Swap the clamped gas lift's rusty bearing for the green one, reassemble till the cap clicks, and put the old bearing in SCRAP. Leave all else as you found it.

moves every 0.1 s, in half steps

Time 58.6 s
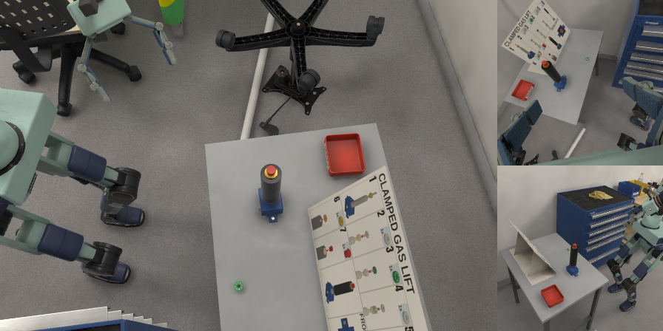C567 R439678372537574444418497442138e351590361

hold
hold
R505500498498500499500
R513502494496498499500
R523504489494496498500
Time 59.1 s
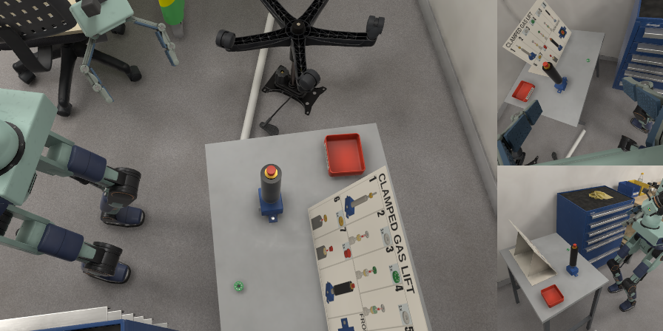C567 R441678371538572443419497442138e352590361

R531506486492496497500
R538508484491494497500
R545512480489492496500e533506510
R552516479489490496500e538506506
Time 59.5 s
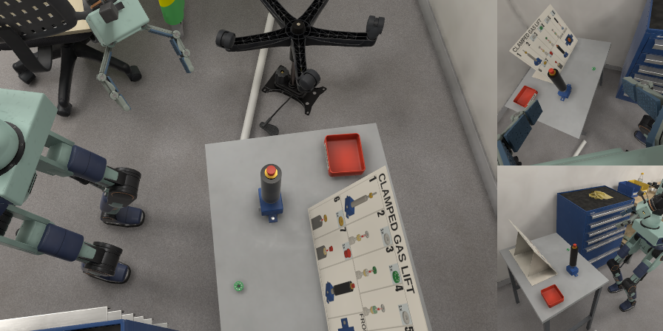C567 R450680367543567439422494438138e357591364

R558520474489490496500e544508503
R559522477488488498500e547510500
R563528474490486498500e550512493
R563532474492484499500e550512484
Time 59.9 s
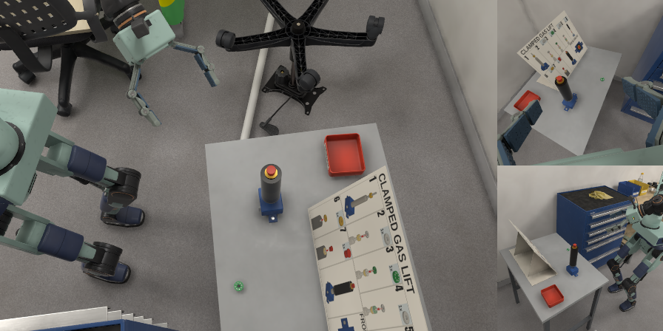C567 R464686362549562438427489432138e368594364

R561536473496484501500e551514478
R561540473498484499500e550516469
R558540474500484500500e548518462
R554538475502482501500e544518456
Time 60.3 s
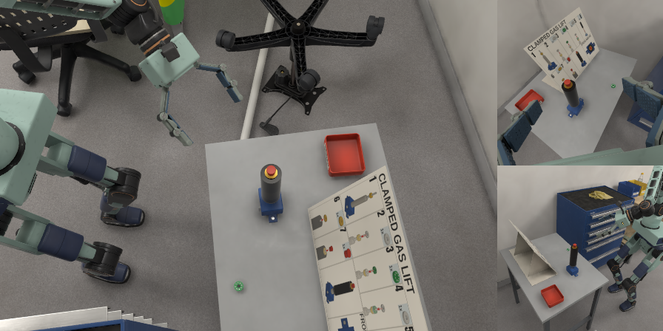C567 R477694356555561443436487424138e380597358

R551536476503482499500e539518451
R549532477505484498500e534520447
R544528480508486496500e526520446
R539522480510488497500e520518446
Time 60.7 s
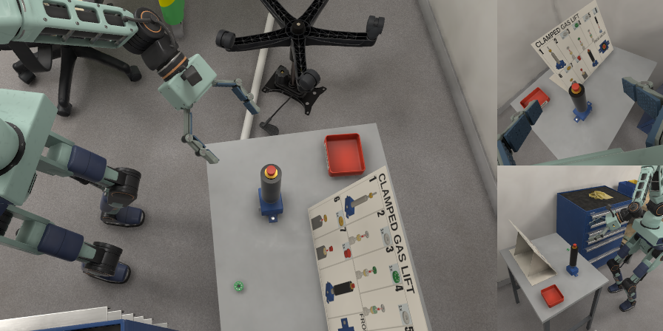C567 R487701352561563452444491417138e388602347

R531516484508490495500e514516450
R529512485508490495500e511514453
R524508487508492496500e506512460
R519504488506494496500e503510467
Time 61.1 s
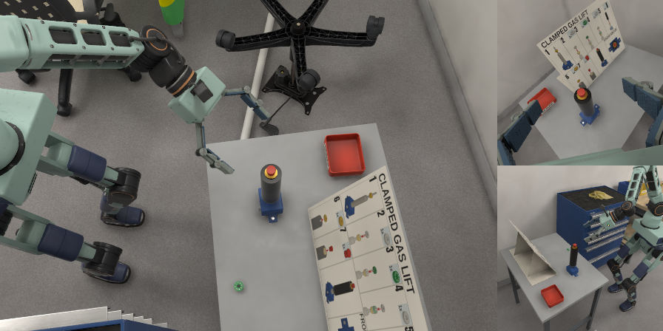C567 R493704349566564460449498414138e391605337

R514502490503496497500e501508475
R508500495503496497500e500506483
R503500497
hold
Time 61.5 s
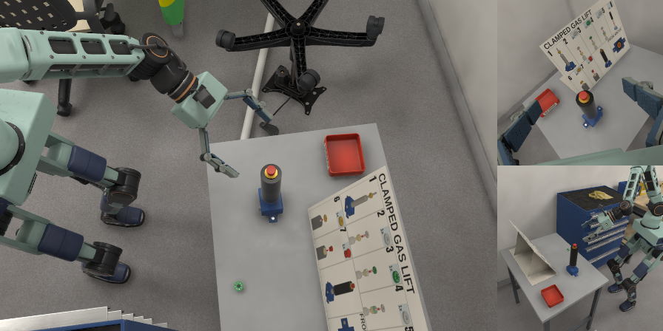C567 R495704348568564463451500413138e391606333

hold
R508522495500500500460
R518542492498500499460
R527556491498500499460
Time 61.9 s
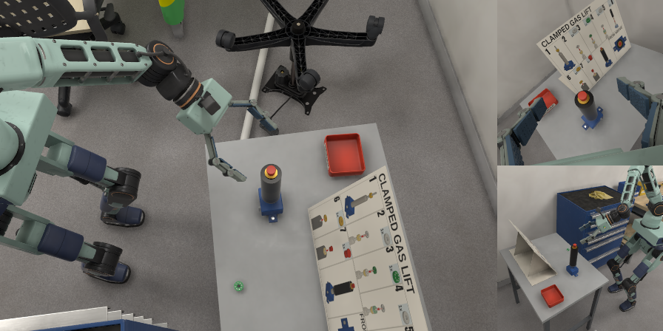C567 R497710347568563462451500413119e394609332

R527560491500500500460
R521552489500500500460
R516538491500500500460e528532487
R511530493500500500460e522526487
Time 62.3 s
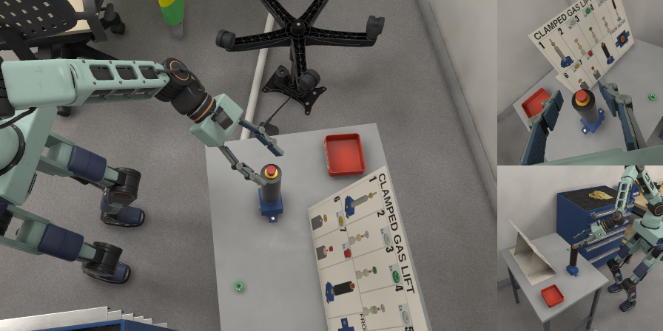C567 R502720345567564462451500413061e403617329

R510526495500500500470
R505514498
hold
hold
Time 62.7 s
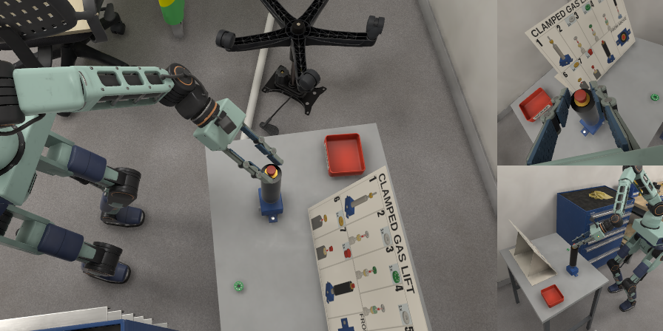C567 R503723344567563462451500413039e405620328

R500500500500500500461
hold
hold
hold
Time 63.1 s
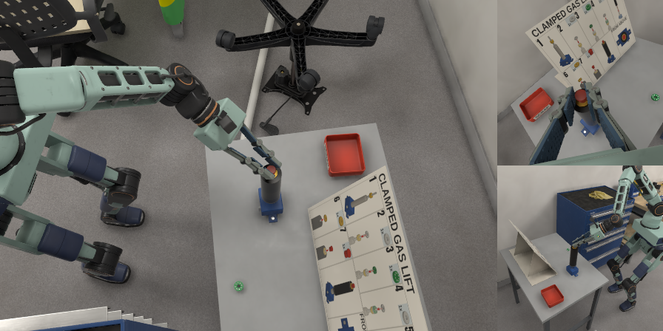C567 R503723345567563462451500413020e406620328

hold
hold
hold
hold
R499480497
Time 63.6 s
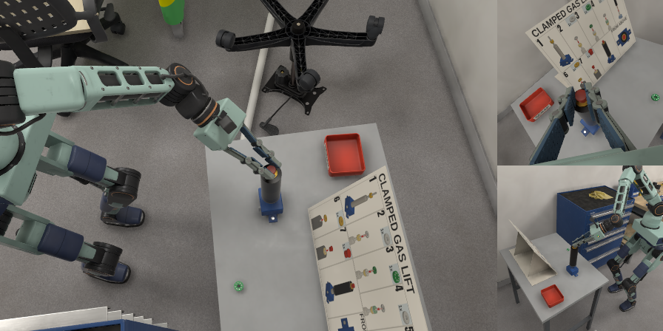C567 R503723345567564462451500413019e406620328

R496464499
R481462506
R465484515
R449512522
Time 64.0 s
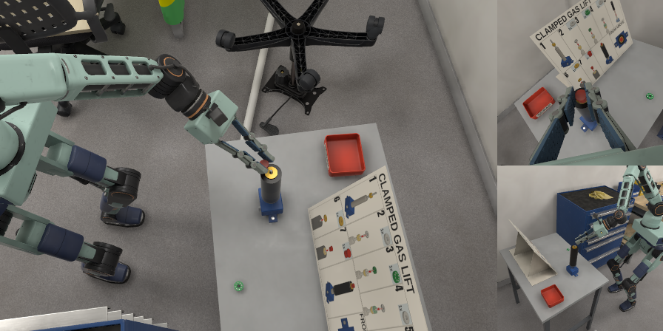C567 R497717346567563462451500413019e401615330

R438540524500500500500e504502501
R453568519500498500500e528528493
R472588511e548550490
R487598506500498500500e557566489
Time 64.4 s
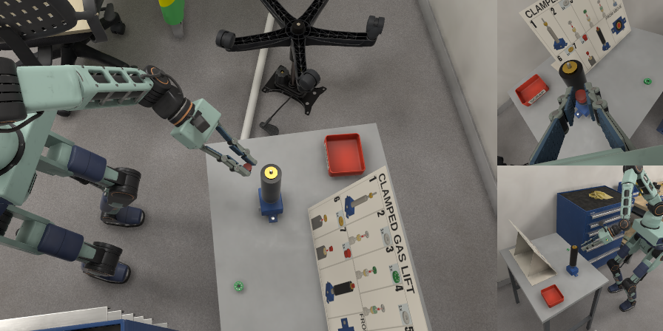C567 R489733350568563463452500412019e406620329

R492600504500496500500e557574489
R492602504e555576490
R488600504e551578495
R483598506500498500500e546580497
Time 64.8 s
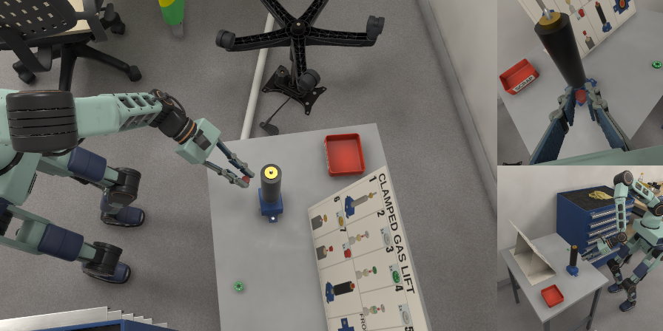C567 R486755350569563464454500411019e418637328

R480596508500496500500e540580500
R478592509e535578502
R478582509e530572507
R485566505e521558506
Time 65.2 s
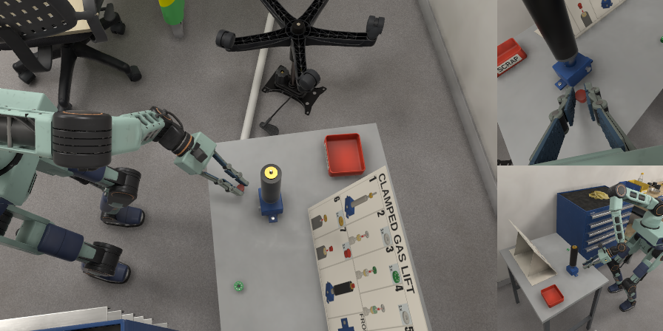C567 R482774352569563465455500411019e426654329

R493548502e513542505
R497532501e507526498
R499516502
R498508499
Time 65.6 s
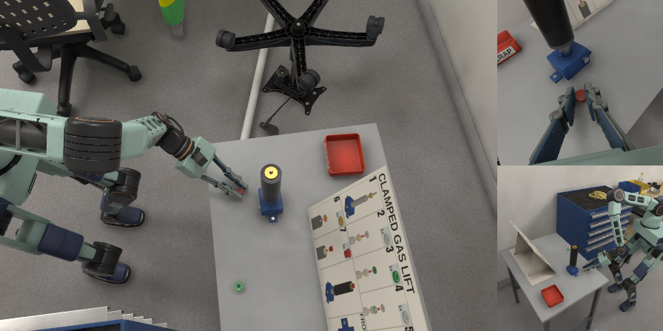C567 R481779352570562465455500411019e428661330

hold
hold
R500502500500500500500
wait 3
R500500500
hold
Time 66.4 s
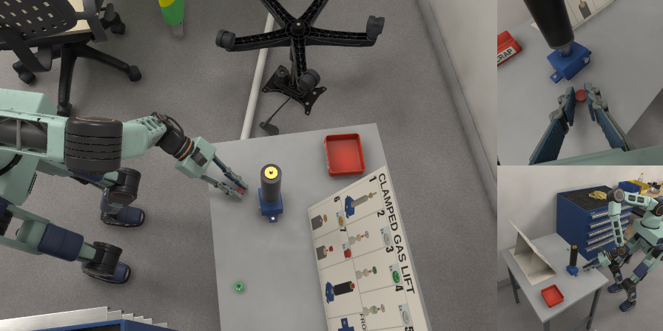C567 R481779352570562465455500411019e428661330

hold
hold
R500500500500500500520
hold
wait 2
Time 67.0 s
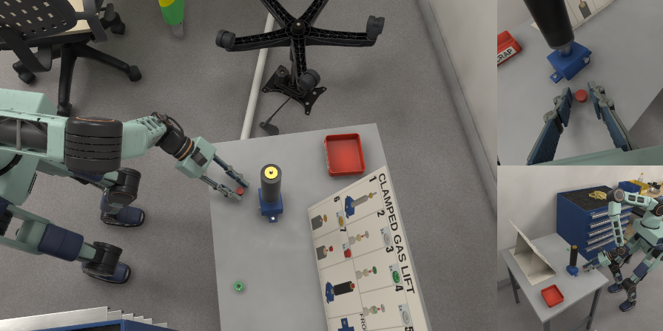C567 R481779352570562465455500411039e428661330

hold
hold
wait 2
R495484502501500503500
R492464504501500503535
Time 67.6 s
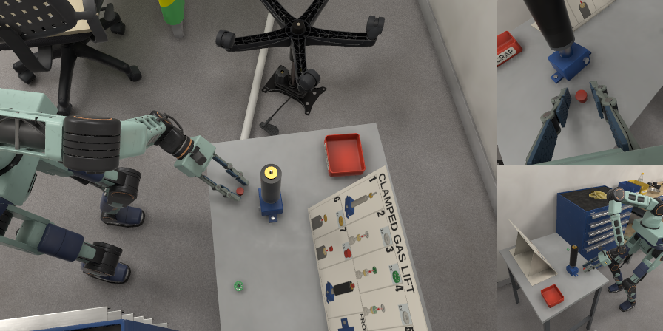C567 R481777353569563465455500411039e428660330

R499436504
R506416502500502500500e472426494
R513402498500504500500e464418493
R518402496e460416498
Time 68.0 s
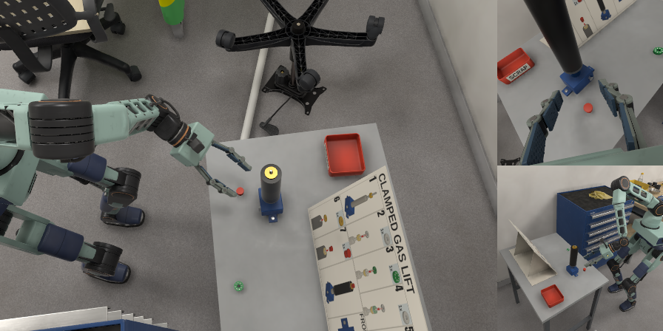C567 R482758353569563464454500411075e422644329

R527404495499504502500e457420501
R534408489e456430499
R547414483500502500500
R555424478501502498500
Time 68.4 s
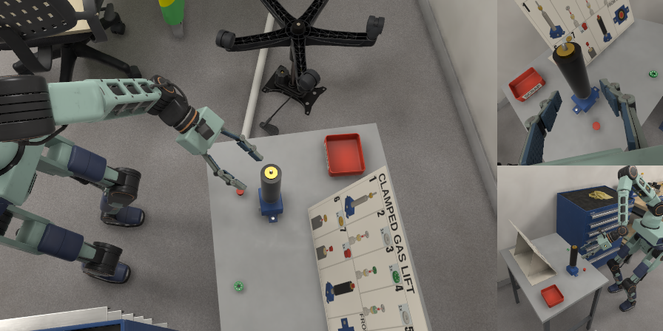C567 R491739350567564463452500412074e413628329

R553454477500502500500
R550482474
R548514473
R546534474e525542484
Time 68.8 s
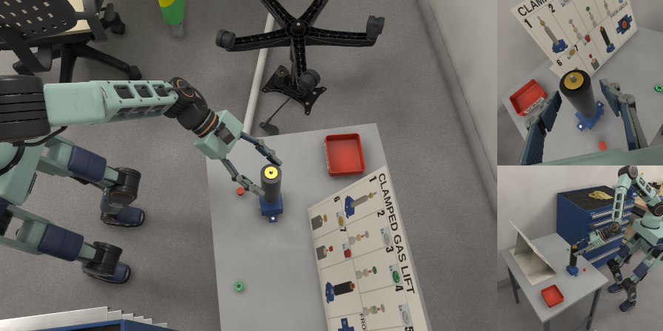C567 R502737345567564462451499413074e412627328

R537534481
R523524485
R511512493
hold
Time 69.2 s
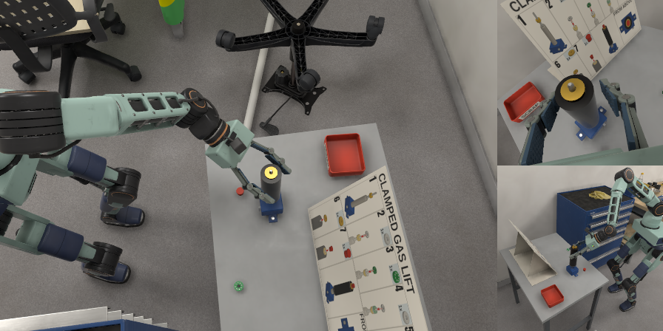C567 R507742342567564462451499413074e415634326

hold
R500500500500500500460
R500500500500500500460
R500500500500500500460
R500500500500500500460
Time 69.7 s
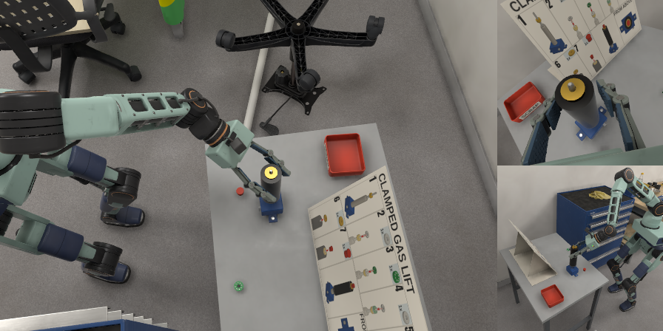C567 R506742342567564462452499413057e415634326

R500500500500500500460
R498500499500500500490
R498500499500500500490
R498500499500502500490
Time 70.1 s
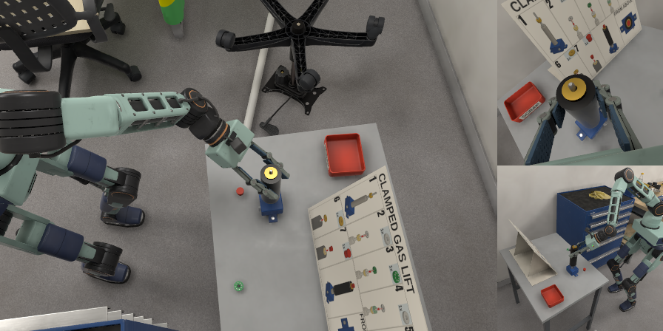C567 R507741342567564462452499412048e415633326

hold
hold
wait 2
R498484499
R500466500
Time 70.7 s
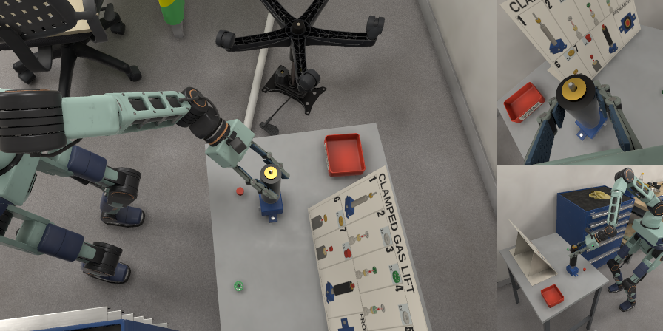C567 R506741342567564462451499413048e415633326

R501444498
R500432500
R500424500e464454500
R500418500
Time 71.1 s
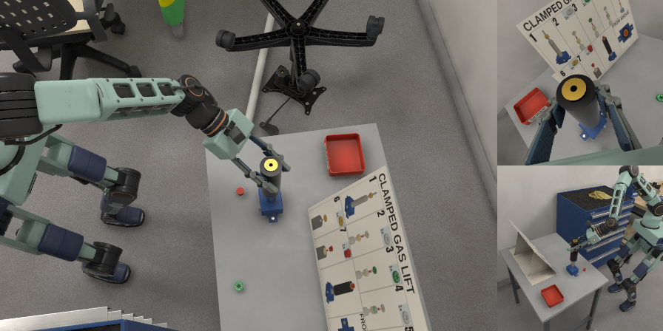C567 R507728342567564462451500413048e409624327

R500418500
R500418500
R500412500
R501410503501498498500e455462507
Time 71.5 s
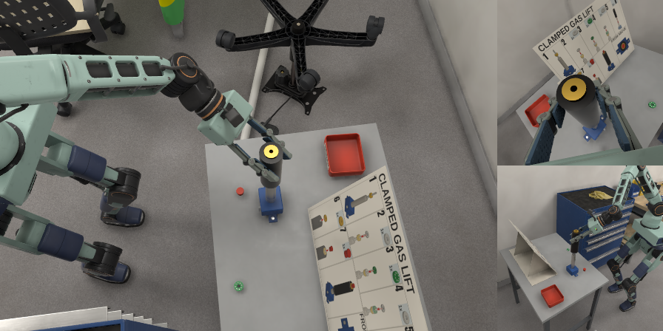C567 R507710342566564462451499413048e399614330

R504426508
R509448516
R519484541
R529514562498498499500
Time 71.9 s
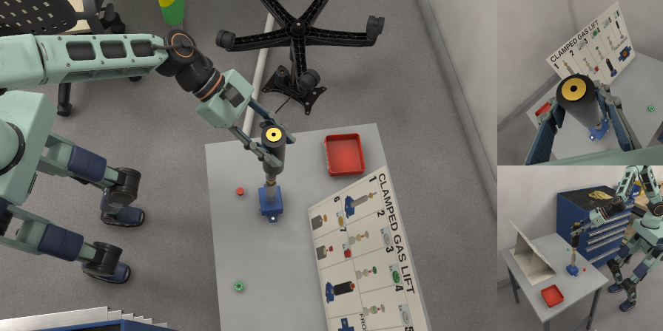C567 R509699347567564463452500412048e396611332

R535542572498496499500
R533558572500494500500e563550519
R522578551500492500500e557552508
R513594528503490499500e547552500
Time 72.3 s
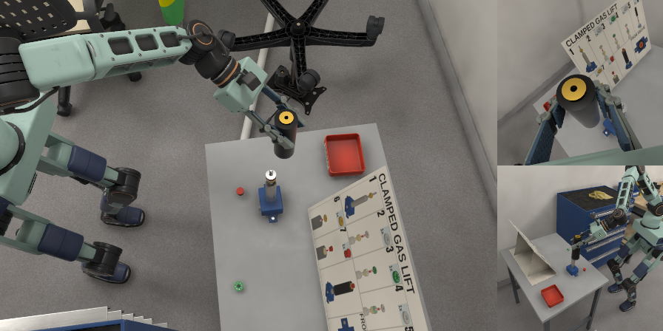C567 R515711361568564465455499411048e410621337

R505604515503490499500e540552495
R503602510500490500500e538554495
R502604511499490502500e541560498
R505602515502492501500e540564502
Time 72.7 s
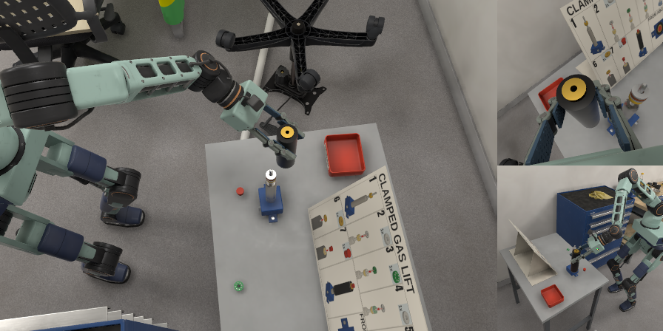C567 R517734364571564470462499408048e419634336

R506598517502494501500e538568506
R507592522500494500500e536570511
R505576517
R501558509
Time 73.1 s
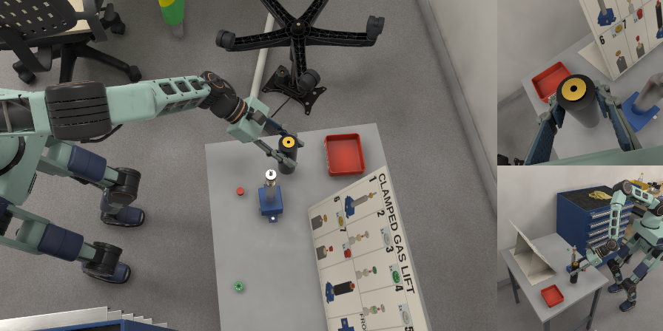C567 R518754368572563473465500406048e427648339

R499536502
R499522502
R498508499
hold
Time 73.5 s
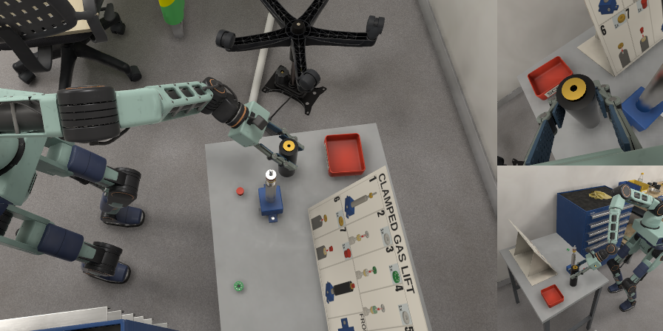C567 R519759368573563473465500406048e428652340

hold
R500500500500500500500
hold
hold
hold
R500498500
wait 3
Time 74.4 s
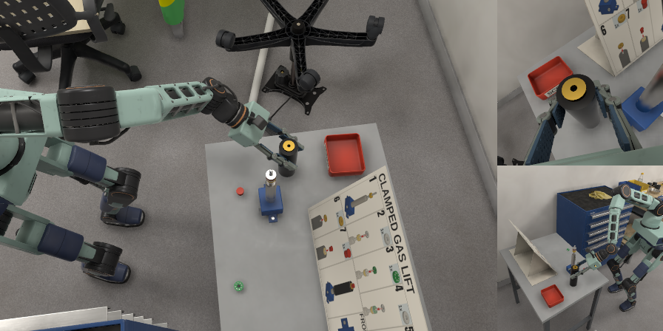C567 R519759368573563473465500406048e428652340

R500500500500500500526
hold
hold
hold
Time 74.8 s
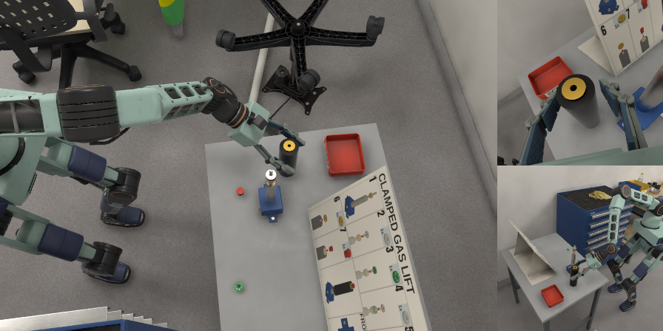C567 R519759369573563473465500406074e428652340

hold
hold
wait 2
R485492505501500503500
R469480510
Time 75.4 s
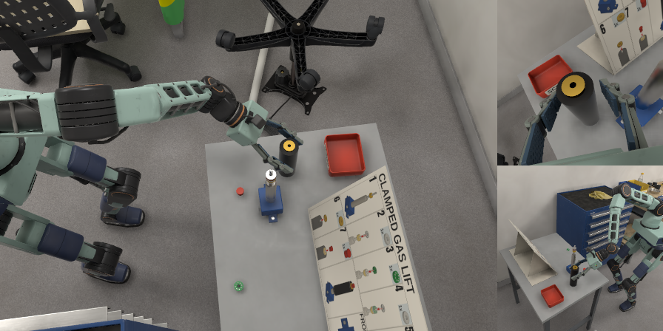C567 R517758369572564473465500406074e428651340

R454462515
R444450514
R439438503500504500500e469440491
R436432487500508500467
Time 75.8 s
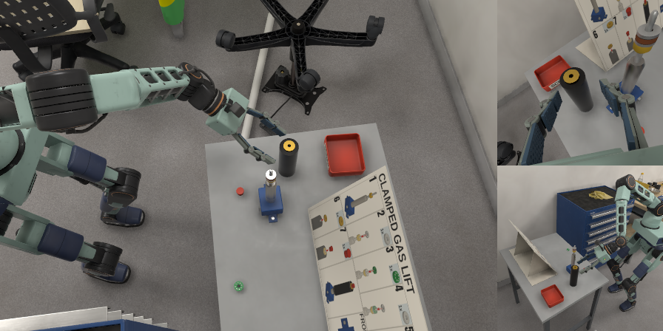C567 R504746370572564472464500407074e423639339

R443428469500510500500
R456428458499512502500
R471432445499512502500e450440480
R489438430500512500500e450450473
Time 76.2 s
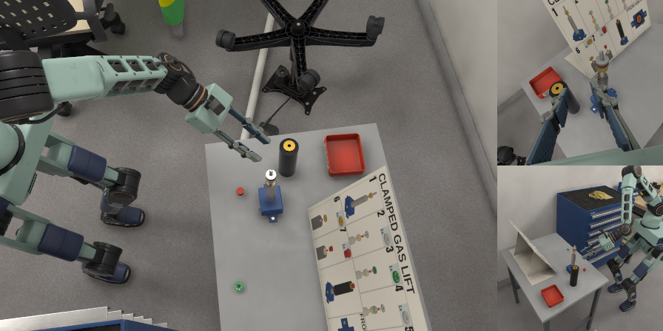C567 R496731360569564467457500410041e412625335

R510452421500512500500e461466473
R524470423499510502500e475484476
R528492442e492500480
R524510462e507514486
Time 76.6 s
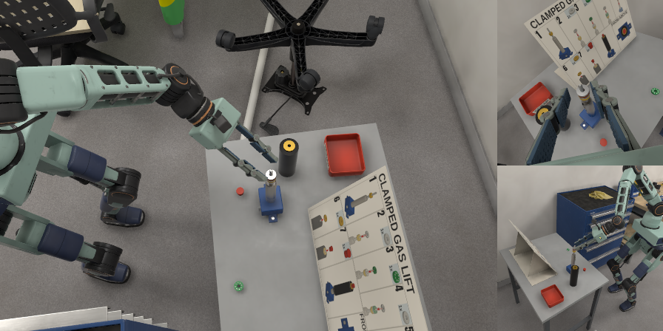C567 R500726346567565463452500412041e406620329

R518520481
R512520491
R505512498
hold
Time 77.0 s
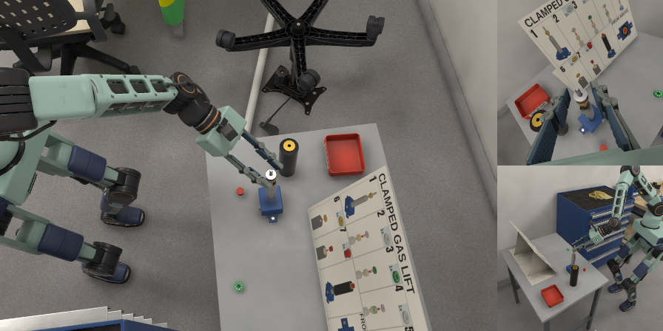C567 R503730344567564463452500412041e409623328

hold
R498500499500500500460
hold
R500500500
hold
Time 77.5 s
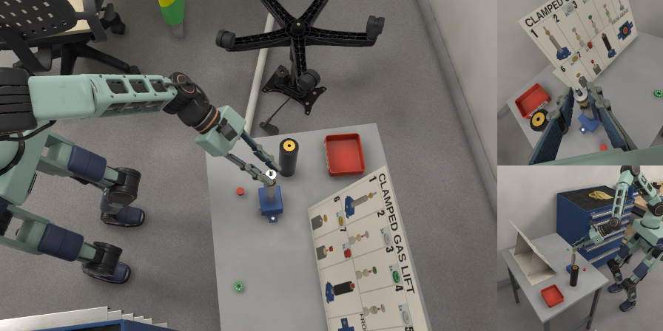C567 R502730345567564463452500412024e409623328

hold
hold
hold
hold
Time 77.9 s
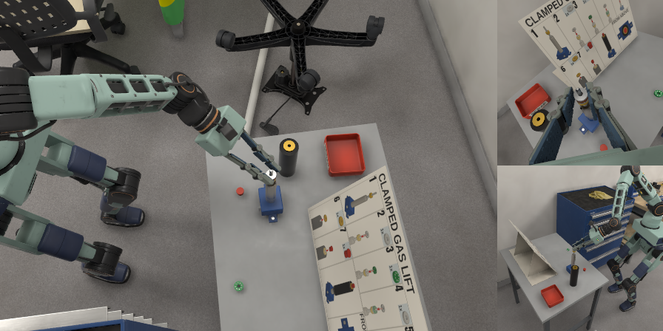C567 R502730345567564463452500412024e409623328

R501478498
R499456497
R491448495
R483458489498502499500
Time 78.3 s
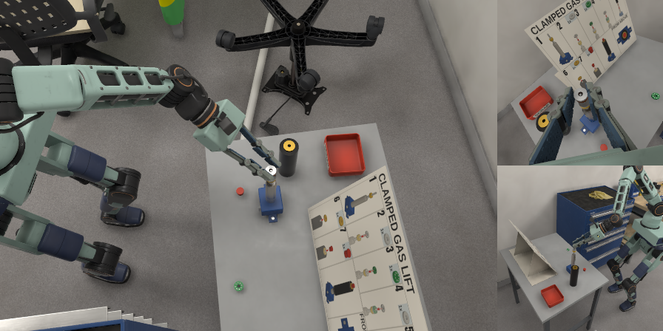C567 R502723345567564463452500412024e404618329

R456484475498504499500e467474490
R436512464500504500500
R446548448500506500500
R466570441500510500500
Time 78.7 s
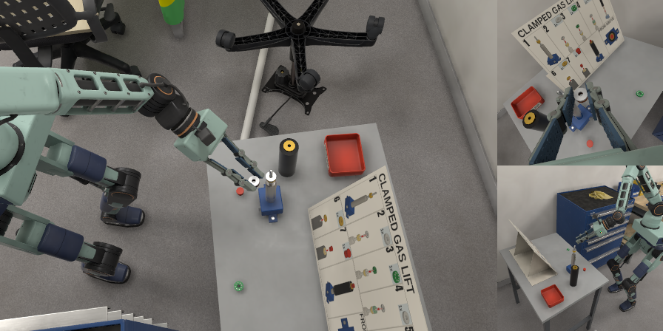C567 R491725336566564461449500414024e399615326

R488586440500512500500
R503592446499512502500e548570462
R512596451500512500500
R512598455500510500500
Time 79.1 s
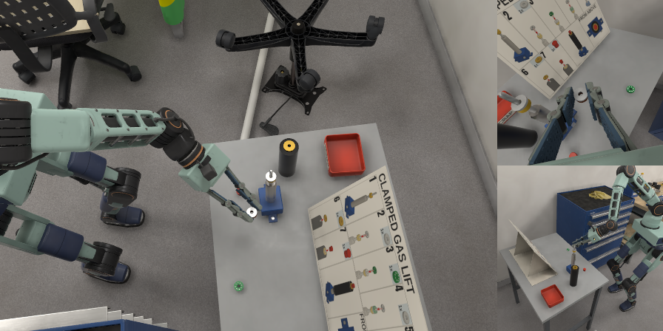C567 R491744324562564455441500419024e409630319

R507600462500510500500
R503600463500510500500e539588480
R496598471500508500500e531586479
R487596472500506500500e526582482
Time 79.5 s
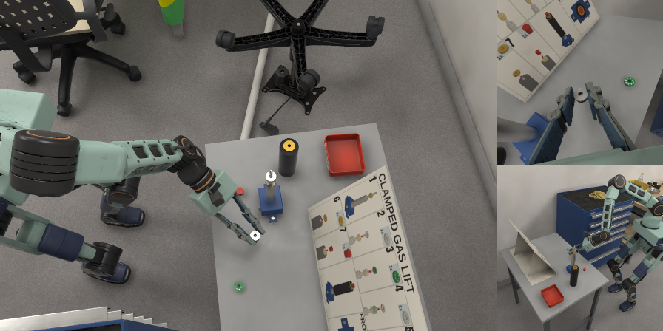C567 R492766316558564450436499423024e418648315

R487578484501504498500
R490558492
R494540498
R497524497
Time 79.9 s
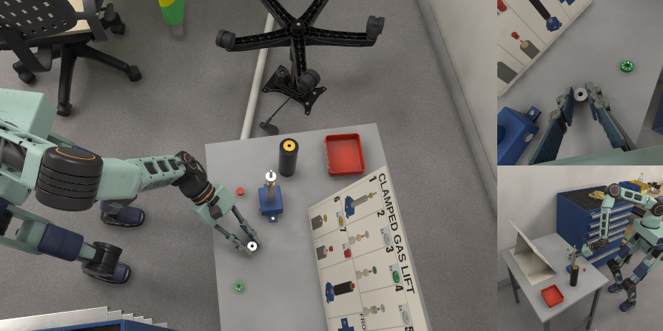C567 R490780314558564449434500425024e421660314

R498510499
hold
hold
R500502500500500500500
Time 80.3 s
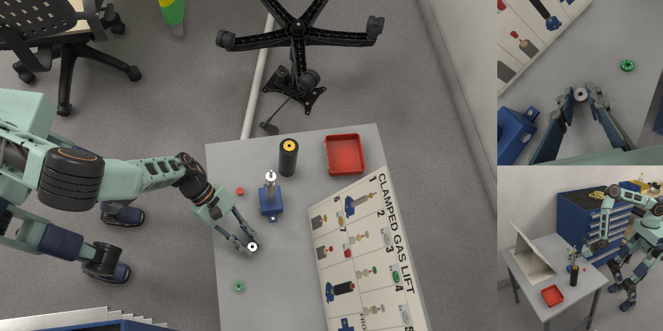C567 R490780314559563449434500424024e422661314

hold
hold
hold
R500500500
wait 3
R500500500500500500517
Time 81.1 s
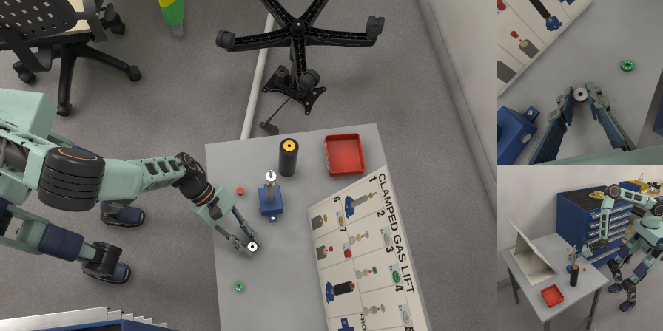C567 R490780314559563449434500424024e422660314

hold
hold
hold
hold
hold
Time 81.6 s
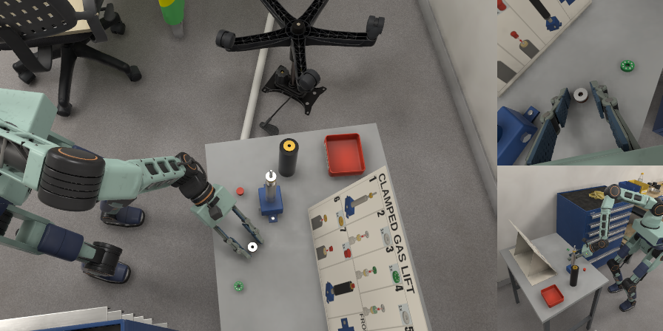C567 R490780314559563449434500424041e422660314

R492484499501500503500
R481466493501504503500
R470452466502510501500
R459452436502516501500e464450470
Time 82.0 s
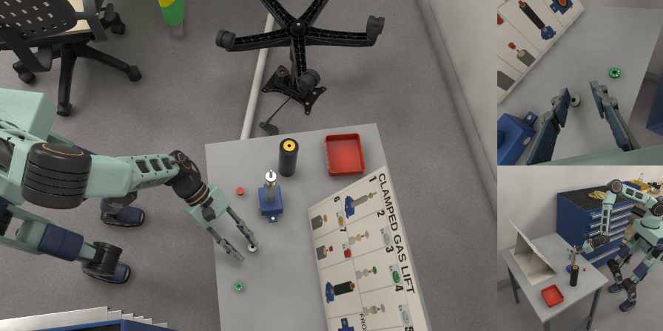C567 R485773309555564447431500428041e419653312

R459468415502520501500e464466465
R466490411501520503500e471486468
R482510432499514502500
R493514455
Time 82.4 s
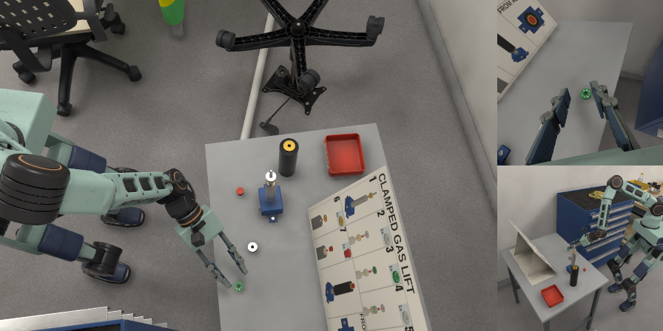C567 R479771292548565441423500437041e413649305

R499512480
hold
hold
hold
R503514497
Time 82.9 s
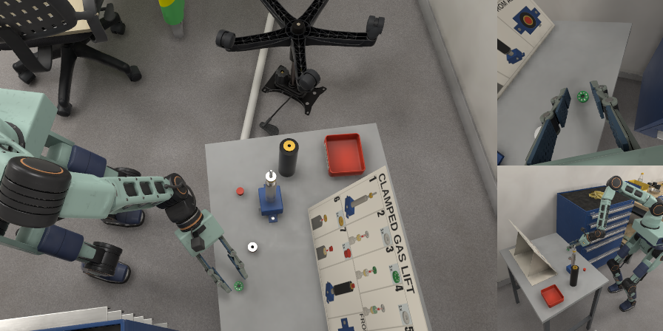C567 R480772291548565441423499437041e413650305

R505526493500502500500
R508530490
R508526490
R505522493
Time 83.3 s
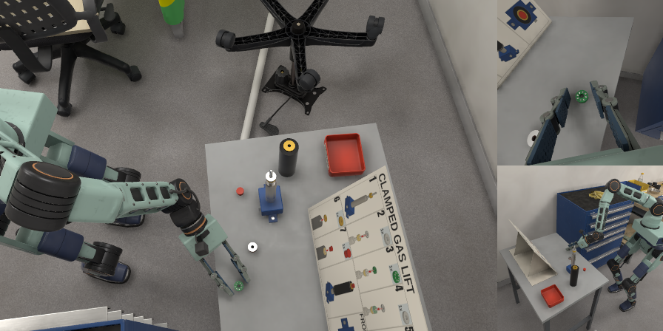C567 R481778289547565440422499437041e415656304

R504516495
hold
R501502498
R500500500501500498460
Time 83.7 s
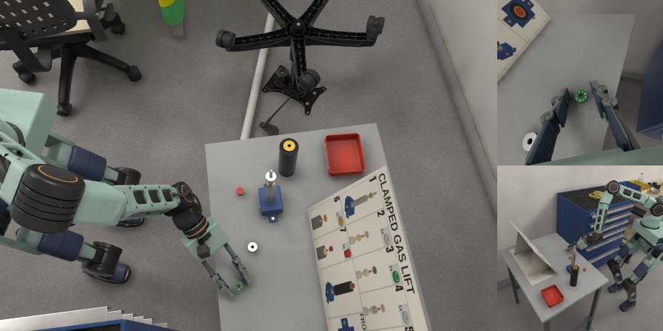C567 R482780288547565440422499437041e415658304

hold
hold
hold
hold
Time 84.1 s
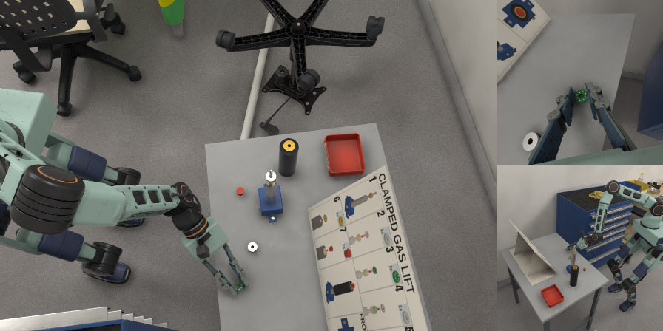C567 R482780289548564440422500437024e415658304

hold
hold
hold
R499480502e494488498
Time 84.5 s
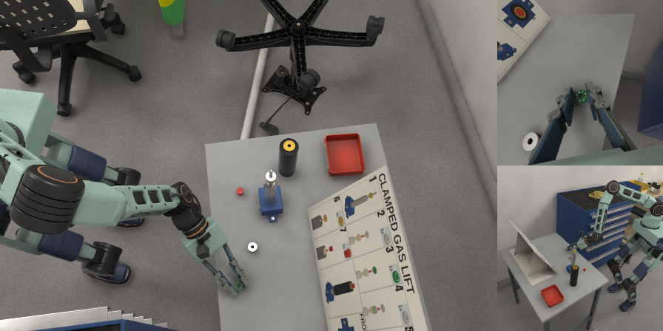C567 R482780288548564440422500437024e415658304

R502458507e489468500
R508436518500496500500e486446510
R514424531499494502500e486434520
R517416540499492502500e483430524
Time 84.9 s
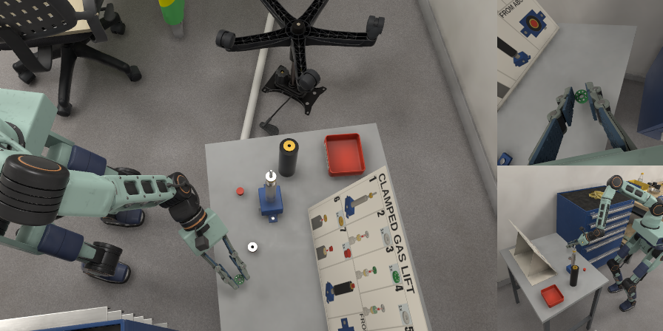C567 R483768292549564442424500435024e412647306

R521414548500488500500
R520418550500486500500
R521418552500486500500
R524420556500484500500
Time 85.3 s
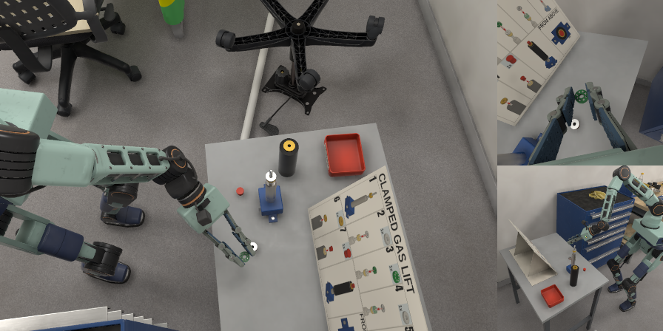C567 R487749303555565447430500428024e407632312

R526422558500482500500e473444528
R525426560500484500500e473452526
R527428565500484500500
R528434570500484500500
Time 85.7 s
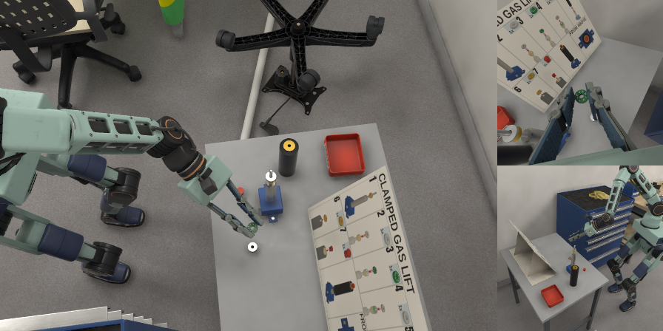C567 R492733316561565454440500420024e401620319

R529434572500484500500
R530444575500486500500
R531450579501488498500e498484529
R531466579501490498500e508496524
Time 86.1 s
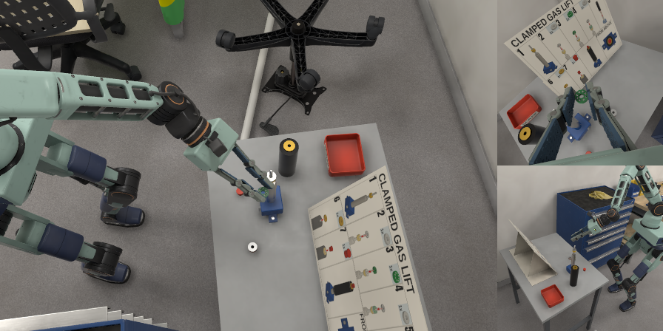C567 R499720333565565461449500414024e399614327

R526480569500494500500e517504523
R519500547500496500500
R510514525
R503514510
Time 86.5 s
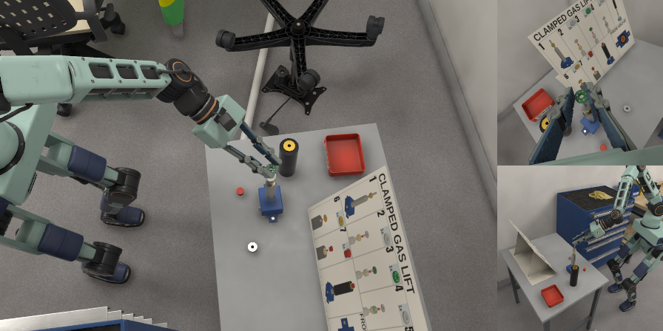C567 R503719344567565463451500413024e403616331

hold
hold
hold
R501502498
R501504498
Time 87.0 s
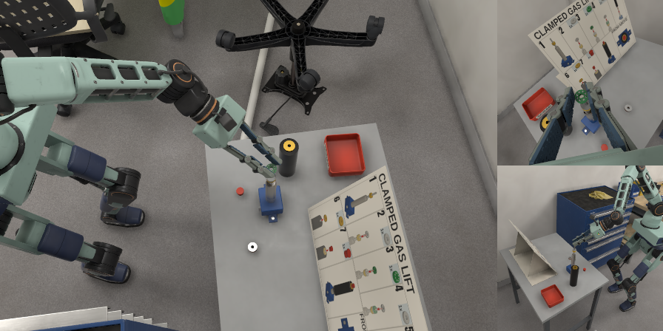C567 R503720345567565463452500412024e403616331

R500508500
R498512499
R498512499
R500512500
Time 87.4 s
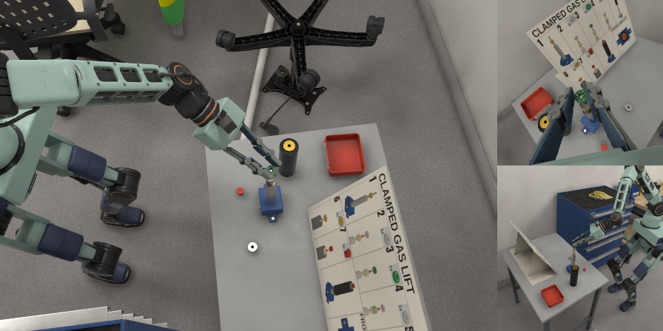C567 R503722344567565463452500412024e404618330

R500512500
R500510500
R500510500
R500512500
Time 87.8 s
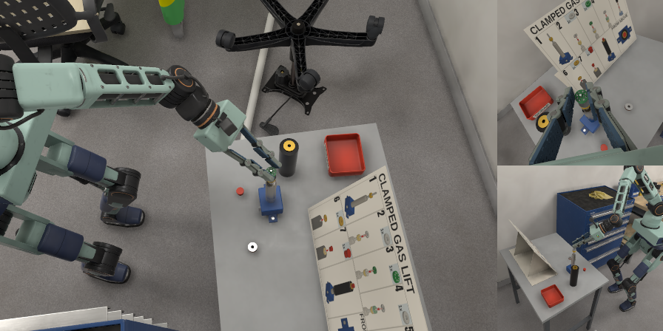C567 R503724344567565463452500413024e406619330

R500512500
R500510500
R500512500
R500512500
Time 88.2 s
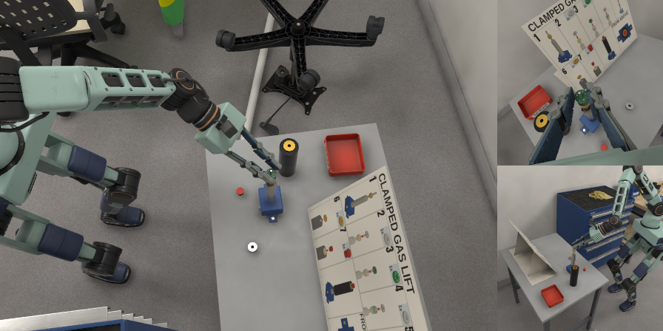C567 R503727344567565463452500412024e407620330

R500510500
R500510500
R500510500
hold
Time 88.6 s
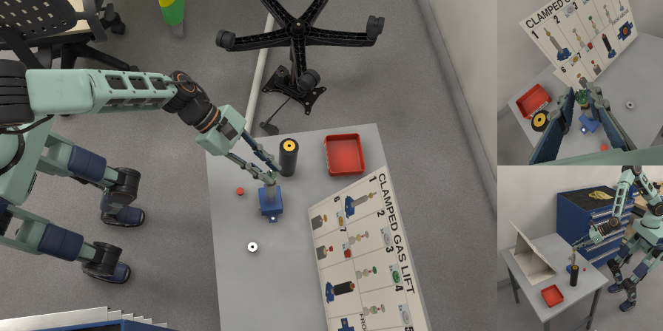C567 R503729344567565463452500412024e408622330

R500502500
hold
hold
R500500500500500500517
hold
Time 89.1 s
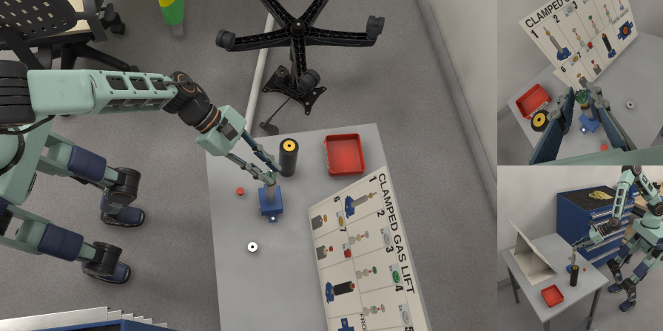C567 R503729344567565463452500412024e408622330

hold
hold
hold
hold
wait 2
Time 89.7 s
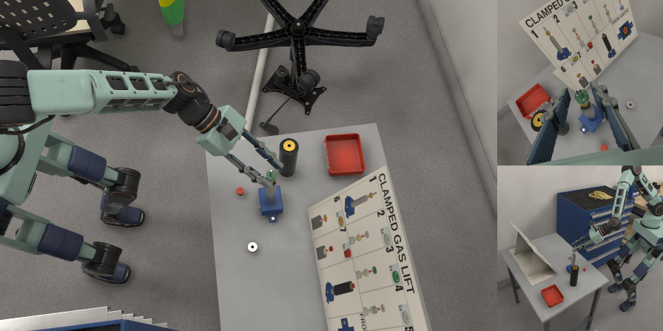C567 R503729344567565463452500412041e408622330

R482494508
R460492515
R437508509500504500500e487486502
R426532494500508500500e496500494
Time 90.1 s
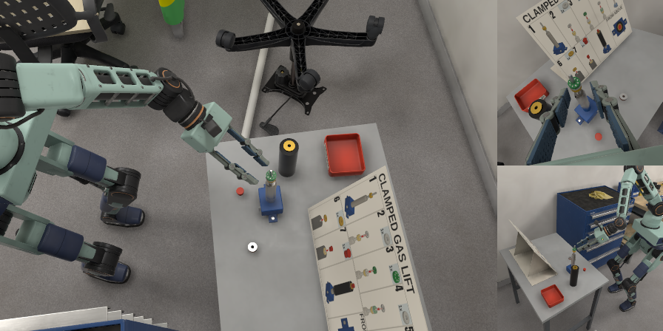C567 R492730346566564462450500413041e406619331

R433554473500510500500e510518484
R449572454499512502500e523536477
R471580440499514502500e532550471
R485582431500514500500e533560467
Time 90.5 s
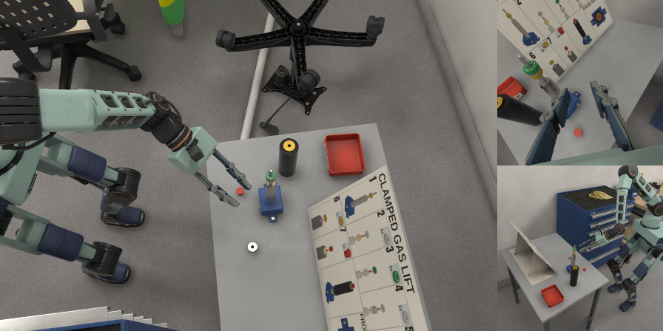C567 R483746335562565456442500418041e410626326

R499580427500514500500e531564467
R508578431500512500500e528566470
R513578435500512500500e527568472
R515570442500508500500e522564476
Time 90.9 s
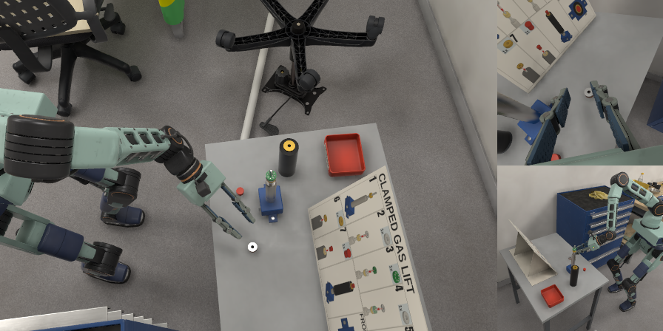C567 R485763321558564450435500424041e417641319

R513554460500504500500e515548482
R511540476e510536489
R507518492500500500500e505514498
Re501504498
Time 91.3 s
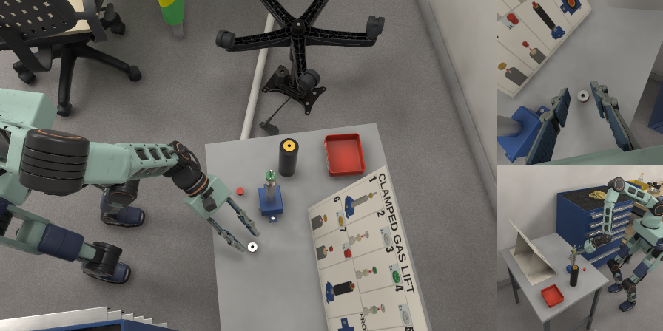C567 R487770316558564450434500425041e419649317

hold
hold
R504512495
R508526490
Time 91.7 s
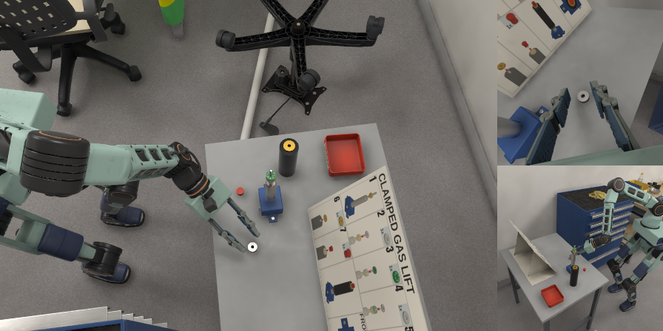C567 R488771315558564450434500425041e419649316

R510534489
R512532491
R507526492
R504516495
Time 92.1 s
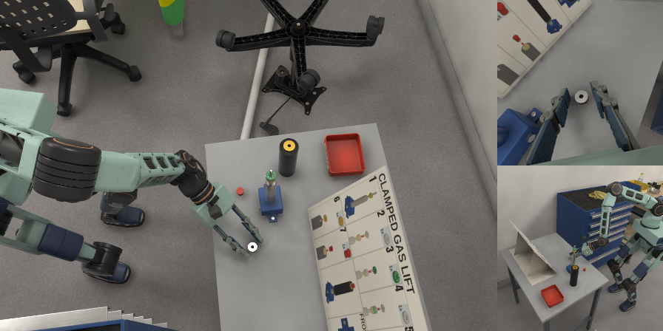C567 R490778313558564449434500425041e422655316

R503508499
hold
hold
R500498500500500500480
hold
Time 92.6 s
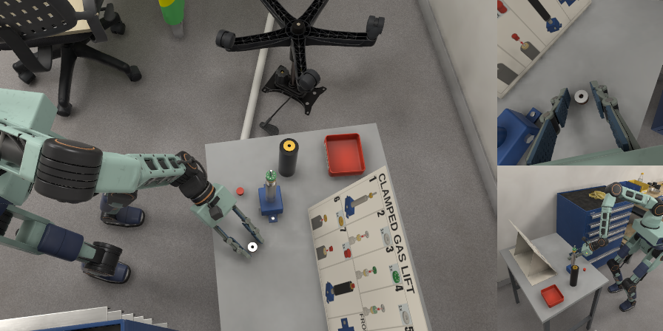C567 R490778313558564450434500425041e422656316

R500500500
hold
hold
hold
R498500499500500500496
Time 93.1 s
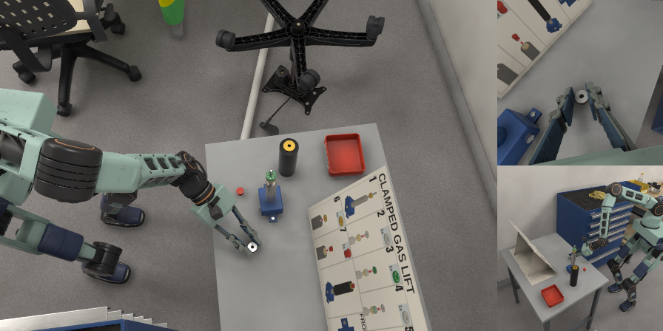C567 R490778313558564450434500425024e422656316

hold
R500500500
hold
hold
R502478501
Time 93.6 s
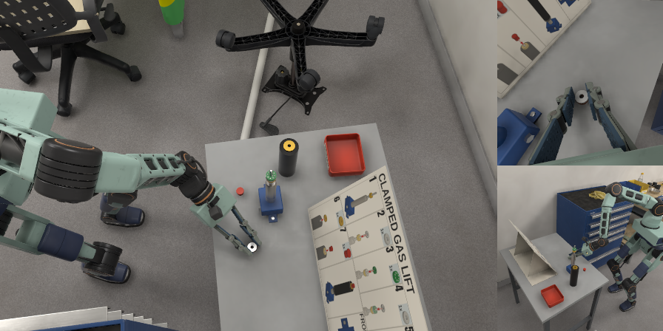C567 R490778313558564450434500425024e422656316

R501454503e486462497
R504428508500498500500e477440500
R506410513500496500500e469424508
R508400520499494502500e463414514
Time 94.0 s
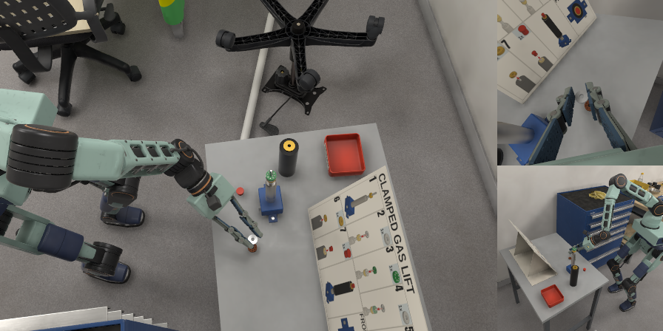C567 R491761316559564451436500423024e417644317

R508400520499492502500e460416517
R511400521500492500500e456418520
R513400524500490500500e454424521
R512400530500490500500e452426527
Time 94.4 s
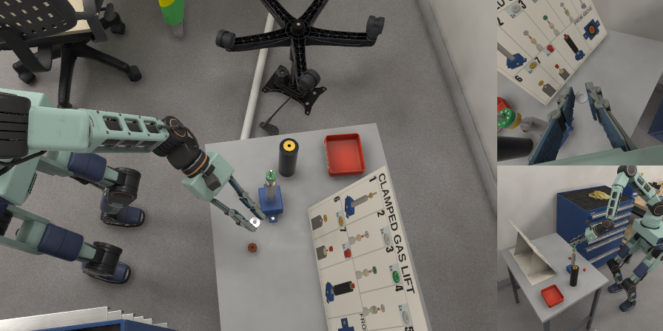C567 R493739321562565455442500419024e407626321

R514400533500490500500e450432531
R516404538500490500500e452440533
R520408545500490500500e457448535
R524422556498492499500e472464535
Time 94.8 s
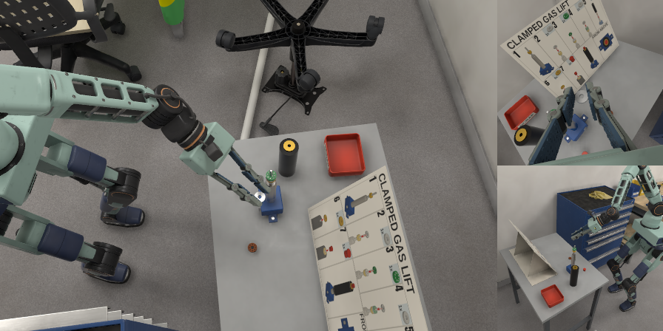C567 R497718330565565460448500415024e397612328

R527442565498492499500e491482531
R528480568500494500500
R526514558501496498500
R518534538
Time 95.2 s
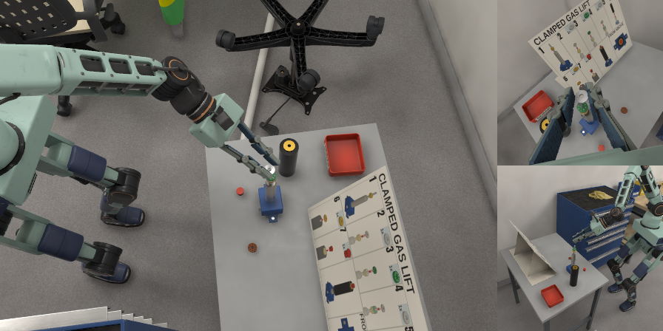C567 R502716343567564462451500413024e399612333

R509532516
R502520505
hold
hold
hold
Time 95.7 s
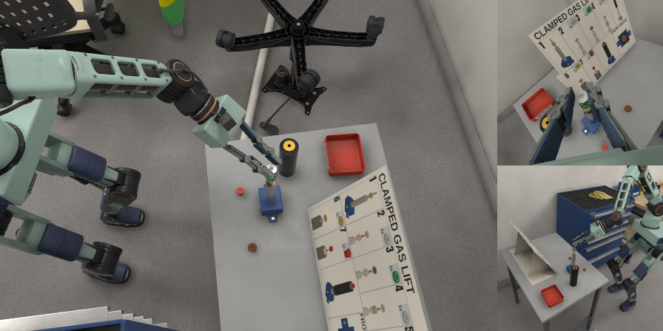C567 R503720345567564463451500413024e403615334

hold
R498504499
R498508499
R500512500
R500512500
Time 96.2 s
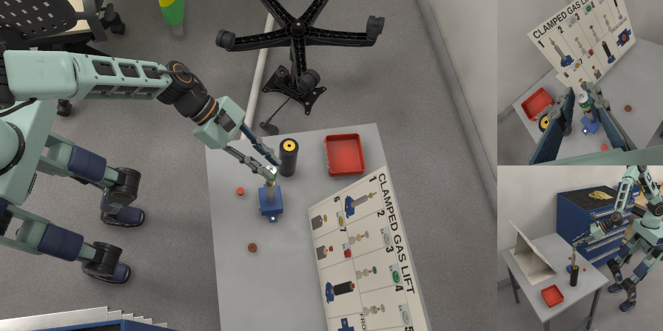C567 R503721345567564463451500413024e404616333

R500510500
R500510500
R500510500
R500510500
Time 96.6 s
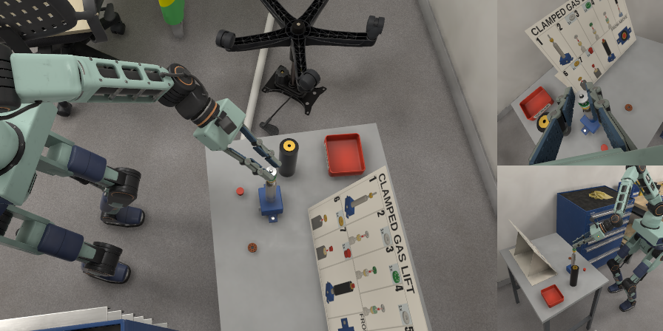C567 R503724345567564463451500413024e405617333

R498510499
R500512500
R500512500
R500510500
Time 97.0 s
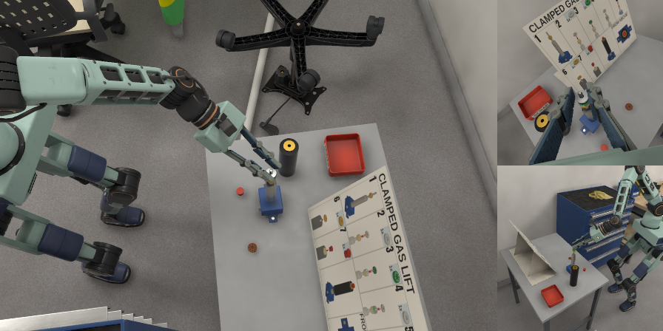C567 R503726345567564463451500413024e406619333

R500510500
R500508500
R500506500
hold
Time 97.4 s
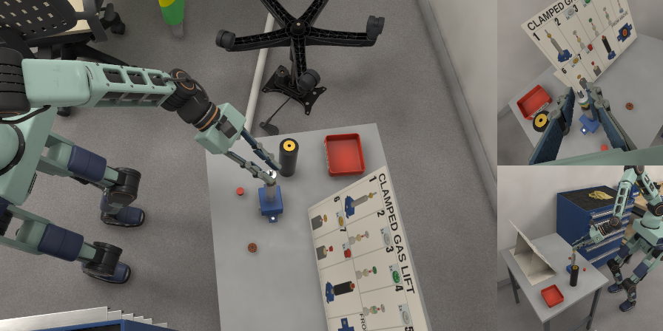C567 R503727345567564463451500413024e407620333

hold
R500502500499500502517
hold
hold
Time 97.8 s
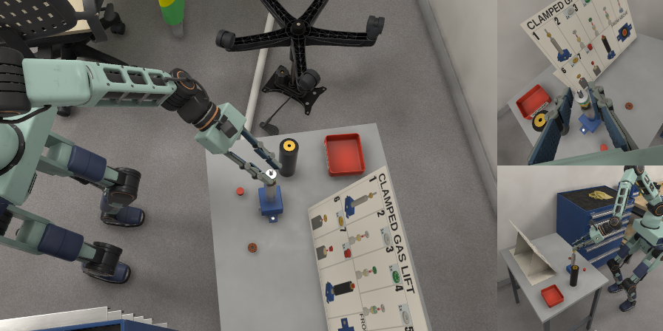C567 R503728345567564462451499413036e407620333

hold
hold
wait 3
R483492511
R467488526e487484506
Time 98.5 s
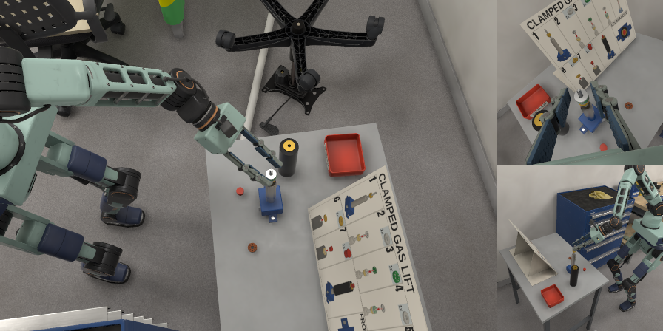C567 R501727345567564462451499413041e406619334

R459494553501496498500e493488512
R460510575501492498533e506498524
R473524592499488497500e523512532
R487532595499484497500e533526533
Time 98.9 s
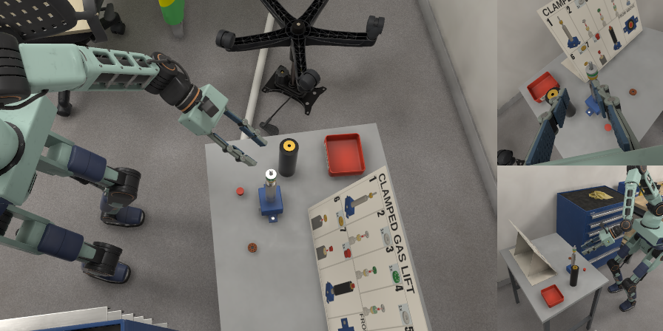C567 R493728360570563467457500410051e408618338

R503542584498486499500e542538530
R514546571500488500500
R520542550501492498500
R517530523
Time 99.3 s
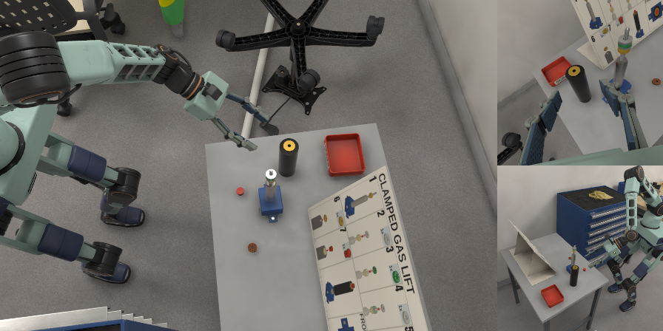C567 R495738376573562472465500406074e416627345

R510516508
hold
hold
hold
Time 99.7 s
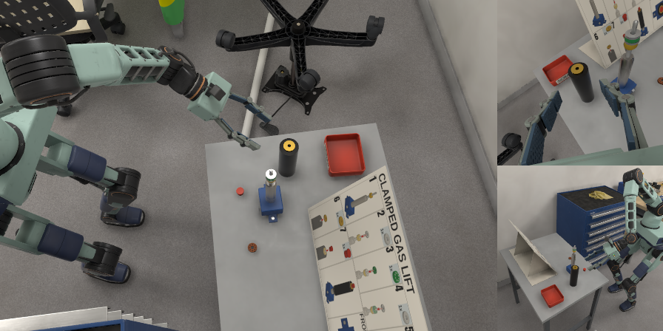C567 R496740377574562473465500406074e418629345

R515510495
R528522489
R540534483
R548538479
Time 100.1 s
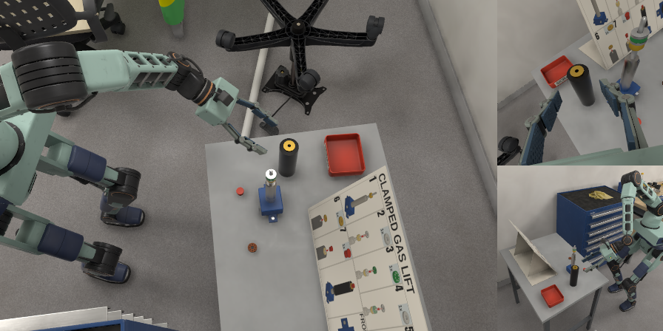C567 R502744375573562472465500406074e421634345

R550540480500498500500e522544487
R548542479e522546487
R548542479e521546490
R547538481
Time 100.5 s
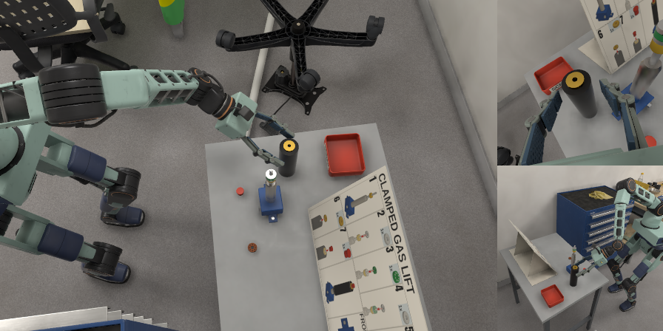C567 R513753370573562473465500406074e426644343

R535530485
R522520491
R510510495
hold
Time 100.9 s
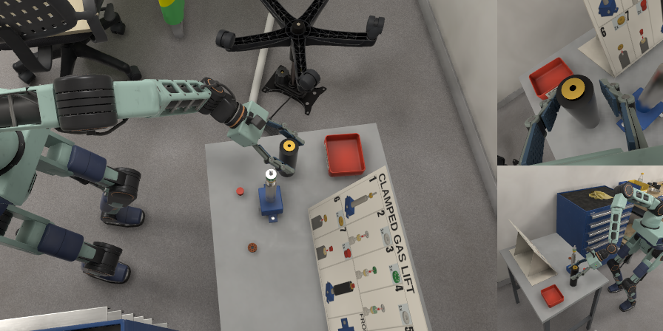C567 R518758368574562473466500406074e428649343

R500498500
R500498500500500500460
R500500500500500500460
R500500500500500500460
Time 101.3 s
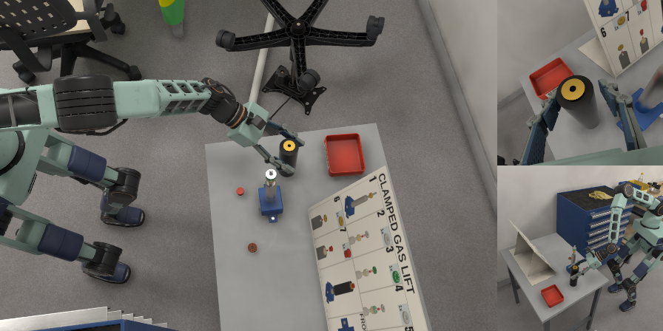C567 R519758368574562473466500406065e428649343

R500500500500500500460
R500500500500500500460
R500500500500500500490
R500500500500500500490
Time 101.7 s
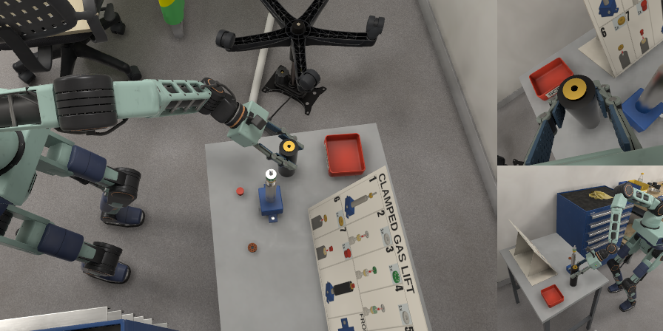C567 R519758368574562473466500406048e428649343

R500500500500500500490
hold
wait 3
R499478497
R498454495
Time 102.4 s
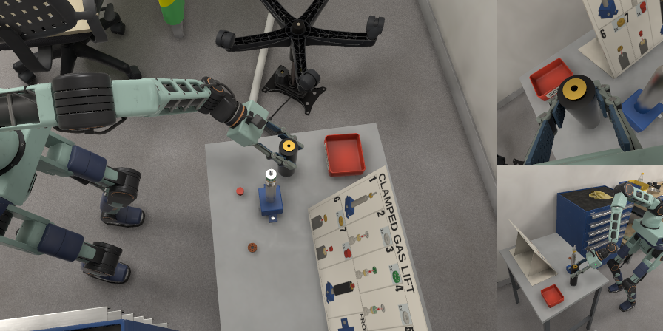C567 R518755368574562473466500406048e427648343

R495422485500502500500e473442486
R489404479500504500500e462430482
R487396476500506500500
R490392479500508500500
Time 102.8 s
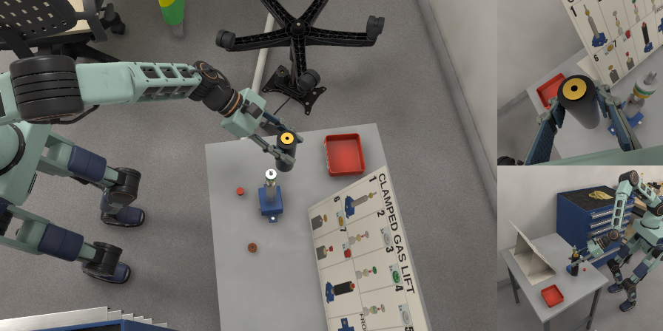C567 R516735363572563471463500407048e419633340

R496392488500508500500
R498390493499508497500e458442504
R496392494499510497500e459450502
R492396486500510500500
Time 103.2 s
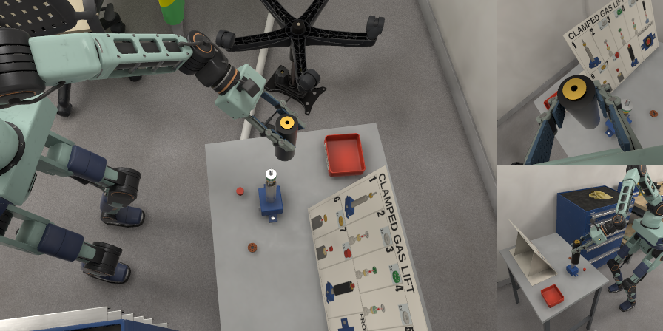C567 R515712361570563466457500410048e410620340

R483406464500508500500
R474418442499506497500
R468438429499506497500
R466456430
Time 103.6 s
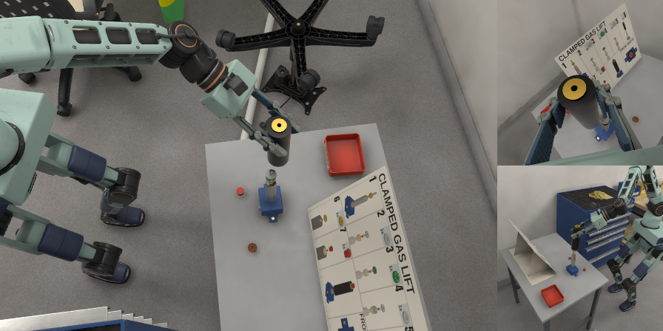C567 R509697349569562463453500412048e397609338

R474482448500504500500
R484500467
R494506487e498502489
Re501504492
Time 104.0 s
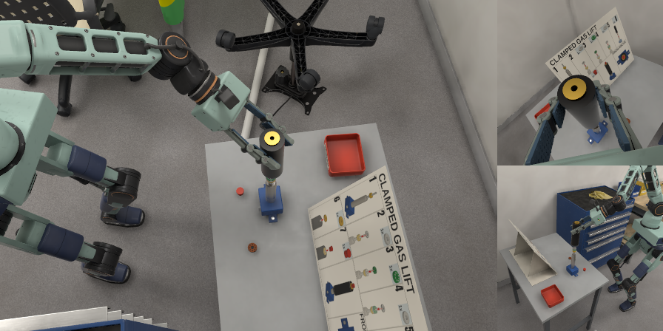C567 R507696342569562462451500413048e392606336

R498498499
hold
R500500500
R497512501
R497528501
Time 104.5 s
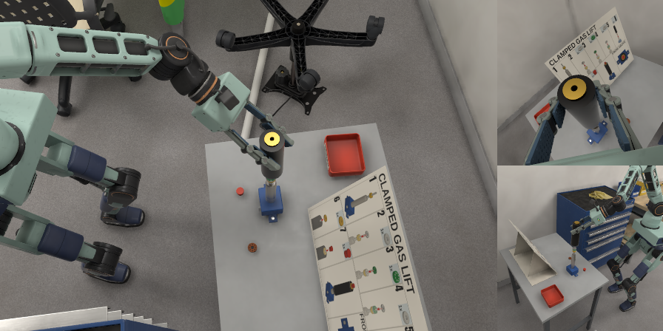C567 R506698342569562462451500413048e392607336

R497538501
R497544501
R497544501
R498548499
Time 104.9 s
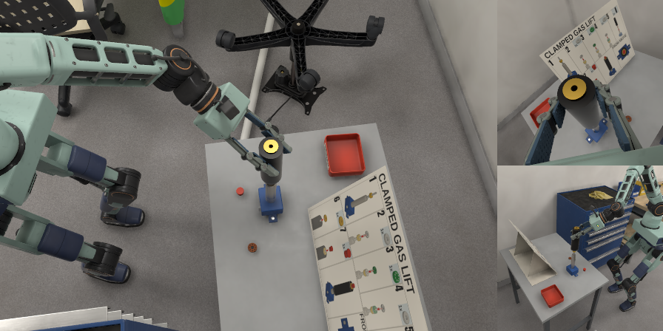C567 R506707343569562462451500413048e397610335

R498546499
R498548499
R500554500501500503500e532530488
R499562502e537538486
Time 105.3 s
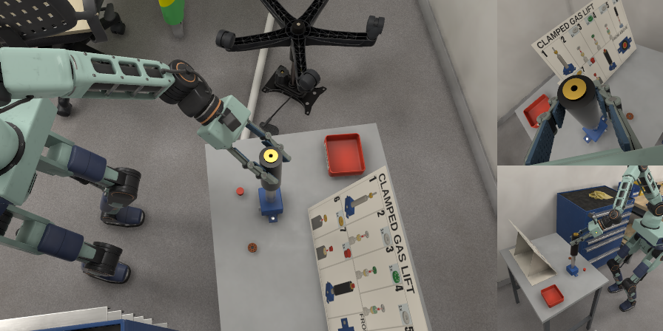C567 R506718342568562462451500413048e404616333

R499564502
R499564502
R499550502
R498534499
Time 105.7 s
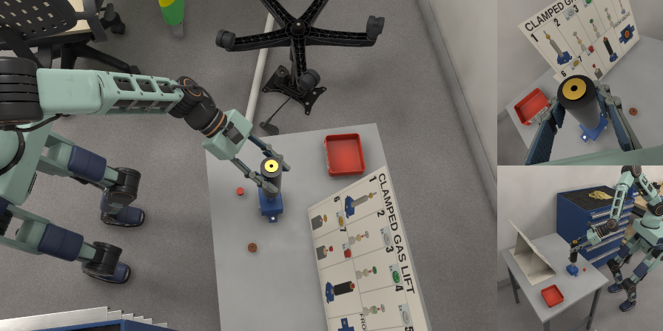C567 R506732343568562462451500413048e411624332

R497516501
R499504502
hold
hold
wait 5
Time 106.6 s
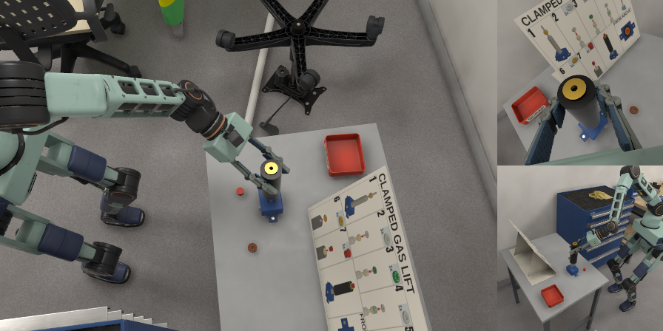C567 R506734343568563462452500413048e412625332

R497502501
R497508501
R499512502
R500510500
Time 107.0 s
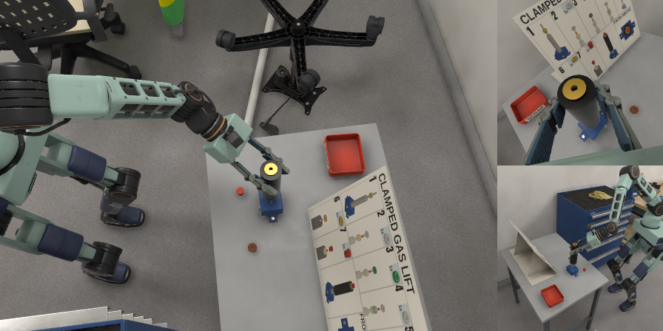C567 R506736343568562462452500413048e413627332

R498508499
R498508499
R499510502
R499510502
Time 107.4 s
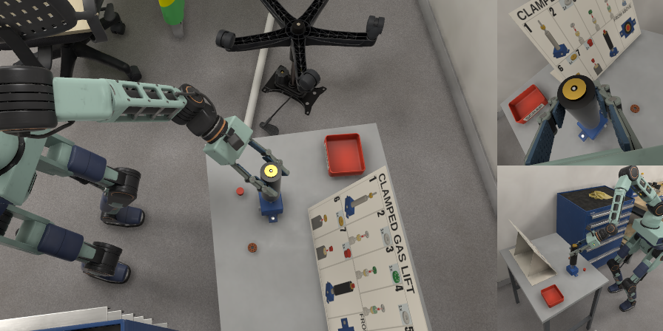C567 R506738343568562462451500413048e414628332

R499508502
R498508499
R498508499
R500506500
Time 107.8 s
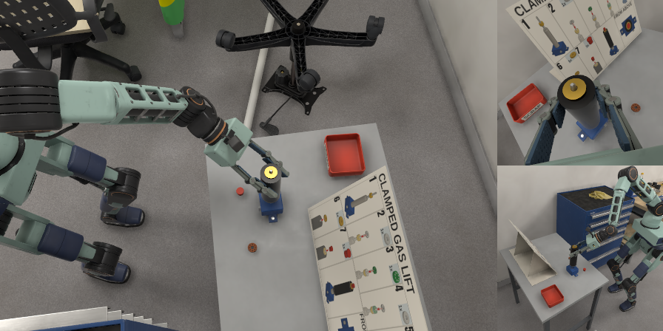C567 R506740343568562462452500412048e415630332

hold
hold
R499502502500500500526
hold
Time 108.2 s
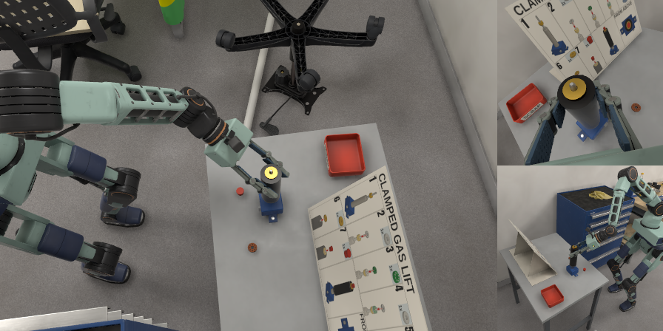C567 R506740343568562462452500413048e415630332

hold
R498500499
hold
hold
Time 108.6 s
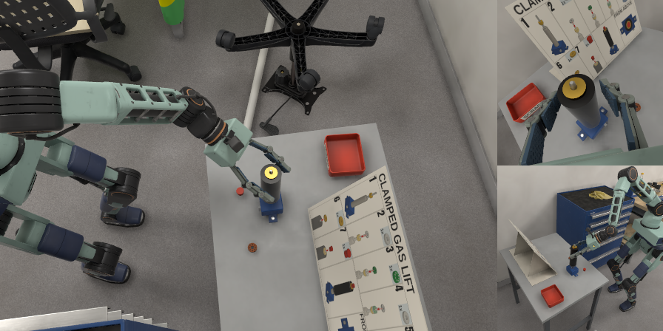C567 R506741343568562462452500413074e415630332

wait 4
R501500498
hold
hold
hold
R483502511
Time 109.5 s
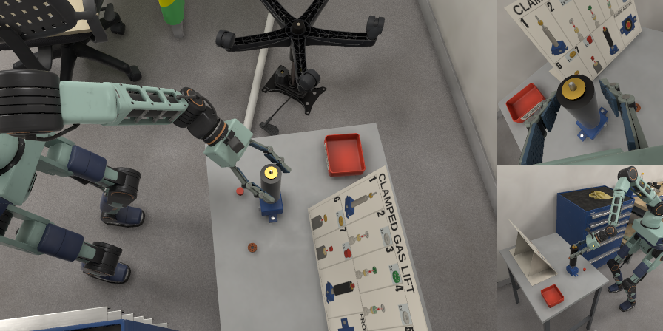C567 R506741343568562462452500413074e415630332

R465502521e495494502
R445502533e493490506
R433508537e496488511
R427526537499498502500e504500512
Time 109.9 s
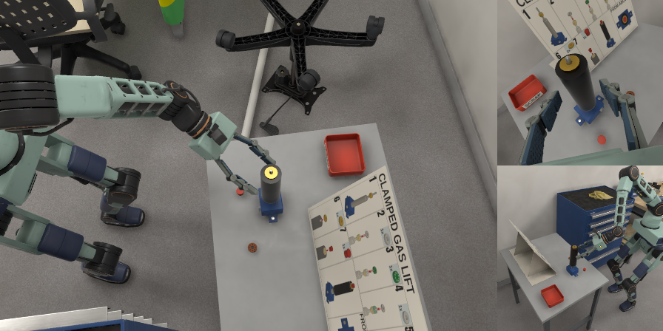C567 R495741349569562462452500412074e414628333

R426548533501498503465e516518508
R436568523502496505500e526536503
R447580517502496505500e534552500
R462582510501496504500e535562498
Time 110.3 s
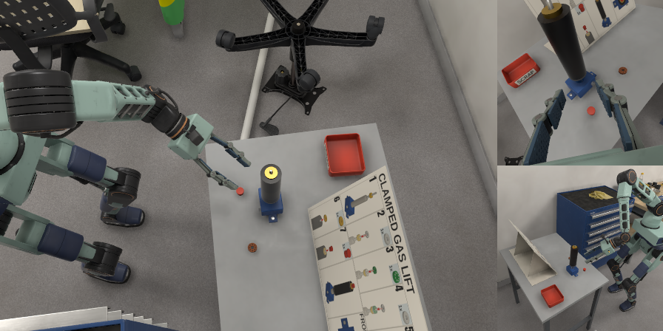C567 R481755354568564465454500411052e419635334

R475580506501498504500
R487562500501498503500
R499542497
R503520499
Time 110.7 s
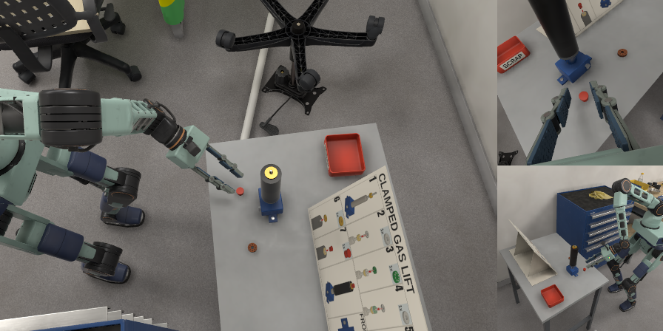C567 R478768354568566466456500410039e425646334

hold
hold
R504514495
R511530493
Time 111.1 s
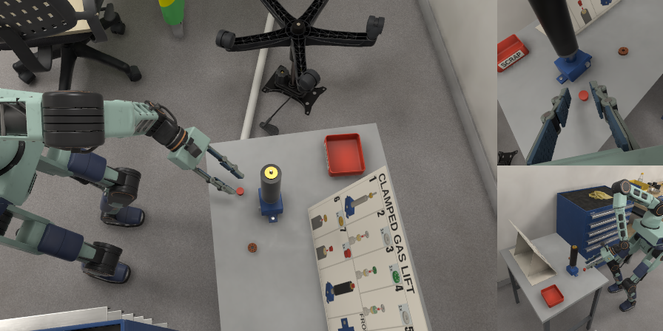C567 R478770354568566466456500410039e425648334

R514538492502500501500
R514536492
R512528491e507528492
R508520496e505522493
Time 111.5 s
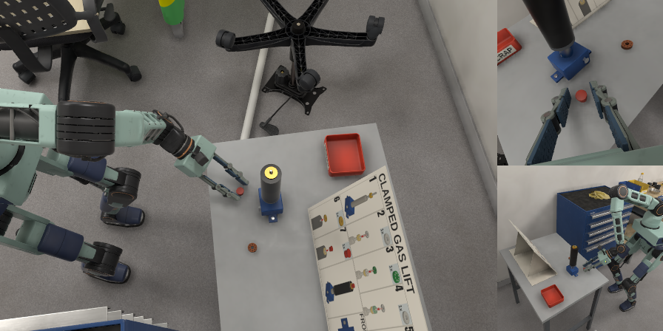C567 R481778352567566467456500410039e428654333

hold
R500502500
R500500500500500500461
hold
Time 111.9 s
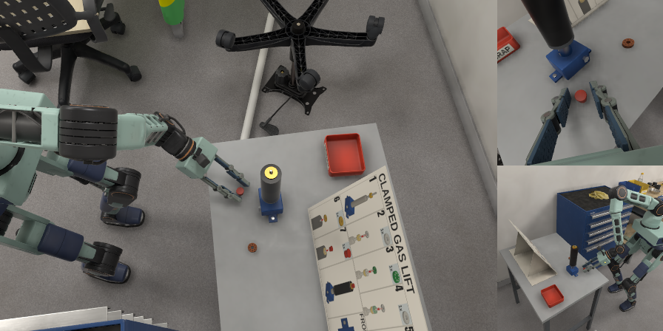C567 R482779352567566467456500410037e428656333

hold
hold
hold
hold
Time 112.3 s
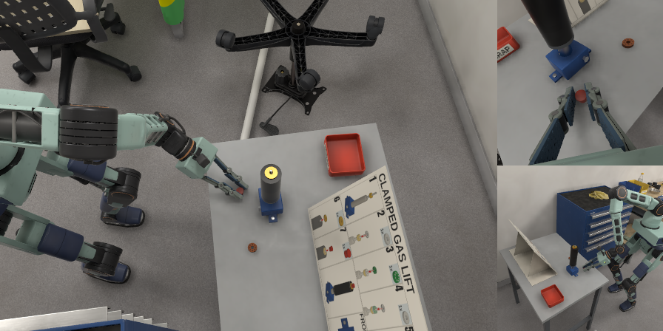C567 R482779352567566467456500410020e428656333

hold
hold
R500478500
R503454499
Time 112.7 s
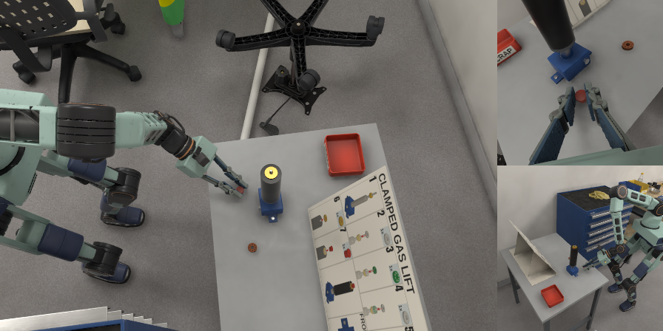C567 R482776352567566467456500410019e427654333

R508428496
R512412496e466420494
R510402497500502500500e457414495
R505400498500504500500e452414504
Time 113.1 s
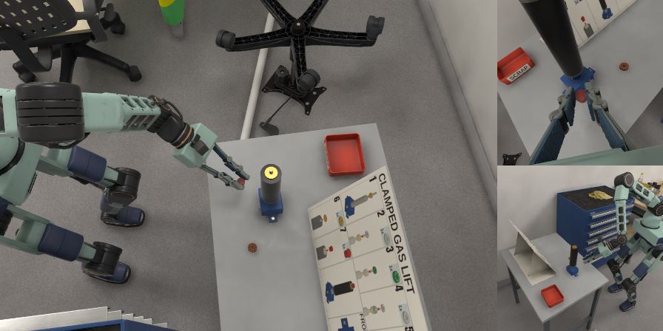C567 R483757352567566467455501411019e420638332

R506396500e445412510
R507396498e441418510
R512400496500504500500e438426512
R522400493e440434512
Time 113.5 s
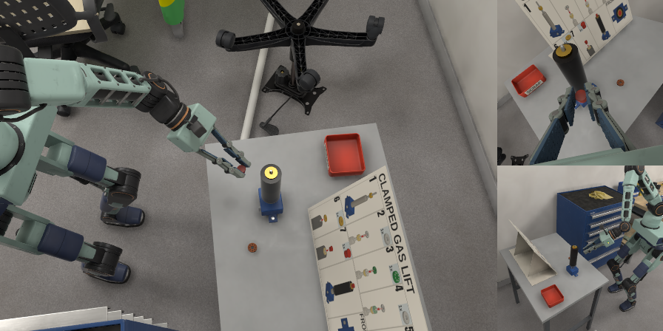C567 R486734351566566465453501412019e407619334

R538406488498502499500e449448511
R552420479498502499500e464468506
R563440474e484488498
R565460473
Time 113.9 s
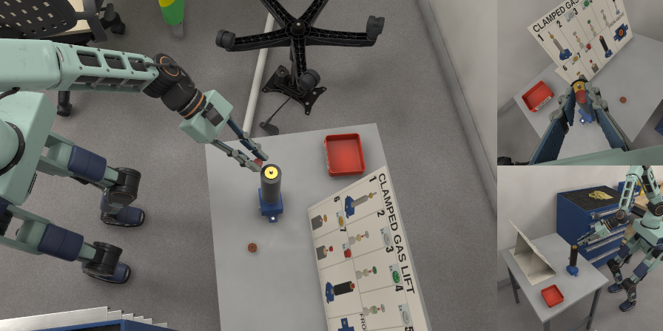C567 R497718347566566464452500412019e399612335

R551488478
R530508488
R513510494
R503504499
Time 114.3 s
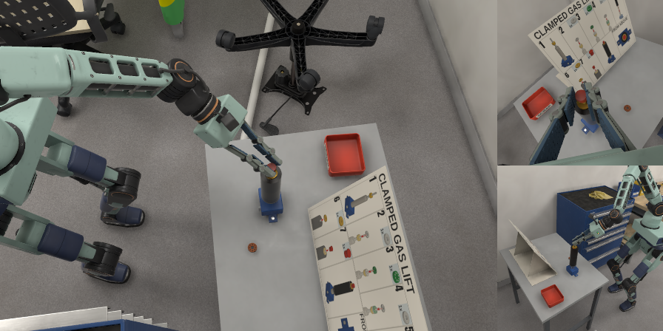C567 R503719344566566464452500412019e402614334

hold
R500500500500502500500
hold
hold
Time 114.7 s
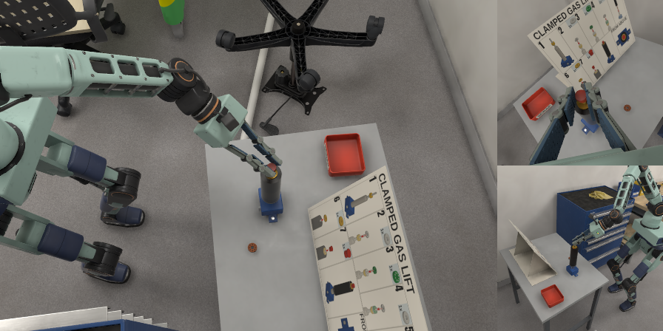C567 R503719344566566463451500413019e402614334

R500502500
R499506502
R499508502
R498510499
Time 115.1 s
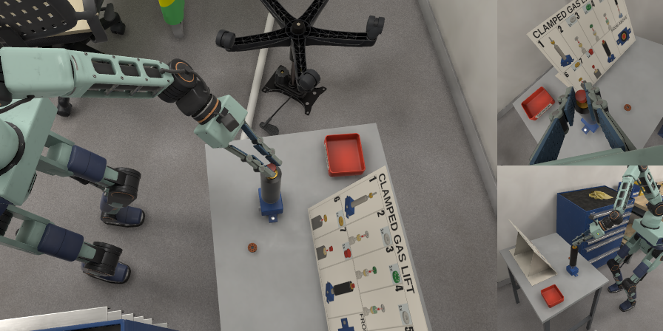C567 R503720344566566463451500413019e403615334

R498510499
R500510500
R500510500
R500512500
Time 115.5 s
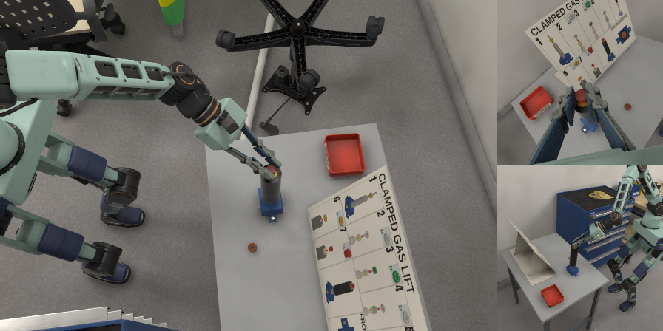C567 R503722344566566463451500413019e404616334

R500512500
R499514502
R500518500
R500522500
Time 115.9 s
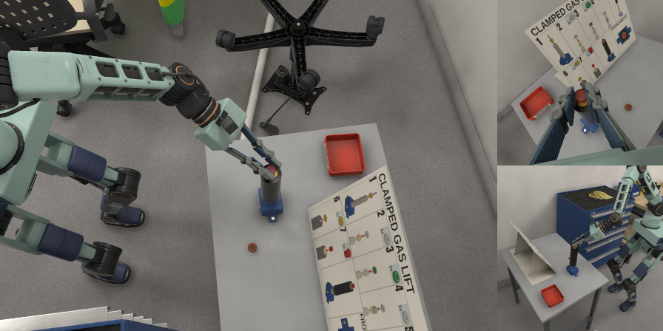C567 R503723344566565463451500413019e405617334

R502502501500500500500
R500502500501500503500
hold
R500502500
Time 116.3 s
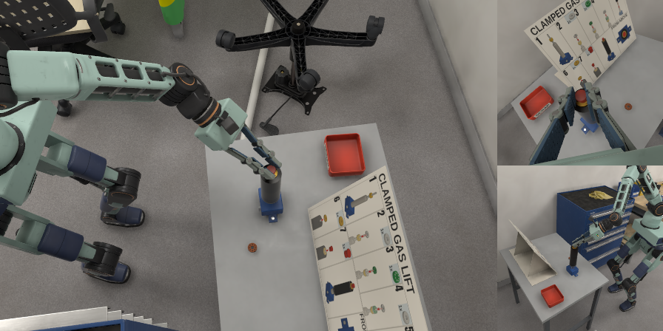C567 R503723344566566463451500413019e404616334

hold
hold
R500498500
R500496500
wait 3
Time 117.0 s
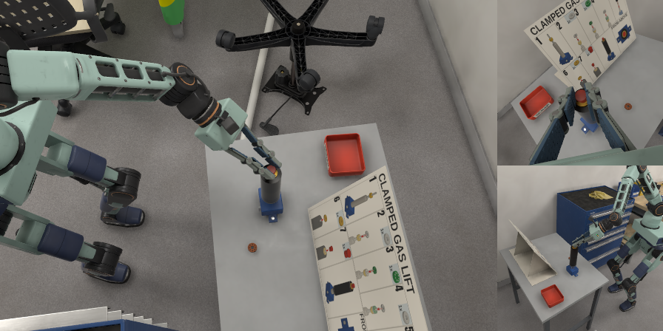C567 R503723344566566463451500413019e404616334

R500496500500500500520
hold
hold
hold
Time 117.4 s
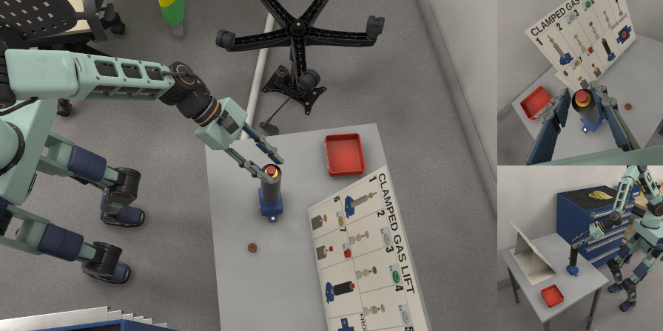C567 R503722344566566463451500413039e404616334

hold
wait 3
R482494508
R462490516
R438502512
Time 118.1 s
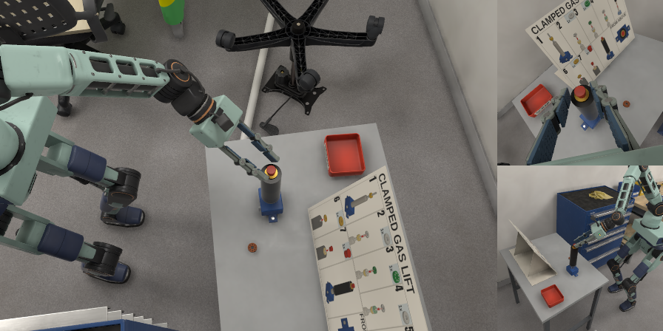C567 R499721346566566464451500413039e401613335

R426524499500504500500
R428548480500508500500e502504490
R442568466499510502500e521524478
R463582455499512502500e538544471
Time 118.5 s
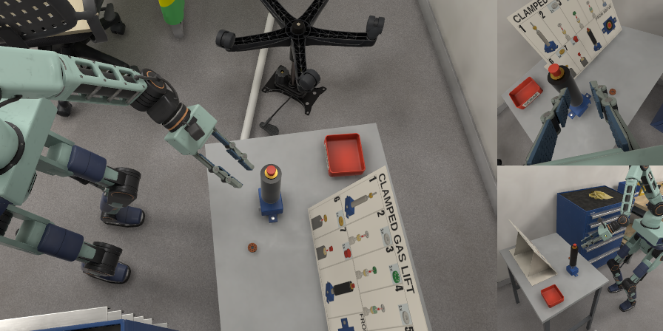C567 R484730342564566461447500415039e401614333

R483584447500512500500
R497586444500512500500
R507586441500512500500
R513584441500512500500
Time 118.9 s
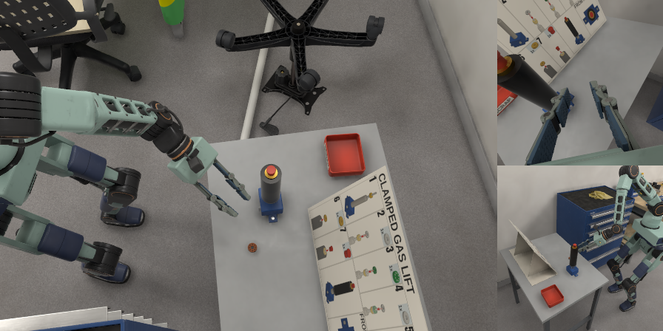C567 R483749330560566455440500420039e412628327

R513582441500510500500e536572466
R514578445500508500500e529570468
R513572452500506500500e524566475
R512554466
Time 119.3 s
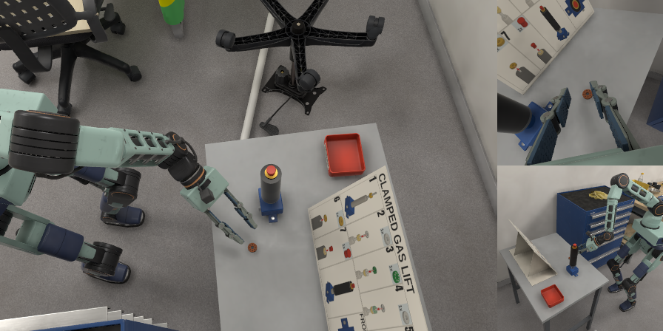C567 R486766318557566451435500424039e419643321

R508536479
R503520491
R501504498500500500500
hold
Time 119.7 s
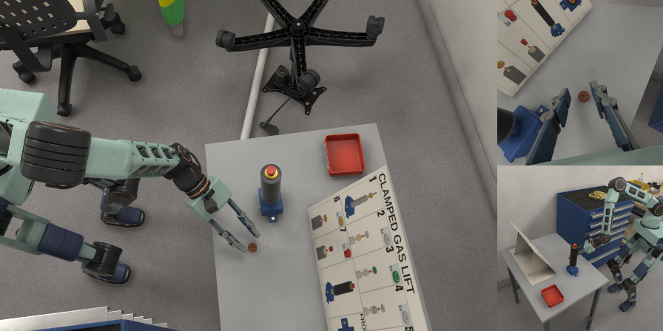C567 R488771316557566451435500424039e420647320

R500500500
hold
R504514495
R507526492
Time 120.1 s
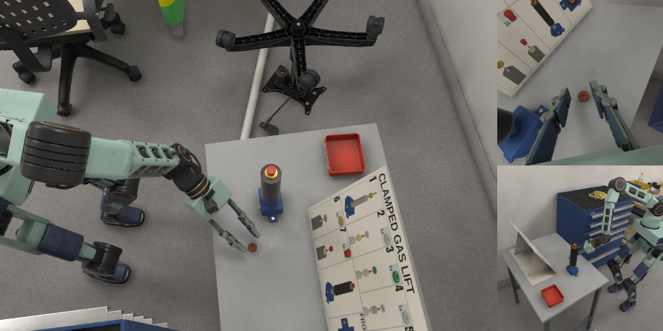C567 R488772315557566451435500424039e420648319

R510534491
R512532491
R509524493
R504518495
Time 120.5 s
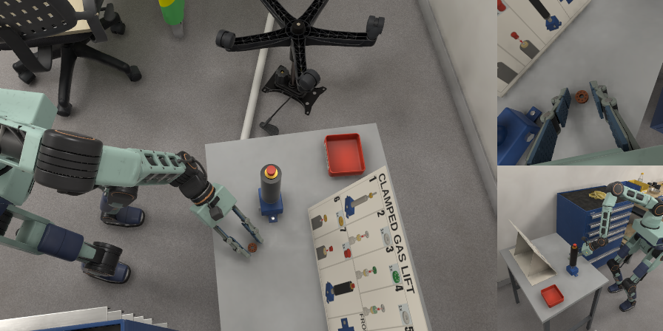C567 R490779313557566451434500424039e423654319

R503506499500500500500
hold
hold
R500500500500500500461
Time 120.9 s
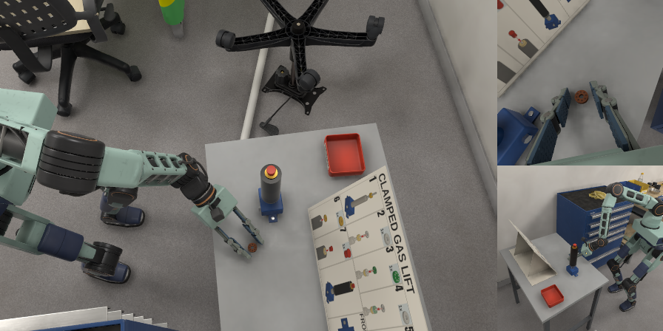C567 R490780313557566451434500424039e423655319

hold
hold
hold
hold
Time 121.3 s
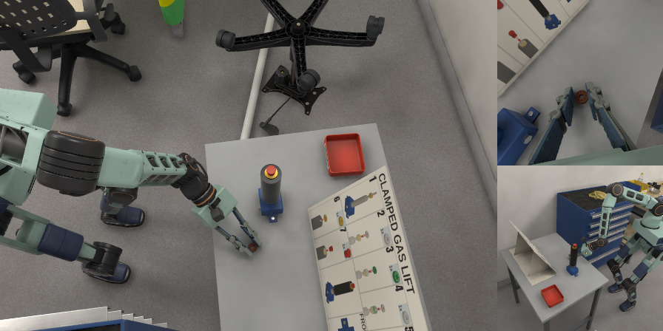C567 R490780313557566451434500425024e423655319

hold
hold
hold
R498480506e494484498
R492460516e490468503
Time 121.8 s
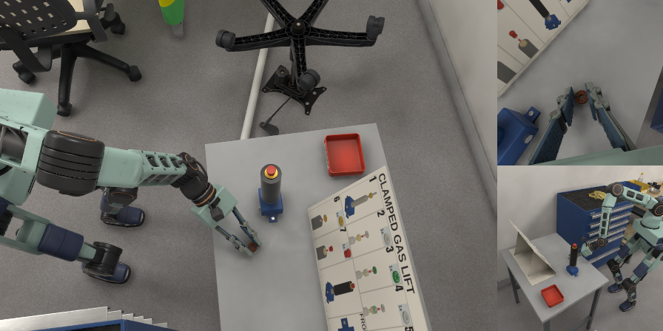C567 R490778314557566451435500424023e422654319

R482448543500498500500e490454516
R476448570500494500500e494454528
R478454590500490500500e499460538
R486464597500486500500e503470544
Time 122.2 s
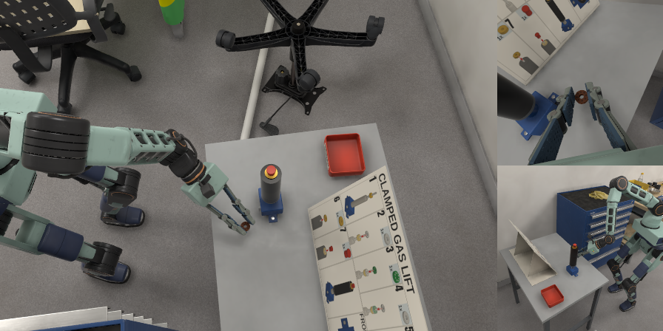C567 R486767327559566454438501421023e421644324

R497470601499484502500e507478545
R511474604500482500500e510486544
R529480602500480500500e510496542
R547486594500478500500e512502538
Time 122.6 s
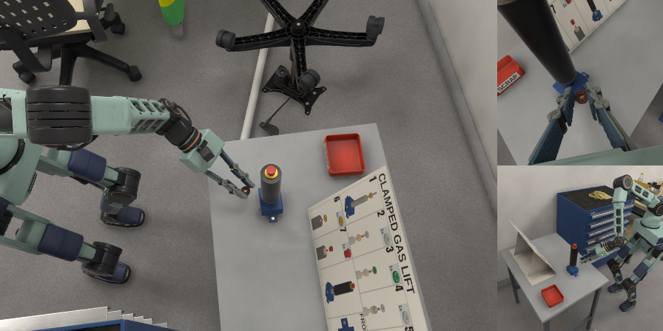C567 R487762350565566462449500414023e422641334

R565490583500478500500e512508532
R578496573500476500500
R588500562500476500500
R595500548501476498500
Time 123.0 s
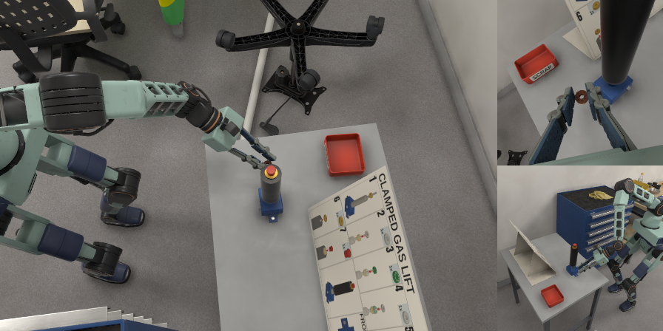C567 R504761366570566472464499407023e425644341

R599504538503476499500
R604508531503476499500e516538504
R602510523501478498500e518546504
R605510517501478498500e516548508
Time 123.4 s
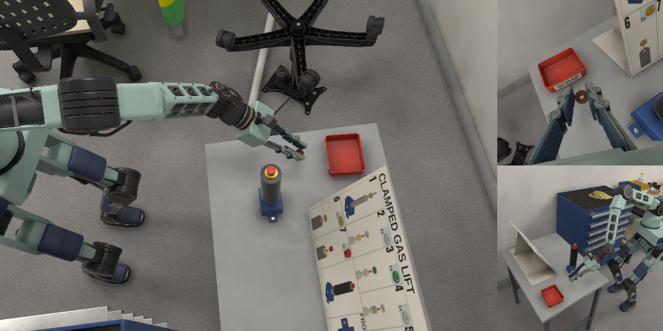C567 R525762374573566485480500402023e429652344

R608512514501480498500e517556517
R606514507501484498500e519566524
R604516502501486498500e518576532
R596518499501490498500e515586535
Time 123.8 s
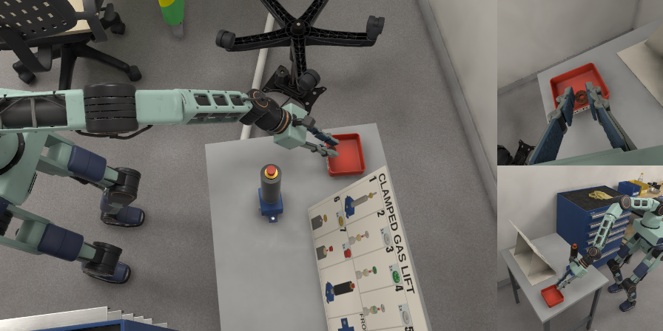C567 R548766377574567494492500400023e433666350

R571516498
R546514496499498497500
R525508496
hold
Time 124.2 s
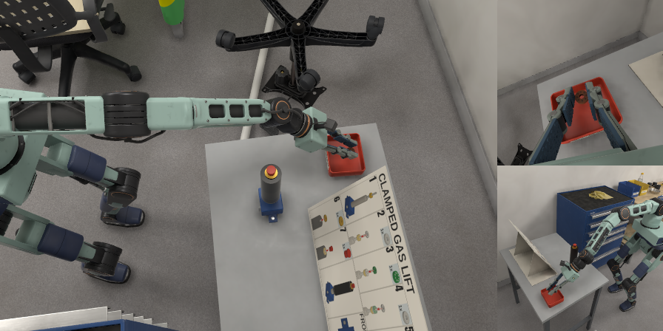C567 R559769377575566496495500400023e434679355

hold
R499502497
hold
R501504498
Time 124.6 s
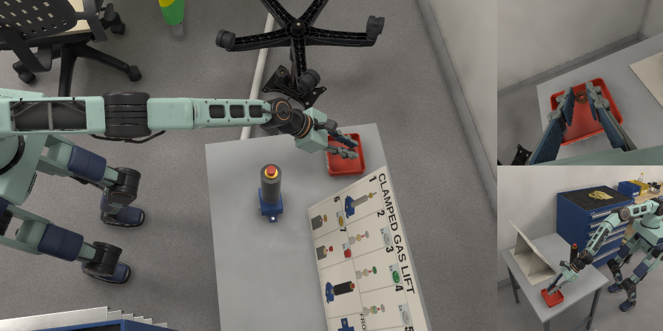C567 R559769377575566496495500400023e434680355

R500518500
R499532504
R501540504
R501538503
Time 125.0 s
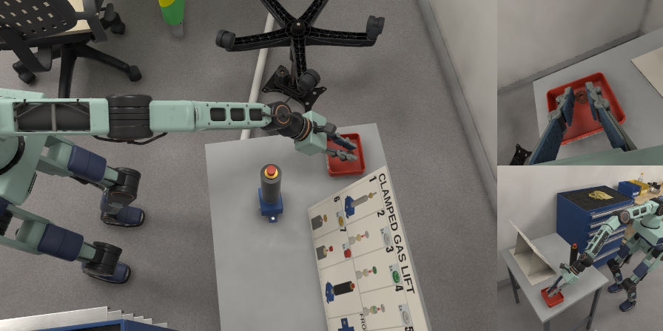C567 R559775378575566496495500400023e434685357

R500528500
R500516500
R500506500
hold
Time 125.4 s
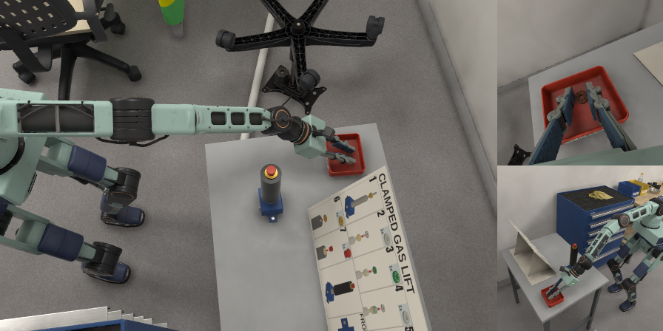C567 R559779378575566496495500400023e434689358

hold
R501500498500500500516
hold
hold
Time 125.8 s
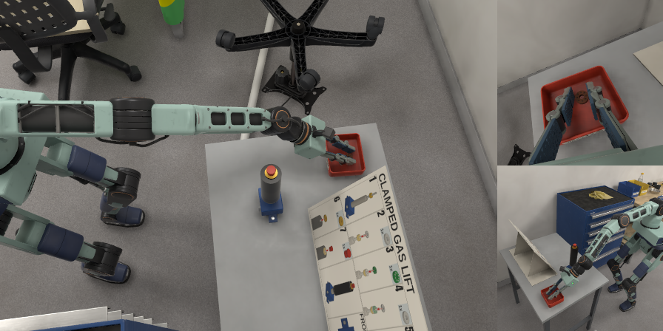C567 R559779378575566496495500400030e434690358

hold
R500496500
R499480502
R497458501500500500531
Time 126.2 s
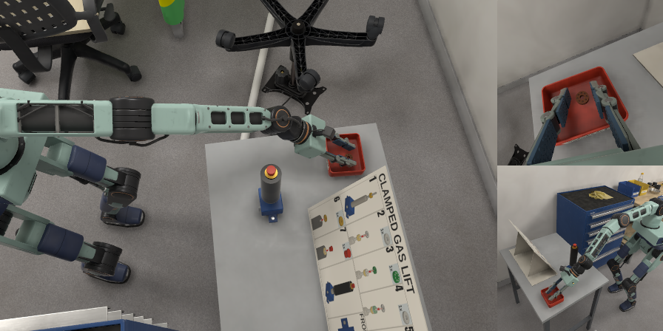C567 R559777378575566496495500400039e434688358

R485436501
R467420503e497390473
R454412504e489382466
R445418505e480390467
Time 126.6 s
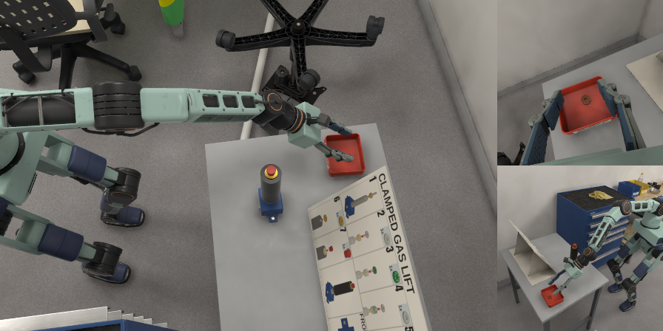C567 R553761378576565496495500400071e433666352

R447424506
R452428504
R465444502
R476464502
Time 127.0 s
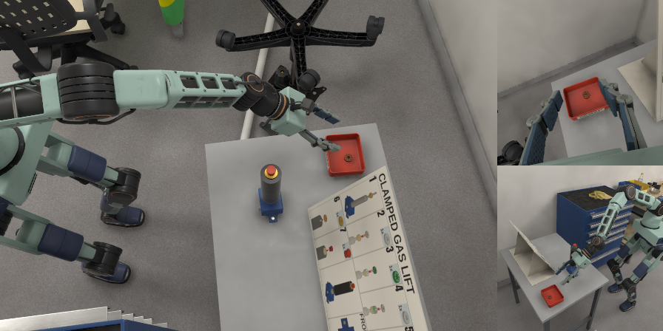C567 R543746378576565496495500400070e428648348

R489486502
R497494501
hold
hold
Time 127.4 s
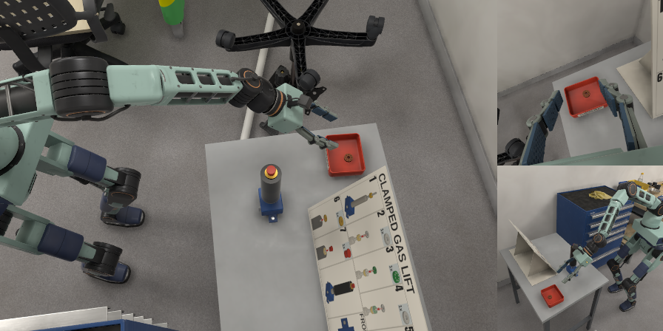C567 R542744378575566496495500400070e427645348

hold
hold
hold
hold
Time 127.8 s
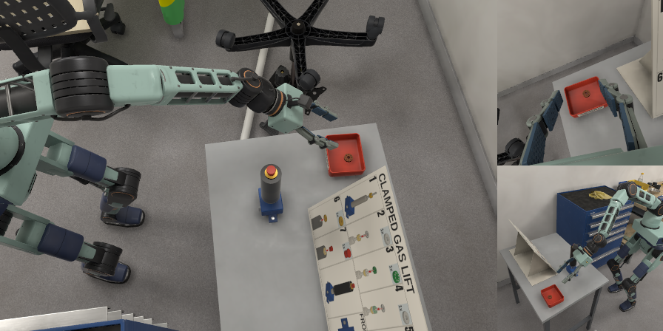C567 R542744378575566496495500400070e427645348

hold
hold
hold
hold
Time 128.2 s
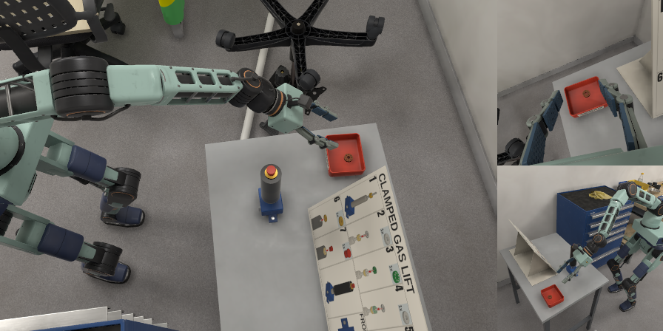C567 R542744378575566496495500400070e427645348

done
